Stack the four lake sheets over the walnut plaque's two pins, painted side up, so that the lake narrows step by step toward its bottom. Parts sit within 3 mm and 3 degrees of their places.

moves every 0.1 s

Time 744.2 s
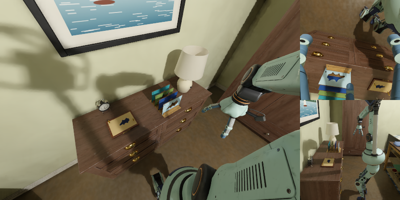C548 R588611318500600500404500473142t500418647i571541647m429541647e543507254

hold
B502502503
B507508509
B513516518
B518524527
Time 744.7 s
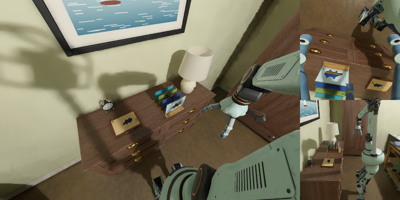C548 R587611318500600500404500473142t500418647i571541647m429541647e544507254

B522529533
B525532536
B525532537
B523530535
B520527530
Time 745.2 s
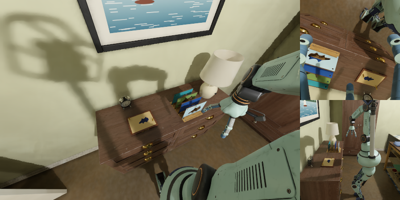C548 R588611318500600500404500473142t500418647i571541647m429541647e545507253

B516521524
B511513516
B504505507
hold
hold
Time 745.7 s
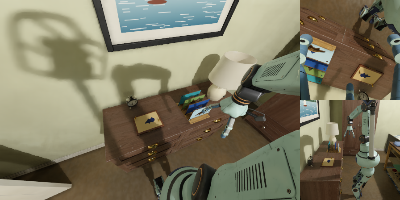C548 R588611318500600500404500473142t500418647i571541647m429541647e543507254

hold
hold
hold
hold
hold
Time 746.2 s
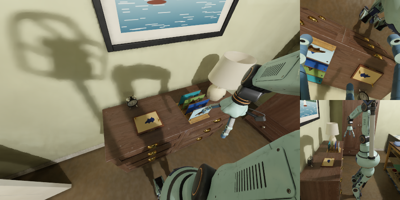C548 R588611318500600500404500473142t500418647i571541647m429541647e543507254

R501502508500505500500t500512500i490494500m510494500
R502504518500511500500
R505506531500517500500t500511500i491495500m509495500
R506509540500522500500t500507499i491495499m509495499
R507511548500527500500t500506500i491495500m509495500
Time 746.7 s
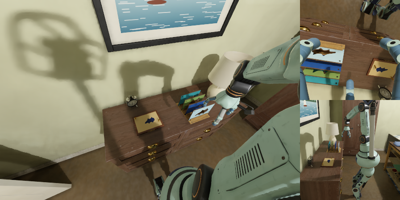C548 R590614332500600499400500502117t500433647i557533647m443533647e549508265

R507513553501531500500t500505500i491495500m509495500
R507514555501532500500t500506500i490494500m510494500
R507515555501532500500t500507500i490494500m510494500
R507518554501531500500t500508500i490494500m510494500
R507521553501531500500t500508500i490494500m510494500
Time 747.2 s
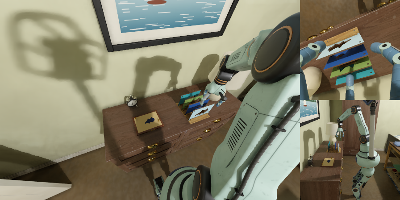C548 R594623362500600499418501557088t500443647i543525647m457525647e560517290

R506525550501532500500t500508500i490494500m510494500
R506529546502532500500t500508500i490494500m510494500
R505531537502529499500t500508500i489494500m511494500
R504531526501524499500t500511500i490495500m510495500
R502526514501517500500t500512500i495497500m505497500
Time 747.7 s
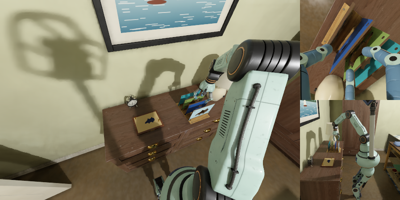C548 R596637380500600499455501589060t500455647i530517647m470517647e567531310

R501519506501511500500t500512500i496498500m504498500
R500510502501506500500t500506500
R500503500501502500500t500508497i487492495m513492495
Rt500505500i499500500m501500500
Rt500510498i489494496m511494496
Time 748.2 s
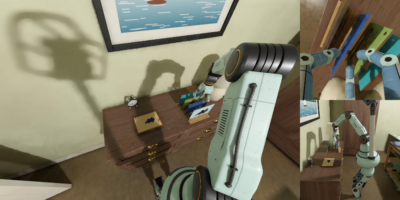C548 R596643382500600500465500594037t500469646i521512645m479512645e568534313

R501501500t500502501i502501502m498501502
R504507502t500503501
R507514504t500503499i497498499m503498499
R507517504t500502501i502501501m498501501
R505517502
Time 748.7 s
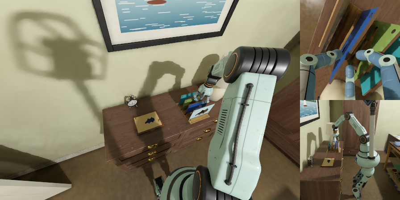C548 R599648383500600500465500594031t500475646i519511646m481511646e570537315

R502515501t500499501
R500513500
R500507500
R500502500
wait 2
Rt500505500i496497500m504497500
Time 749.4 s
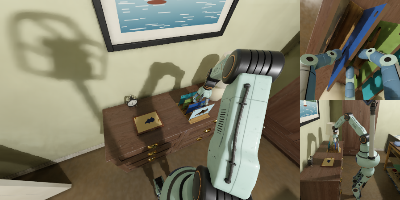C548 R599653383500600500465500594035t500474647i522513647m478513647e571539318

hold
Rt500505500i495497500m505497500
Rt500505500i495498500m505498500
Rt500505500i495498500m505498500
Rt500505500i495497500m505497500
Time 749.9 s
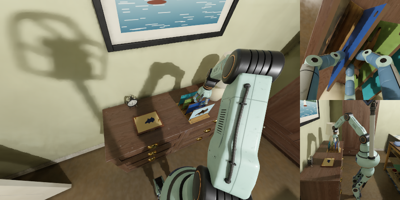C548 R599653383500600500465500594022t500481647i516509647m484509647e571539318

Rt500505500i495497500m505497500
Rt500505500i495497500m505497500
Rt500505500i495497500m505497500
Rt500501500i495497500m505497500
Ri494496499m501499499
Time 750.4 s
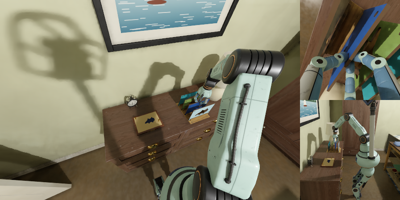C548 R599653383500600500465500594008t500487647i510506648m490506648e571539318

Ri494496499
Rt500515493i485491490m516490490
Rt500527484i472483475m530482476
Rt500535475i465478460m537478462
Rt500533476
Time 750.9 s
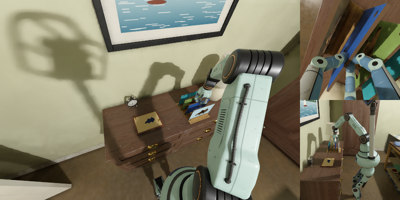C548 R599653383500600500465500594000t500488646i505504646m495504645e571539318

R500493500m535479463
R500482500
R499472500
R498467499
R489465495
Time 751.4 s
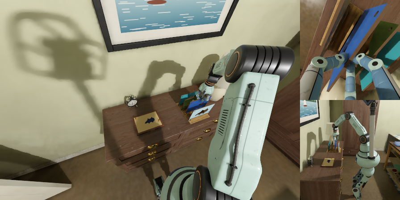C548 R599642383500600500465500594000t500489646i504504646m495504645e569535314

R474466489
R460470483
R452477479
R448485478
R445490478
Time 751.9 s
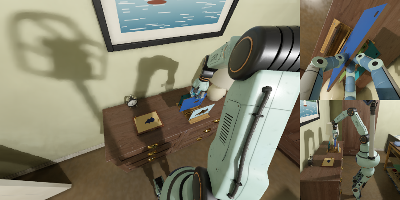C548 R577628375500600501465499594000t500489646i504504646m495504645e557522300

R444493477498498500500
R444495477497493500500
R444497478496488499500
R443499478495485498500
R443500478494482498500
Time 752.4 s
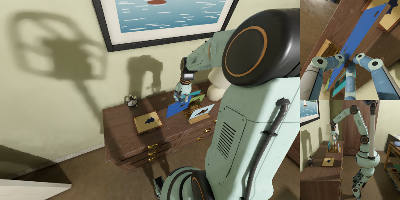C548 R547626363504600496451505587000t500489646i504504646m495504645e546516291

R443501479494481497500
R444502479494480496500
R443503479494478496500
R443503479495478496500
R443503479495477495500
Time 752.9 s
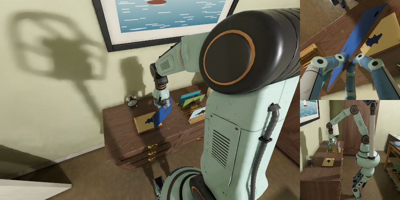C548 R516627351515598490423518561000t500489646i504504646m495504645e535517289

R443504479495476494500
R444505480496476493500
R444505480497476493500
R443506479497476493500
R444507479498476493500
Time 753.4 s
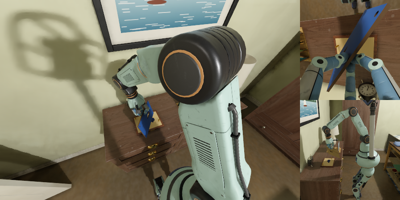C548 R486629340532594494408533520000t500489646i504504646m495504645e517522291

R443509480499476493500
R444511480500478493500
R445514480500479493500
R446518480501480494500
R448524481501483495500
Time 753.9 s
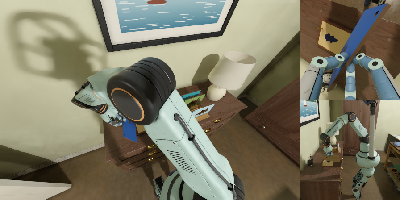C548 R459635330544589508412545484000t500489646i504504646m495504645e494535288

R457531484501487496500
R468537488501491498500
R480536493501495499500
R491530497
R498523500
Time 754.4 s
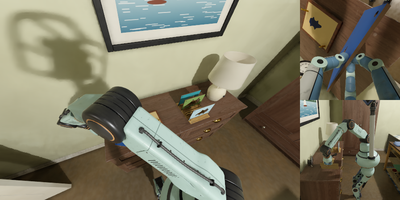C548 R440654324547586518419551469000t500489646i504504646m495504645e479550286

R500518501
R500513500
R500506500
hold
hold
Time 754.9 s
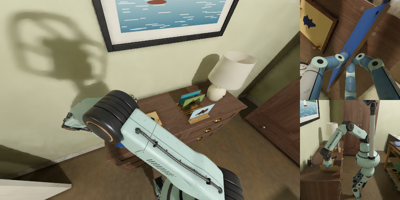C548 R440659324547586518419550470000t500489646i504504646m495504645e477553287

R494506497t500525484i472482474m528482475
R487512495t500509495i489493493m511493493
R484516494t500499500i501500500m499500500
R486518495t500497500i502501500m497501500
R488520496t500495500i504502499m496502499
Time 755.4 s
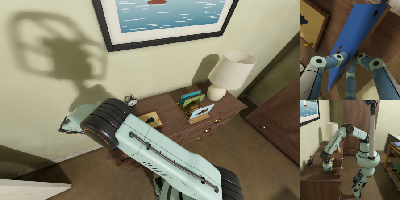C548 R434666322547586518419551470005t500487646i507506647m493506646e472561286

R489521496t500483500i517508499m484507500
R489521496t500482500i519509499m481508500
R490521497t500488500i516507500m485507501
R493522498t500499500i506502501m494502501
R495521498t500504500
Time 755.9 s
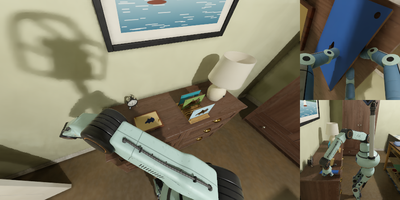C548 R430676320547586518419551470042t500469646i524515646m476514646e467572286

R495517498
R494511498500500501500i499499500m501499500
R493505497500501501500
R492498497500503502500
R494490498500506505500
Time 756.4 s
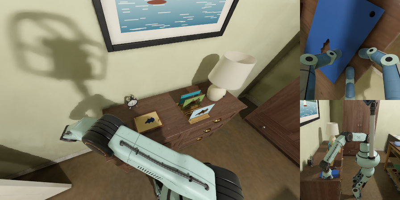C548 R426682318546587517418549471038t500473646i524514647m476514647e465578285

R497483500500509507500
R500483503500512508500
R501486507500513509500
R501490512500513510500
R502494516500513510500
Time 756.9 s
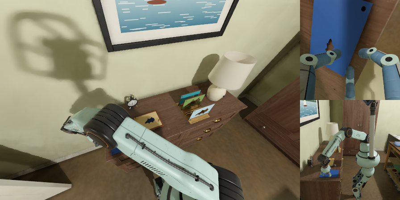C548 R425675320536593509408537488038t500473646i524514647m476514647e471567289

R503496518500514509500
R503496518500514509500
R503496518500513510500
R503496517500513510500
R503496517500513509500
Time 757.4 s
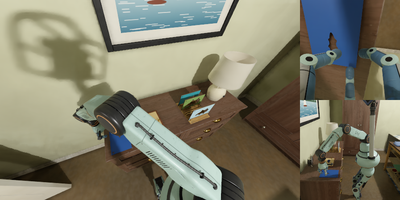C548 R426673330519598502403518515038t500473646i524514647m476514647e478561296

R503496518500513509500
R503496518500514510500
R503497517500513509500
R502497514501511508500
R501498510501508506500
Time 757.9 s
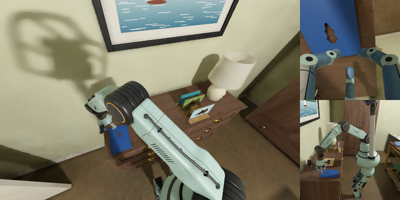C548 R427671339503600500408503538038t500473646i524514647m476514647e484556301

R500498505500504503500
hold
R500500500
hold
R500501500t500494500i505503500m495503500
R501505498500497500500t500486500i511507500m489507500
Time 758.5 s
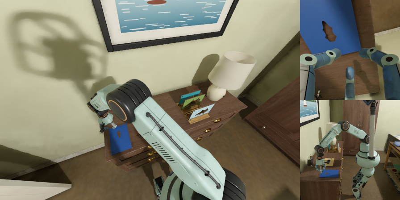C548 R427671341500600500409500541043t500470647i526515647m475515647e485555301

R501509496500495500500
R502511496500494500500
R502512496500493500500
R501512496500493500500
R501512495500494500500
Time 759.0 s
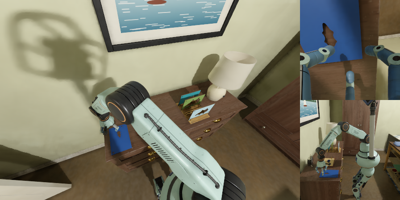C548 R428677338500600500404500529064t500459646i535520647m465520647e484557301

R502513496500495500500
R501514498500496500500
R500513499
R500512500500499501500
R500507500
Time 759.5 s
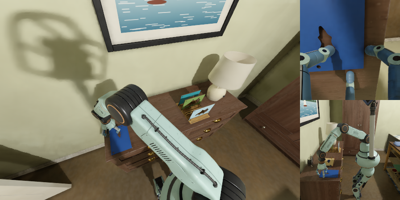C548 R428684337500600500403500525064t500459646i535520647m465520647e482561302

hold
hold
R500500500t500505500i495497500m505497500
hold
Rt500505500
Rt500505500i495497500m501499500
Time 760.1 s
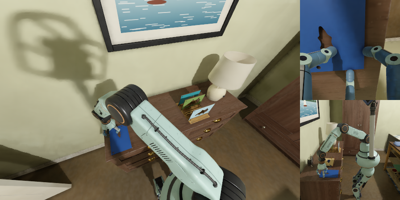C548 R428684337499600500403499525056t500463647i531518647m469518647e482561302

Rt500505500i495497500
Rt500505500i495497500
Rt500505500i499499499
Rt500505499i492495497m507496498
Rt500515494i479487490m520488492
Rt500525489i468480482m531482484
Rt500528487i465479479m534480481
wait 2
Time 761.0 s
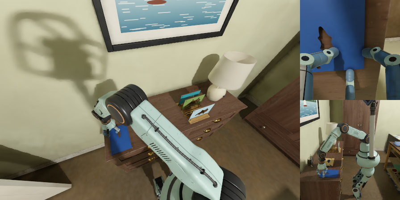C548 R428684337499600500403499525051t500467646i528519647m470517646e482561302

R500492500
R500482500t500528488
R501475500500503500500
R504473501500507499500
R512468504500513499500
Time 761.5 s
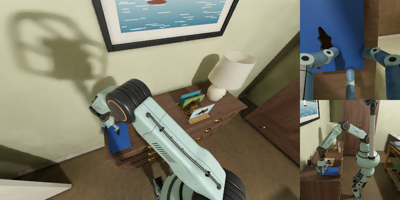C548 R429673338500600500405499532050t500467647i527519647m471518646e485555301

R521465507500519500500
R533467512500524500500
R543473516499525500500
R549480518499526500500
R551487519499526499500
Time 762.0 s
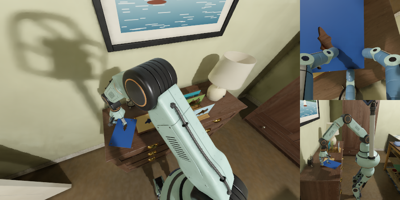C548 R450658345499600501429499570050t500467647i527519647m471518646e500539301

R551493519499526499500
R552497520500526499500
R552500520500527499500
R552502520500528499500
R551503520499527499500
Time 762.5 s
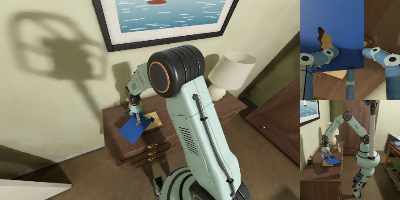C548 R476657355499600501468499595050t500467647i527519647m471518646e514533304

R551503520500527500500
R552504520500527500500
R551505519500526499500
R546506518500523499500
R540506515500520500500
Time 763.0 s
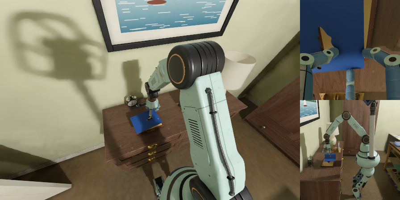C548 R505660366499600501520499598050t500467647i527519647m471518646e526532310

R529505511500515500500
R519504507500510499500
R509502504500505499500
hold
hold
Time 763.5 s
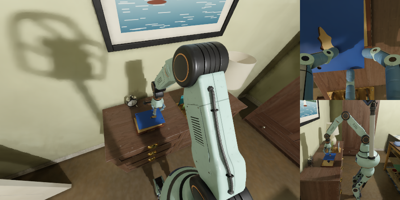C548 R513662369500600501533499595050t500467647i527519647m471518646e530533312

hold
R496504503500499500500
R493509505500498500500
R492512507499497500500
R492512507499497501500
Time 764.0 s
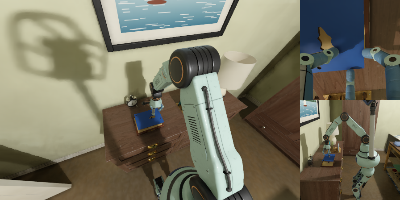C548 R510666371500600500529500596050t500467647i527519647m471518646e528536315

R492511507500498501500
R493511506501498500500
R495510504
R497509502
R499508501
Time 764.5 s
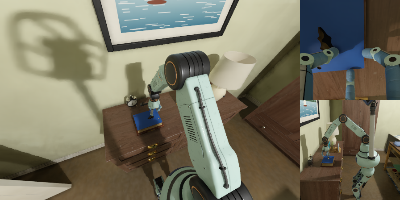C548 R507671374500600501527499596050t500467647i527519647m471518646e526541319

R500508500
R500508500
R500509500
R499510500
R499510500
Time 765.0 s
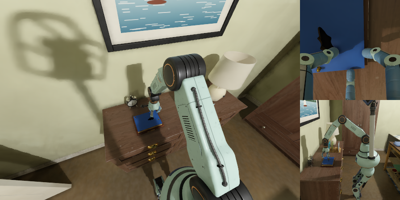C548 R507676373500600501527499596050t500467647i527519647m472518646e525544321

R500511500
R500510500
R499506500
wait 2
R500500500i467478480m532480482
Rt500520492i475482487m524484488
Rt500506498i492492496m508494497
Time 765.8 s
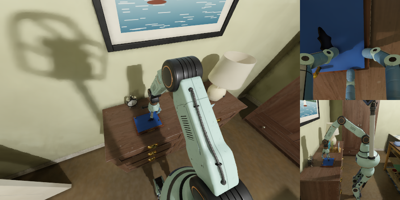C548 R507680374500600501527499596050t500467646i527519647m472518646e525547323

Rt500495500i505500499m496501500
Rt500494500i507501500m494502500
Rt500493500i508501500m493502500
Rt500496500i505501500m496502500
Rt500499500i501501500
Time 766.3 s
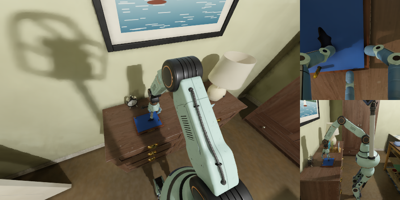C548 R507680374500600501527499596063t500460646i534519646m466519646e525547323

R500498500t500501500
R500489500i499500500
R500480500
R500474500500499500500
R502470501500498500500
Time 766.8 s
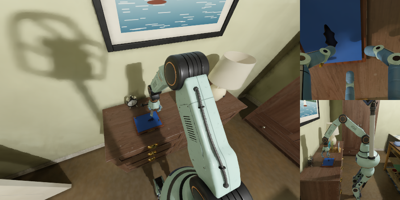C548 R507672374500600501527499596062t500461646i534520646m466520646e526542319

R510464504499496500500
R520460508499494500500
R532461514500493500500
R540465518500492500500
R545470520499492500500
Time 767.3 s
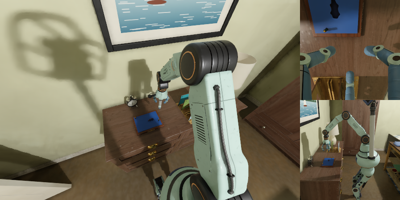C548 R520652379499600501516499599062t500461646i534519646m466520646e535533313

R548473522499491499500
R549475522500490499500
R549476522500490499500
R550478522500489499500
R551480523500487499500
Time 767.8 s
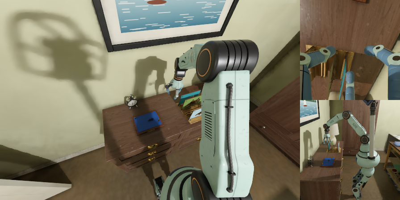C548 R550637392499600500494500600062t500461646i534519646m466520646e547532314

R551484523500487500500
R552488523500488500500
R553495523500490499500
R552502523500491499500
R549511522500491499500
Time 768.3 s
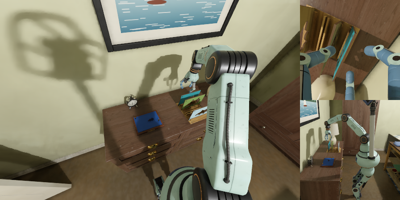C548 R578634404499600499474500596062t500461646i534519646m466520646e560542322

R543518519501492499500
R528522513501493499500
R515521507501495499500
R505514503
hold
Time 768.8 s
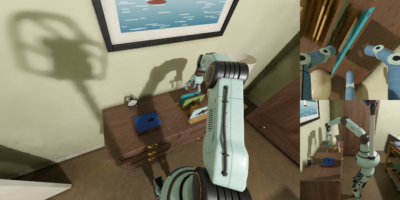C548 R589643409500600500465500594062t500461646i534519646m466520646e567553329

R500500500500500500500
hold
R500500500
R499502500t500506500i495497500m505497500
R500507500t500512500i490494500m510494500
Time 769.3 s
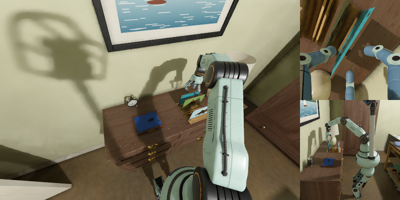C548 R589644409500600500465500594060t500462646i533519646m466520646e567553329

R500513500t500512500i490494500
R500516500t500503499i496497499m504497499
R500516500t500514495i482490493m518490493
R500514500t500505499i494497498m506497498
R500511500t500516494i481489491m518489491
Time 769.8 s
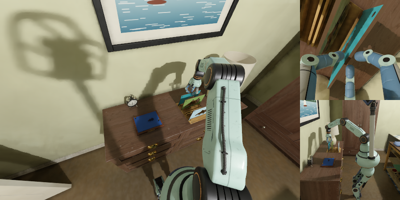C548 R589652409500600500465500594022t500480644i516509643m484510643e567556331

R500507500t500495502i505503503m495503503
Rt500493503i508504504m493504504
hold
Rt500496502
Rt500504501i497499501m502499501
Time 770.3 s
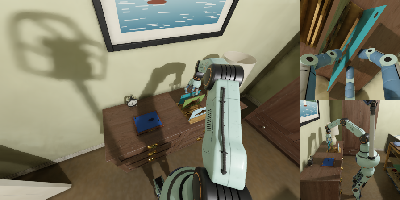C548 R589653409500600500465500594035t500474647i522512646m478513646e567557331

Rt500505500i496498500
Rt500505500m504498500
Rt500506500i495497500m504497500
Rt500505500m504497500
Rt500505500i496498500m504498500
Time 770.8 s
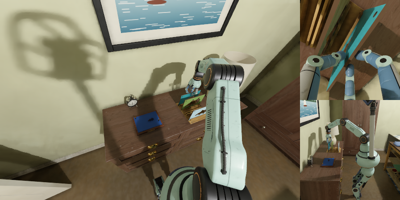C548 R589653409500600500465500594021t500482647i516509647m483510647e567557331

Rt500506500i495497500m505498500
Rt500505500i495497500m505498500
Rt500505500m504497500
Rt500501500i499499500m504497500
Rm505497499
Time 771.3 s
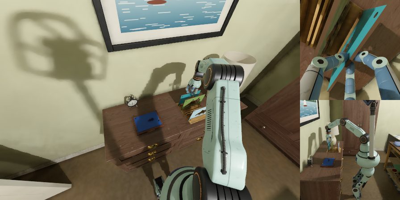C548 R589653409500600500465500594010t500487648i512507647m489507647e567557331

Rm505497499
Rm505496499
Rm505496499
hold
Rt500509496i490494495m508494495
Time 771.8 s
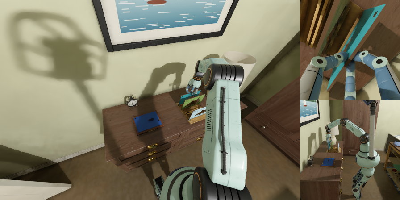C548 R589653409500600500465500594008t500486648i512507647m493505647e567557331

Rt500522487i475486482m523486481
Rt500532477i465480467m533479465
R500497500t500533475i467479466m534478462
R500487499t500532476i467480466m533478463
R500476499
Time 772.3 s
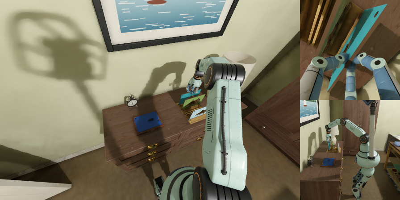C548 R589650409500600500465500594000t500490646i506505644m496505645e567556330

R499468499t500531477
R495465498
R481464494
R466467489
R454474484499496500500
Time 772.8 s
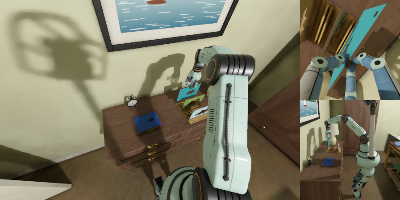C548 R581633406500600500465500594000t500490646i506505644m496505645e562545324

R447481480497492499500
R444488478495487498500
R444492477494483498500
R445495476494480497500
R446497474494479496500
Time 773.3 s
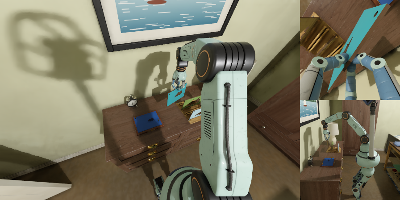C548 R549626393506600493439510579000t500490646i506505644m496505645e547534316

R446499473494479495500
R446500472494479495500
R446501471495479495500
R447501469496478495500
R448502468496479494500
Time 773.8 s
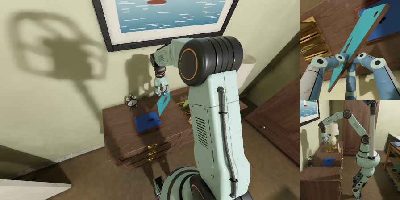C548 R520627377520597490415523547000t500490646i506505644m496505645e533529309

R448503468496479494500
R448504467497480494500
R449504466497480494500
R450504465498480494500
R450505464499481494500
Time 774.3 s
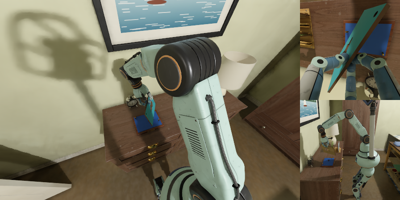C548 R492629359535593496407535511000t500490646i506505644m496505645e518528301

R451506465499482494500
R451506465499482494500
R450507464500482494500
R451509464501483495500
R451512465501485495500
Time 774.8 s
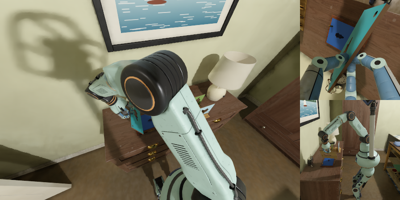C548 R466633340545589510413546481000t500490646i506505644m496505645e502531292

R452515466501486496500
R452520468501489497500
R456525471500493498500
R464533477
R474537484
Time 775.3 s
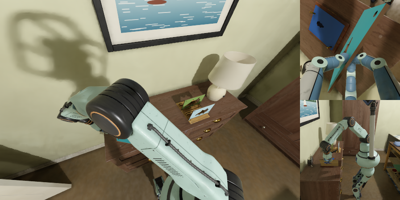C548 R443647325547586518419550469000t500490646i506505644m496505645e484544286

R485534491
R494527497
R499520500
R501516500
R500509500
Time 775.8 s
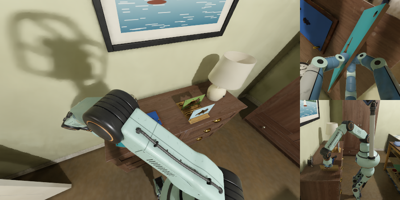C548 R441659324547587517419550470000t500490646i506505644m496505645e477553287

R500503500
hold
hold
R493506498t500525484i474483477m527482475
R487512495t500509496i490494494m510493493
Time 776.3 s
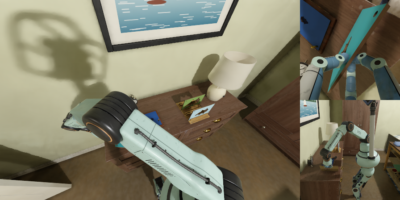C548 R438661323547587517419550470001t500489646i506505644m496505645e476554287

R485517494t500499500i501500500m499500500
R486519495t500497500i502501500m498501500
R487520496t500495499i504501499m496501499
R488520496t500484500i515506500m482507499
R490521496t500482500i518507501m479508500
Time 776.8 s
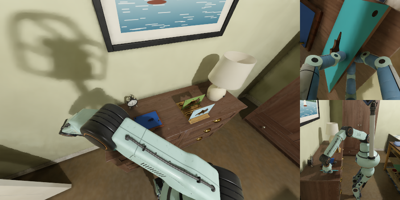C548 R431671321547586517419550470021t500478646i515510645m486510645e470566286

R491521497t500487500
R493521498t500498500i506503501m494502501
R494521498
R495517498t500503501
R495512498m502499500
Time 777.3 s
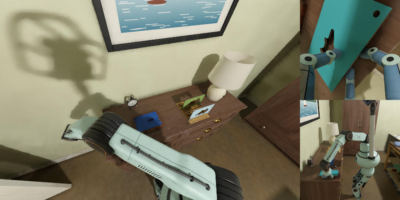C548 R428682319547587517419550470040t500473646i524514646m476514646e466576286

R493505497500501501500m502499500
R492498497500502502500
R494490498501506505500i499499500m501499500
R497483500501510507500
R500483503500512508500
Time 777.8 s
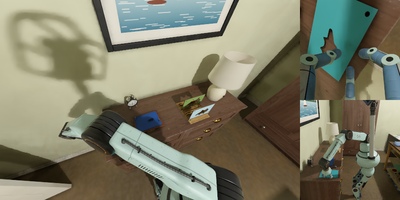C548 R425678318542590513412544479038t500473647i524514646m477513646e467574286

R500486507500512509500m499500500
R501491512500513509500
R502494516500514509500
R503496517500513510500
R503496518500513510500
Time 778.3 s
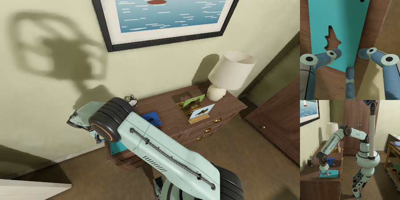C548 R425674325527596505404527502038t500473647i523513646m476514646e473565292

R503495518500513510500
R503496518500514509500
R503496517500514509500
R503497517500513510500
R503496517500513510500
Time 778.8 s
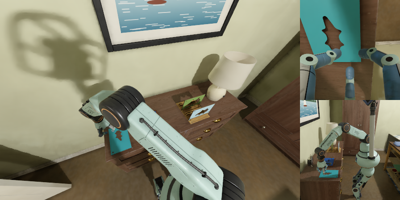C548 R426672335510599501404510527038t500473647i523513646m476514646e480559298

R503496517500513509500
R502497514500511508500
R502498510500508506500
R500499506500504503500
R500499502
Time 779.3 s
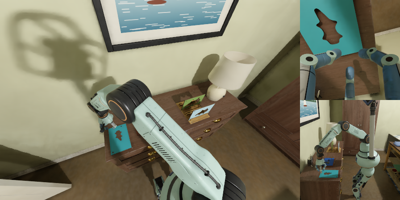C548 R427671341500600500409500541038t500473647i523513646m476514646e485555301

R500500500
hold
R500502499t500494499i505503500m495503500
R499510497t500489499i509506500m491505500
R499519495t500490500
R499523494501500500500
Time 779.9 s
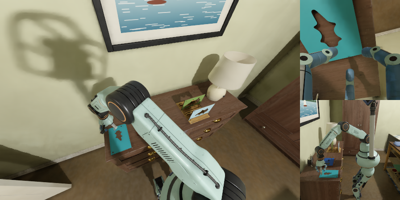C548 R427675339500600500409500541054t500464646i530518646m470517647e484558302

R499523495
R500519497m499501500
R500514499500499501500
R500507501
R500503501500500500500
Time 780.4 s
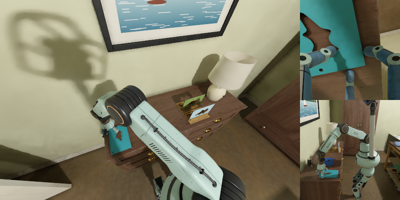C548 R426684338500600500409499540059t500462647i532519646m468519647e482562302

R500500500
hold
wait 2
Rt500505500i496497500m504497500
hold
Rt500505500m504497500
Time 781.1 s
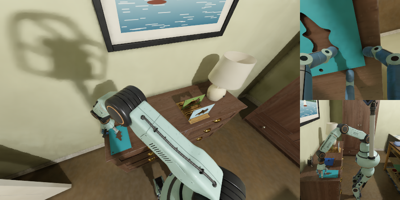C548 R426684338500600500409500541053t500466647i530518646m470517647e481562302

Rt500505500i496498500m504498500
Rt500505500i496498500m504498500
Rt500505500m504498500
R500501500t500501500i497498501m500500499
Rt500510496i489493496m512493495
Rt500520492i477487489m524486488
Rt500528487i468481481m533481481
hold
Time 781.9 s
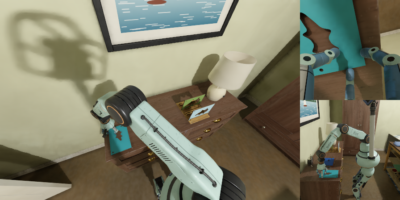C548 R426684338500600500409500541046t500469647i526516647m472516647e481562302

hold
R500492500
R500482500
R501475500500503500500
R504472501500507500500
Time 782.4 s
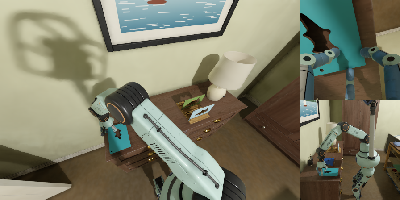C548 R427676338499600501410499544046t500470647i527515647m473516647e483558301

R512468504500513500500
R521464508499519500500
R533467512499522499500
R543472515499524499500
R549481518500525500500
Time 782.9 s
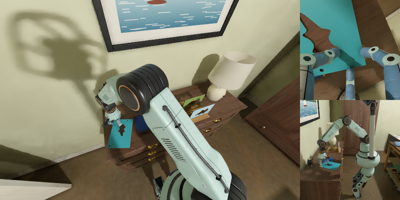C548 R443659344499600501433499574046t500470647i527515647m473517647e495543301

R552487520500525499500
R552493520499525499500
R551498520499525499500
R551501520500526499500
R552502520500527499500
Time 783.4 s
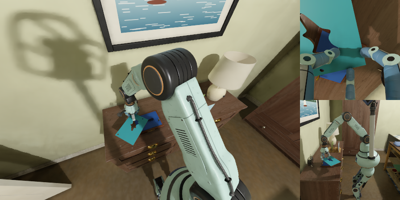C548 R472657355500600501476499597046t500470647i527515647m473517647e510535304

R552502520500526500500
R552504521500525500500
R551505521500525499500
R551507520499524499500
R546509518499522499500
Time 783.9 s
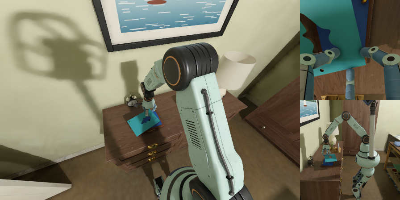C548 R500660366500600500523500597046t500470647i527515647m473517647e523533310

R540510516500520500500
R529508512501516500500
R519506507500510499500
R509503503500505499500
hold
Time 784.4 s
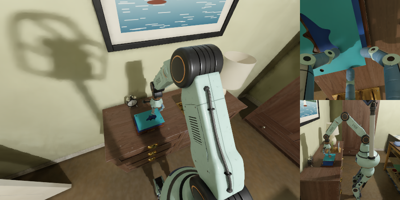C548 R511664370500600500543499590046t500470647i527515647m473517647e529535314

hold
hold
R497505503
R495509505
R494511507
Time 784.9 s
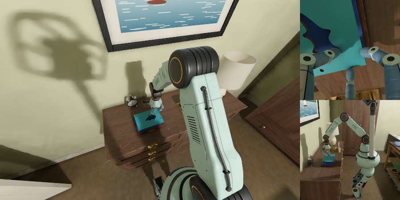C548 R510666372501600501543499590046t500470647i527515647m473517647e528537316

R494511506
R495510505
R497510503
R498508502
R499507501500500501500
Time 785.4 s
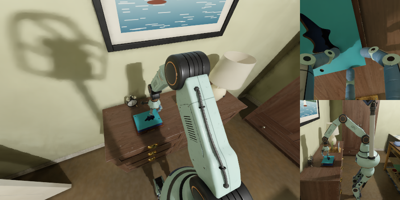C548 R508671374501600500543499590046t500470647i527515647m473517647e526542319

R500507500
R501508500
R500508500
R500509500
R500510500
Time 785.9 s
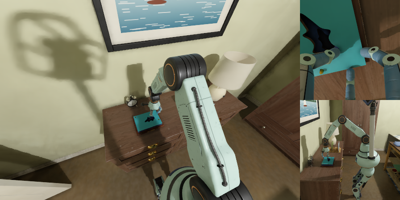C548 R508676374500600501543499590046t500470647i527515647m473517647e526544321

R500509500
R500505500
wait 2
Rt500527488i468482481
Rt500520492i476486487m524485488
Rt500505498i492495496m508494497
Rt500495500i504502499m496501500
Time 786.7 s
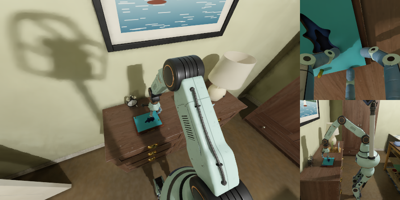C548 R508678374500600501543499590046t500470647i527515647m473517647e525546322

Rt500493500i505504500m494502500
Rt500492500i506504500
Rt500496500
Ri501501500m499501500
R500499500t500501500
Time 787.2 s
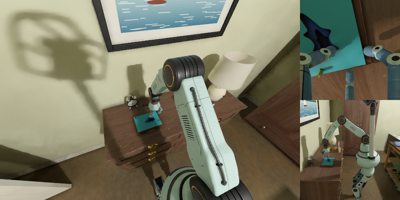C548 R508678374500600500543500590059t500462647i532519647m468519646e525546322

R500490500
R500479499
R501471499500498500500
R505467500500495500500
R518463500500491499500
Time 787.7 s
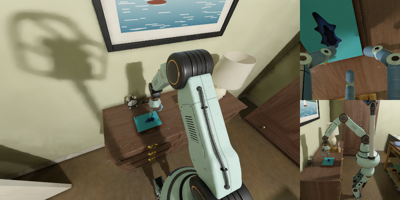C548 R509666374500600501540499592058t500463647i532519647m468519646e528539317

R531461499500489499500
R542464498499488500500
R550469498499488500500
R554474498499489500500
R555477498500489499500
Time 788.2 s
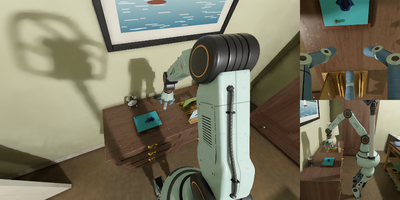C548 R532648373499600501519500598058t500463647i532519647m468519646e540527307

R555478499500489499500
R556479499500489499500
R556481499499488499500
R556481498499486499500
R556484499500486499500
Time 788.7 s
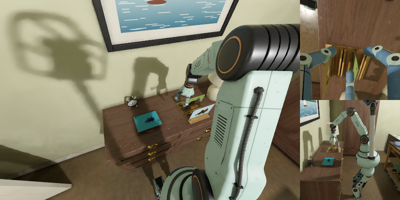C548 R563637372499600500496500600058t500463647i532519647m468519646e552522301

R558488499500487499500
R559494499500488499500
R559500498500489499500
R555510498499489499500
R549518499500490499500
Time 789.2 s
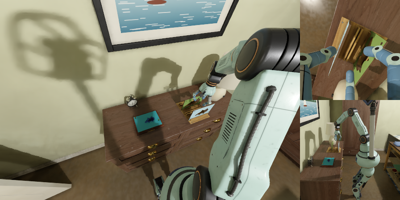C548 R591634371499600500475499597058t500463647i532519647m468519646e565525303

R533523500500492499500
R517522500500494499500
R506514500
hold
hold
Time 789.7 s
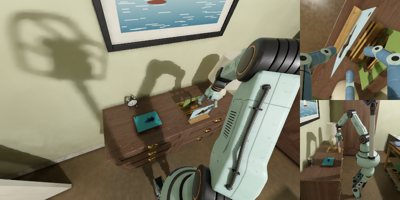C548 R604643370500600500465500594058t500463647i532519647m468519646e570530307

hold
R500507500t500511500i491494500m510494500
R500514501t500508498i490494497m510494497
R500516501t500504500i497498500m503498500
R500515500t500504500i496498500m503498500
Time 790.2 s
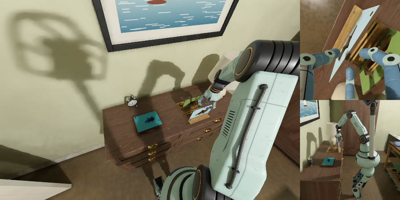C548 R604648371500600500465500594041t500471646i524514645m476514645e571531309

R500514500t500511497i488493496m512493496
R500511500t500503501i497498501m502498501
R500506500t500509497i488493496m511493496
Rt500496502i505503503m496502503
hold
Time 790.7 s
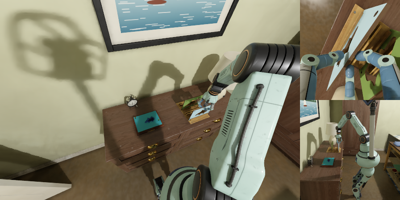C548 R604653370500600500465500594024t500478645i516510644m483510644e572533311

Rt500495502
Rt500503501i497498501m503499501
Ri496497500
Rt500505500i495497500m505497500
Rt500506500i495497500m505497500
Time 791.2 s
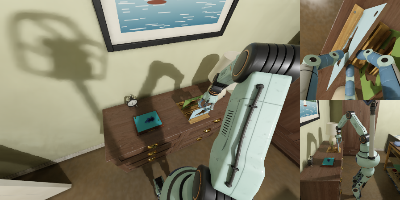C548 R604653371500600500465500594025t500479647i518510647m483510647e572533311

Rt500505500i495497500m505497500
Rt500505500i495497500m505497500
Rt500505500i495497500m505497500
Rt500505500i495497500m505497500
Rt500505500i494497500m505497500
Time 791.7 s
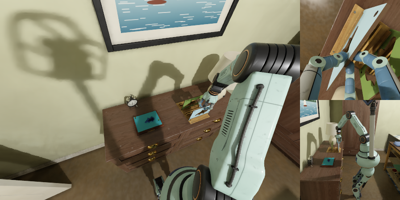C548 R604653371500600500465500594010t500486647i511506647m489506647e572533311

Rt500501499i494497499m506497499
Rt500500499i499499499m506496499
Rt500509496i491494494m510493494
Rt500523488i477486482m522486482
Rt500533478i466479467m532480466
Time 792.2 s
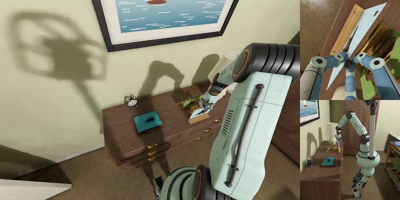C548 R604653371500600500465500594002t500488647i506505646m495505647e572533311

R499498500t500534475i464478462m534478462
R500488500
R500477500t500532476m534478462
R498469499499498500500
R494466498498496500500
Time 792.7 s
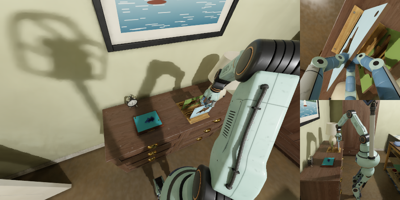C548 R603644370500600500464500593000t500489646i505505645m496505646e570530308

R481466495497491499500
R466468490496486498500
R454474486495485497500
R447481484495485497500
R444488484495485498500
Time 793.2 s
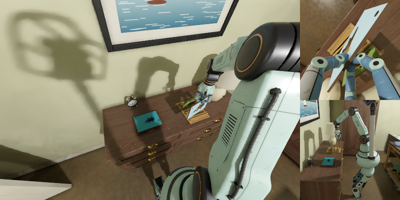C548 R584629365505600493443508582000t500489646i505505645m496505646e558520298

R443491484496485498500
R442494483496485497500
R442497482496484497500
R442499483496484497500
R442499484496484496500
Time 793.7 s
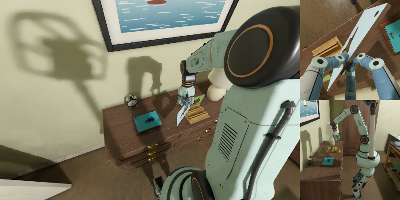C548 R553626356514598489423518561000t500489646i505505645m496505646e546516289

R442501484496484496500
R441502483497484496500
R441502483497483496500
R442503483497482495500
R442504483497482495500
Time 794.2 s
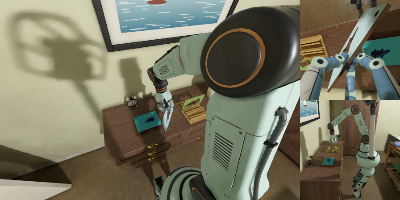C548 R525626348526596490411528536000t500489646i505505645m496505646e534516287

R442505483498482495500
R442505483499481495500
R442505483499481495500
R441506483499482495500
R442507483499482495500
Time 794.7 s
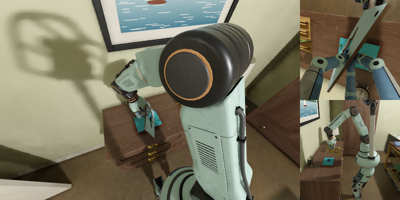C548 R493629339538592499408538503000t500489646i505505645m496505646e517521288

R443508483500483495500
R443510483501484495500
R444513484501485495500
R444516484501486496500
R446521484501490498500
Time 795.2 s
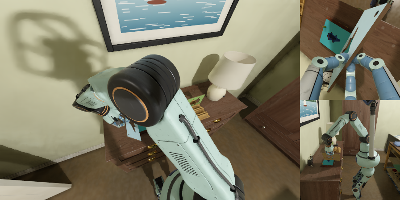C548 R462634330546588513416548476000t500489646i505505645m496505646e495533286

R451526486501494499500
R461533490
R472537493500499500500
R485533497
R495526499
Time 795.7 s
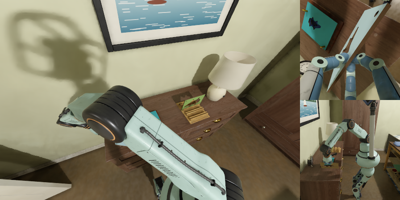C548 R441651324548586518419551470000t500489646i505505645m496505646e479550286

R499520500
R500517500
R500510500
hold
hold
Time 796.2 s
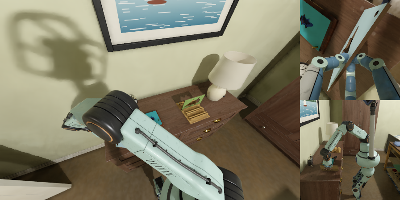C548 R440660324547586518419550470000t500489646i505505645m496505646e477554287

hold
R493505498t500517490i480487484m520487484
R487512495t500501500i499500500m501500500
R485517494t500498500i502501500m498501500
R486519495t500496500i503501500m497501500
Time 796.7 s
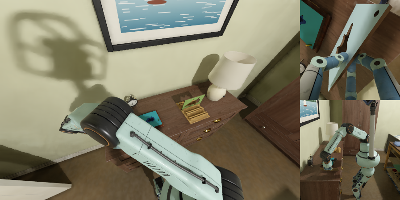C548 R435665322547586518419551470006t500487647i507507646m493507647e474559286

R487519496t500489499i509504499m490504499
R488520496t500482499i517507499m482508499
R490521496t500484500i517507500m482508500
R491521497t500494501i510504501m490504501
R493522497t500501501
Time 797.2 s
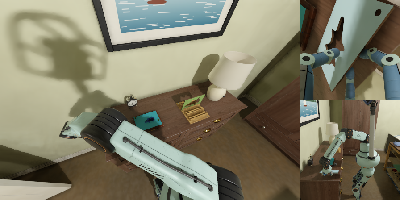C548 R430676320547586518419551470041t500470646i524514646m476514647e468570286

R495521498
R495517498t500502500
R494512498500500501500
R493505497500501501500
R492497497500502502500
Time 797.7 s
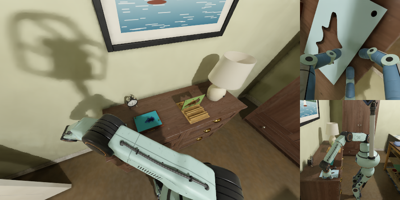C548 R426683318547587517418550471039t500473647i524514647m476514647e465578285

R494489498500506505500
R497483500500510507500
R500483503500512508500
R500486507500513509500
R501491512500513509500
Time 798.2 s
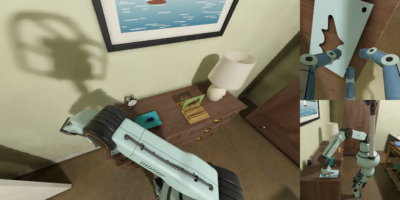C548 R425675320536593509408537488039t500473647i524514647m476514647e469569288

R502494517500513510500
R503496518500513510500
R503496518500514509500
R503496517500514509500
R503496517500513510500
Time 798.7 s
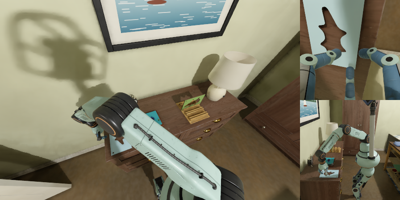C548 R426673328523597503403523510039t500473647i524514647m476514647e476562294

R503496518500513510500
R503496518500513509500
R503496517501513509500
R503497517501513509500
R502497514500511508500
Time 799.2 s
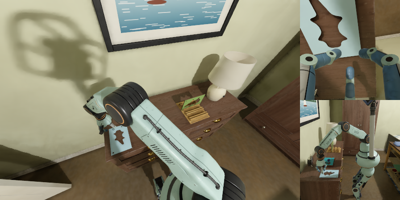C548 R427671339504600500407504536039t500473647i524514647m476514647e483557300

R502498510500508506500
R500499505500504504500
R500499502
R500500500500500500500
hold
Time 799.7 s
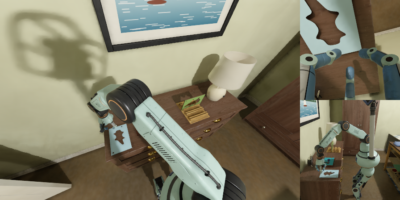C548 R427671341500600500409500541039t500473647i524514647m476514647e485555301

R500502499t500494500i505503500m495503500
R500509497t500492500i507504500m493504500
R500518495
R499524494
R499525495
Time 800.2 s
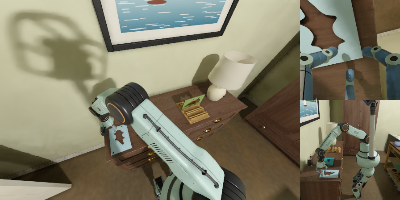C548 R427679338500600500409500541054t500465647i530518647m470518647e483559302

R500520497
R500514499
R500507500
hold
hold
Rt500505500i496497500m505497500
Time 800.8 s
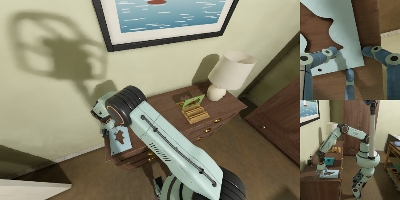C548 R427684338500600500409500541054t500465647i531518647m469518647e481562303

hold
Rt500505500i496497500m505497500
Rt500505500i496498500m501499499
Rt500505500i496498500
Rt500505500i496498500
R500501500t500503500i499500500
Rt500509496i488493495m512493496
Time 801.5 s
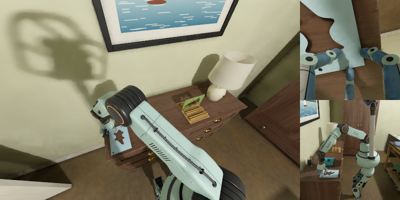C548 R427684338500600500409500541043t500472647i525515647m473515646e481562303

Rt500518492i477487488m523487490
Rt500526487i469482481m532482482
hold
Ri469482481
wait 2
R500492500
R500483500500501500500
R501476500500504500500
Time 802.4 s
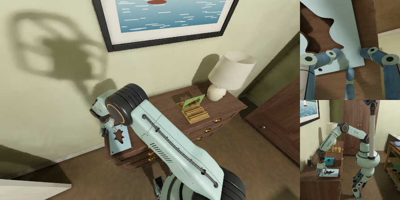C548 R427679338500600500409499542042t500472647i525515647m473516646e483560302

R503472501500507499500
R510467504500513499500
R520464508500519500500
R533466513499522500500
R542472516499523500500
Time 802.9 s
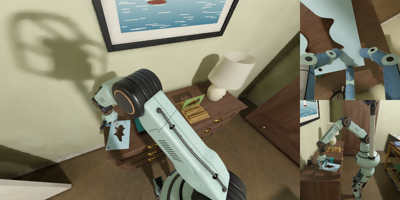C548 R435663341500600500424499565042t500472647i525515647m473516646e492546300

R548480518500524499500
R551487520500524499500
R552493520499524499500
R551497521499524500500
R551499521500525500500
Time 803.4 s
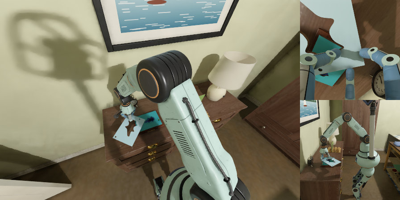C548 R465657353499600500465500594042t500472647i525515647m473516646e508536303

R552501521500526499500
R552502520500526499500
R551504521500526499500
R552505521500525499500
R551507520500524500500
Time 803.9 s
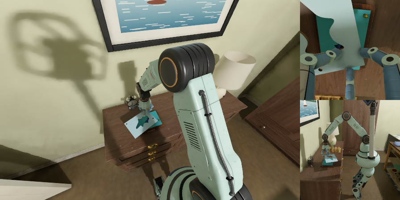C548 R491658363500600500508500600042t500472647i525515647m473516646e521533308

R548508519500522500500
R542508517499520499500
R531506513500515499500
R519504508500510500500
R509503503500505500500
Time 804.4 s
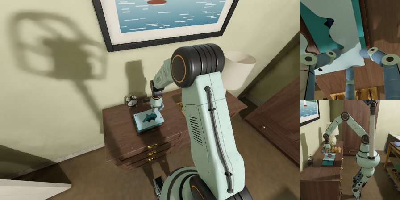C548 R511662371500600500540500592042t500472647i525515647m473516646e529535314

R503501501
hold
hold
R497504502
R495509504
R495512506
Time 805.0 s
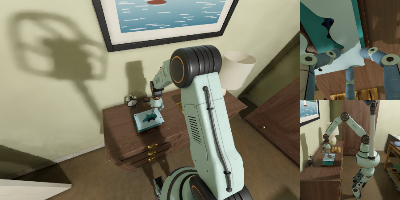C548 R510664372500600500541500591042t500472647i525515647m473516646e529537315

R495512506
R495511506
R496510504
R498509503
R499508501
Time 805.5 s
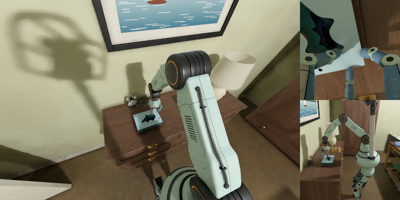C548 R508670374500600500541500591042t500472647i525515647m473516646e527542319

R500507500
R500507500
R500507500
R500508500
R500509500
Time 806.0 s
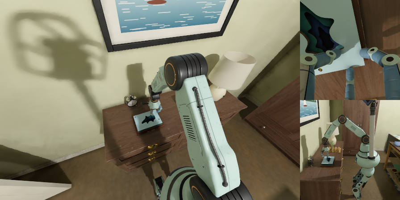C548 R508674375500600500541500591042t500472647i525515647m473516646e526544321

R500508500
R500504500
R500501500
hold
R500500500
Rt500525488m531482483
Rt500518492i477486488m524486489
R500500500t500504498i493495496m508495497
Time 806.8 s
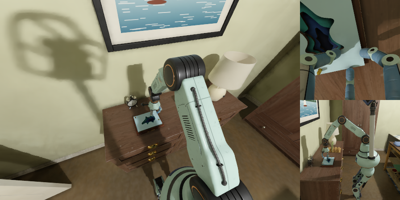C548 R508677375500600500541500591042t500472647i525515647m473516646e526546322

Rt500494500i504502500m497501500
Rt500492500i506503500m495503500
Rt500491500i507504500
Rt500496500i505503500
Ri502501500m499501500
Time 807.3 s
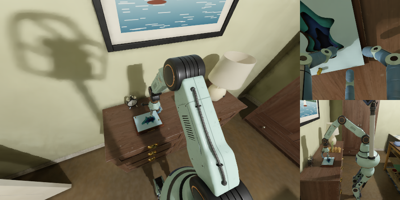C548 R508677375500600500541500591056t500463646i531518647m469518646e526546322

R500498500t500501500
R500489500i499500500
R501478500
R504469500501497499500
R510463502500493499500
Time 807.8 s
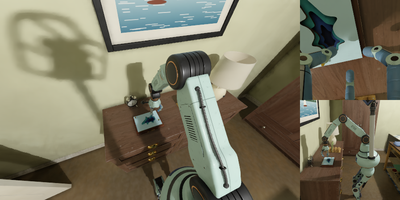C548 R509670375500600500540500592056t500464646i531518647m469518646e527540318

R524460506500489500500
R538460510500488500500
R547465512499488500500
R551470513499488500500
R553474514500488499500
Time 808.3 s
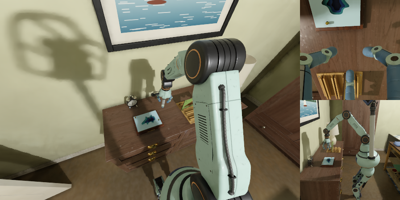C548 R529648380500600501518500598056t500464646i531518647m469518646e539531312

R555476514500488499500
R555477514499487499500
R555478515500486500500
R555481515500485500500
R557484515500485499500
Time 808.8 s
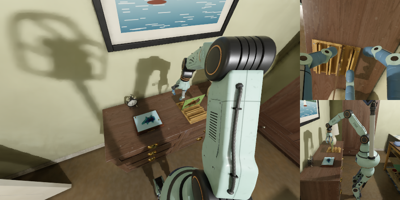C548 R556637387499600501496499600056t500464646i531518647m469518646e552530311

R557491515500486499500
R558498515500487499500
R556508515500488499500
R548517513500490499500
R532522508500492499500
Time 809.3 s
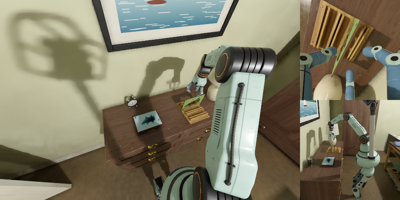C548 R587636394499600500471500596056t500464646i531518647m469518646e565539319

R517522504500495499500
R506514502501497499500
hold
R500501500
hold
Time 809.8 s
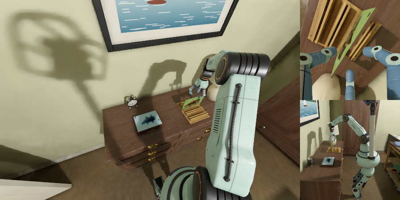C548 R594643396500600500464500593056t500464646i531518647m469518646e568543321

hold
hold
R499506500500501500500t500510500i496497500m509495500
R500513500
R500516500t500505500i496497500m504497500
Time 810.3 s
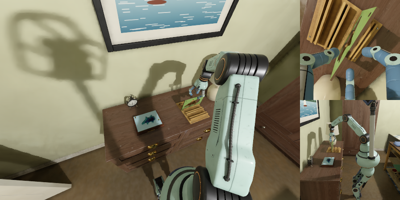C548 R594646396500600500465500594045t500471647i528516647m474515647e568544322

R500515500t500503500i496498500m503498500
R500514500i496498500
R500512500t500502499i497498499m503498499
R500506500t500510496i488493495m513492494
Rt500503499i496498499m504498499
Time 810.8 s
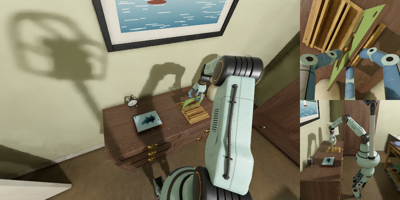C548 R594653396500600500465500594036t500474646i524514646m478513646e569547324

Rt500508497i490494496m510495496
Rt500494503i505503503m493504504
Rt500500502i500500502m499500502
Ri501501503m499501503
Rt500504501i498499501m503499501
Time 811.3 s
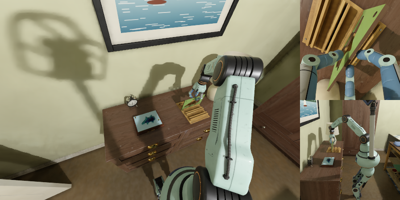C548 R594653396500600500465500594027t500478646i519511646m482510646e569546324

Rt500504500i497498500m503498500
Rt500505500i496498500m504497500
Rt500505500i496498500m504497500
Rt500505500i496498500m504498500
Rt500505500i496497500m504498500
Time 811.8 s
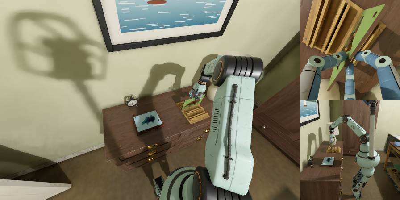C548 R594653396500600500465500594014t500485647i514508646m487507647e569546324

Rt500505500i496497500m504498500
Rt500501500i496497500m504497500
Rt500499500i500499500m505497500
Rm505496499
Rm506496499
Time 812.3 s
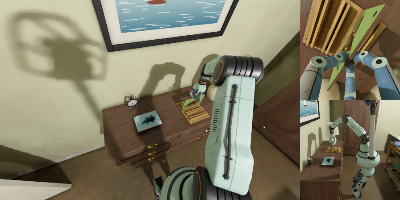C548 R594653396500600500465500594009t500486647i511506647m491506648e569546324

Rt500509496i490495495m509494494
Rt500522488i475486483m523486481
Rt500532478i465480468m533480465
R500498500t500533476i465480465m534478462
R500488500
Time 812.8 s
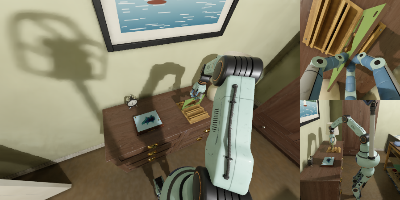C548 R594653396500600500465500594000t500489646i506504644m496504645e569546324

R499477500
R498469499499498500500
R495466497498496500500
R483465492497491499500
R469467486496487498500
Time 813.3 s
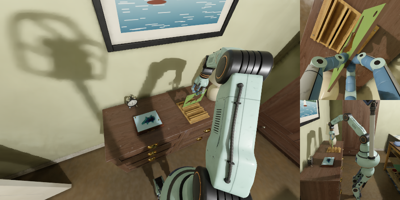C548 R592638395500600499461501592000t500489646i506505644m496504645e565539319

R456474479495485498500
R449481476495484497500
R447488475495484497500
R446492475495485497500
R445495474496485497500
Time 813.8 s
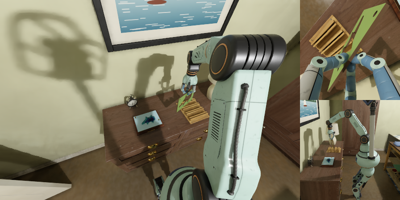C548 R567627384507599492437511577000t500489646i506505644m496504645e551527309

R445497474496485497500
R446499474496485496500
R445500474496484496500
R445501475496483496500
R446502474496483496500
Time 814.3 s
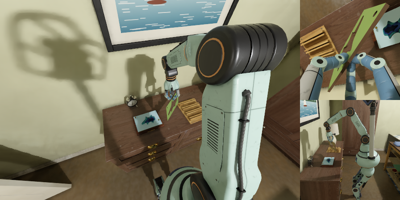C548 R535626368519598489417522551000t500489646i506505644m496505645e538522300

R445502474497483495500
R445502474497482495500
R445504474497482495500
R446504475498482495500
R446504474499481494500
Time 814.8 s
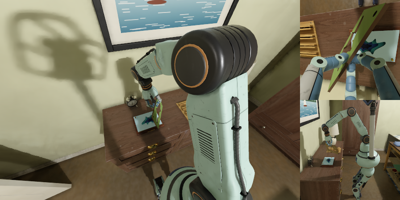C548 R505628354532594493408533520000t500489646i506505644m496505645e524522295

R446505474499481494500
R446506474499482494500
R446507474499482494500
R446508474500482495500
R446510474501482495500
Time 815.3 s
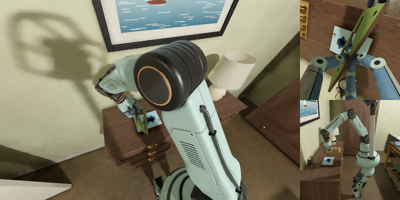C548 R475631341544590506411544487000t500489646i506505644m496505645e507528291

R447512474501484495500
R448515474501486496500
R450521476501491498500
R454527478500496500500
R464533483
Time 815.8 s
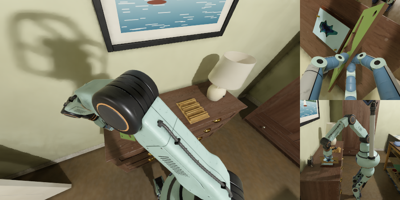C548 R448641327547586518419550470000t500489646i506505644m496505645e487541286

R474536488
R486533494
R495527498
R499521499
R500516500
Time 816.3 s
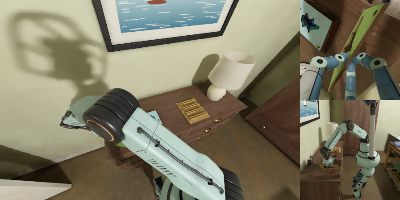C548 R440657324547587517419550470000t500489646i506505644m496505645e478552287

R500509500
hold
hold
hold
R493506498t500517490i481488485m519487484
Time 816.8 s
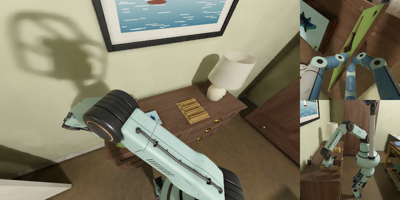C548 R440659324546587517419550470000t500489646i506505644m496505645e477553287

R487512496t500501500i499500500m501500500
R485517494t500498500i502501500m498501500
R486519495t500496500i503501500m497501500
R487519496t500489500i509503500m488505500
R489520496t500483500i515507501m481508500
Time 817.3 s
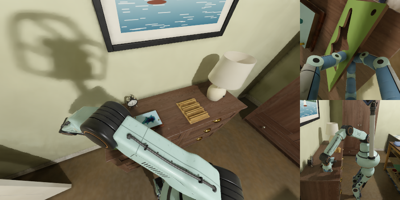C548 R432669321547587517419550470015t500481646i512508645m489509646e471563286

R490521496t500485500i516507501m482508500
R491522496t500495500i509504501m490504500
R493522497
R494520498
R494516498m501499500
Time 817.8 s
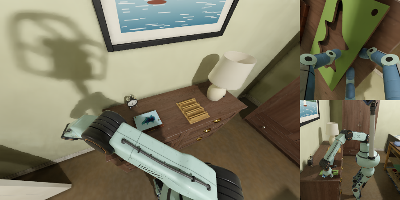C548 R428680319547587517419550470039t500473646i524514646m476515646e467574286

R494512498
R494506497
R492498497500502502500
R494489498500506505500
R497483500501510507500
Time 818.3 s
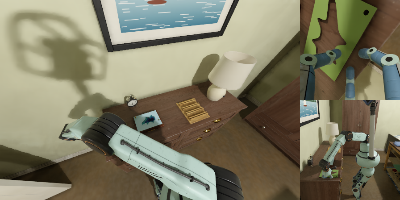C548 R425681318544588516416547473038t500473646i524513647m477514646e466576285

R500483503500512508500
R500486507500513509500
R501491512500513509500
R502494516500513509500
R503496518500513509500
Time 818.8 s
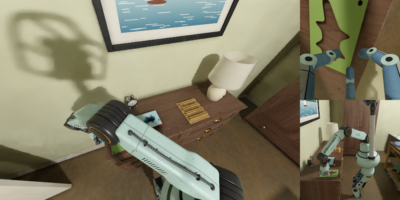C548 R425674324531595506405531497038t500473646i524513647m477514646e472566290

R503496518500514510500
R502496518500514510500
R503496518500513510500
R503496517500513510500
R503496517500513509500
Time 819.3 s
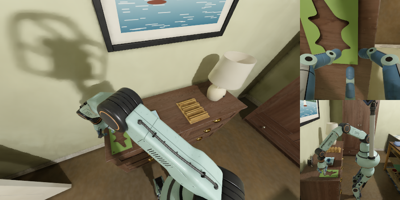C548 R426672333514599501403513522038t500473646i524513647m477514646e479560297

R503496518500514509500
R503497517500513509500
R502497514501511508500
R502498510501508506500
R501499505500504503500
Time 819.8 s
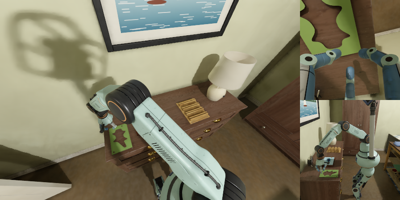C548 R427671340501600500409501540038t500473646i524513647m477514646e485556301

hold
hold
hold
R499510498t500494500i505503500m494503500
R498520497500499501500
R498525497
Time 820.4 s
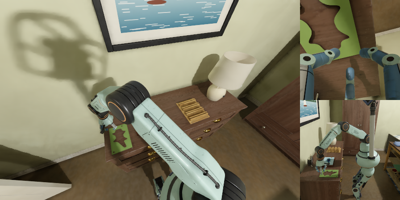C548 R426675340500600500409500541045t500469646i526515647m474515646e484558302

R499524497500499500500
R500519498
R500513499
R500507500
hold
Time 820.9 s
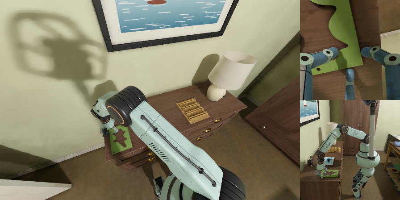C548 R426684339500600500408500540050t500467646i528516647m471517646e481563303

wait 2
Rt500504500i496498500m503498500
hold
Rt500504500i496498500m503498500
Rt500504500i496498500m503498500
Rt500504500i496498500m503498500
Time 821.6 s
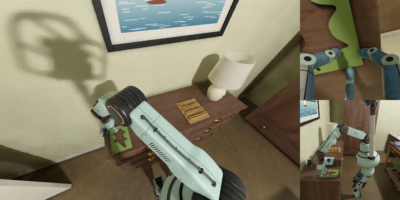C548 R426684339500600500408500540040t500472646i524514647m475514646e481563303

Rt500504500i496498500m503498500
Rt500502500i496497500m501500500
Rt500505498i494496497m506497498
Rt500513495i483490492m516491493
Rt500522490i474485484m526485486
Rt500523489i472484482m528484484
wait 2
R500492500
R500482500
R501475500500503500500
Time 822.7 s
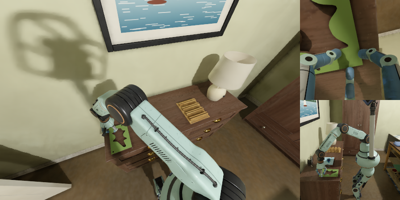C548 R426680339500600500408500540038t500473646i522514647m475514646e482560302

R504471501500507500500
R512466505500513500500
R522463509499519500500
R534467513499523500500
R543474517500524499500
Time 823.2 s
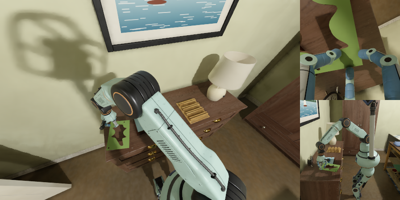C548 R435663343499600500423499564038t500473646i522514647m475514647e492546301

R548481519500524499500
R551488520499524499500
R552493521499524499500
R552497522500525499500
R551501521500526500500
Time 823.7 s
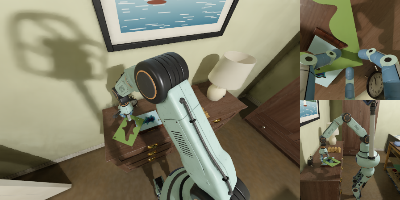C548 R463656354499600500460499591038t500473646i522514647m475514647e508536304

R552503521499526500500
R552503521499526499500
R552503521500526499500
R552505520500525499500
R551506520500524499500
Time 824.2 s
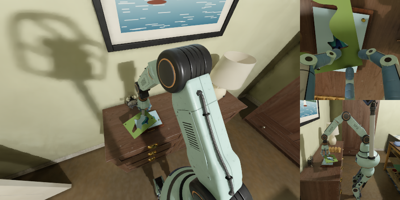C548 R491659365499600500508500600038t500473646i522514647m475514647e521534309

R547507519500523500500
R541507516500520500500
R531506511500515499500
R520504507500510499500
R509502504500505500500
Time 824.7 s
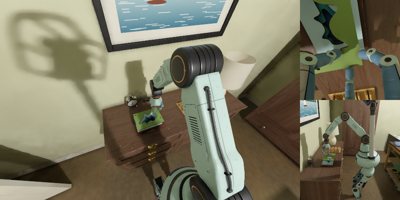C548 R511662372500600500540500592038t500473646i522514647m475514647e529535314

R502501501500502500500
R500500500
hold
R499500501
R497505502500499500500
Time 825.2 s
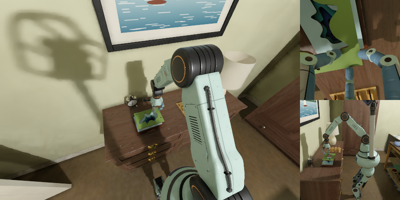C548 R511662373500600500541500591038t500473646i522514647m475514647e529536315

R495510504
R495512505500499499500
R495512505500498499500
R495511505
R496511504
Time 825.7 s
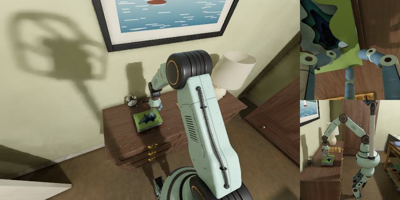C548 R509669375501600500539499592038t500473646i522514647m475514647e527541319

R498510502
R500508501
R500507500
R500507500
R500507500
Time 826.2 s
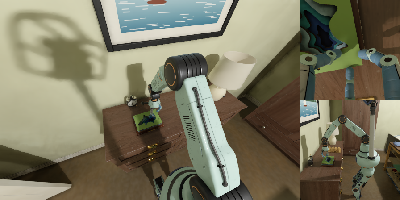C548 R508673376501600500539499592038t500473646i522514647m475514647e526544321

R500507500
R500505500
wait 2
R500499500
Ri473483483
Rt500516493i481488489m521489489
R500500500t500502498i497497497m506497497
Rt500492500i508503500m495503500
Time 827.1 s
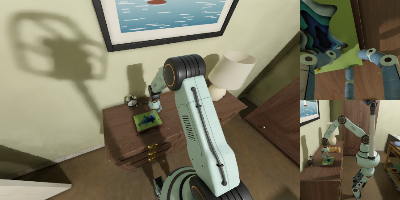C548 R508675376501600500539499592038t500473646i522514647m475514647e526545322

Rt500491500i510505500m493505500
Rt500491501i511506501m492506501
Rt500496501i506503501m495503501
Rt500499500i502501500m499501500
R500498500
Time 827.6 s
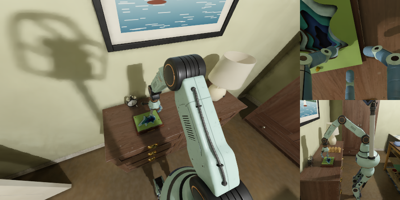C548 R508675376501600500539499592058t500463647i532518647m468519647e526545322

R500490500t500501500
R500480499
R501473498
R502469494
R506469484
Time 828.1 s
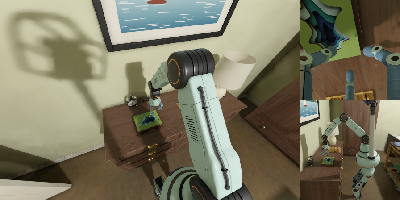C548 R509664375501600501539499592056t500464647i532518646m469518646e528538316

R510471474
R513472466
R515474463
R515475462
R514477464
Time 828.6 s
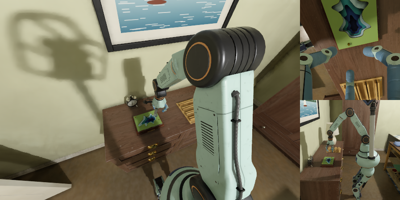C548 R515650359501600501539499592056t500464647i532518646m469518646e534522299

R511481471
R508487479
R504494489
hold
hold
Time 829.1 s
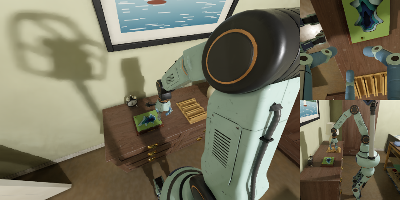C548 R519643348501600501539499592056t500464647i532518646m469518646e537516289

hold
hold
hold
hold
hold
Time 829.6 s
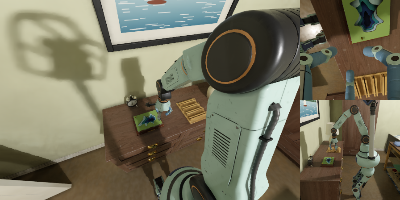C548 R519643348501600500539499592056t500464647i532518646m469518646e537517290

hold
hold
hold
hold
hold
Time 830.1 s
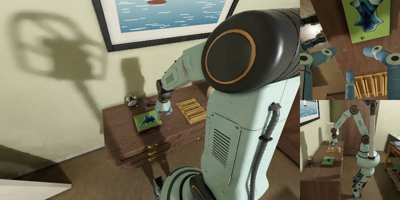C548 R519643348501600500539499592056t500464647i532518646m469518646e537517290

done
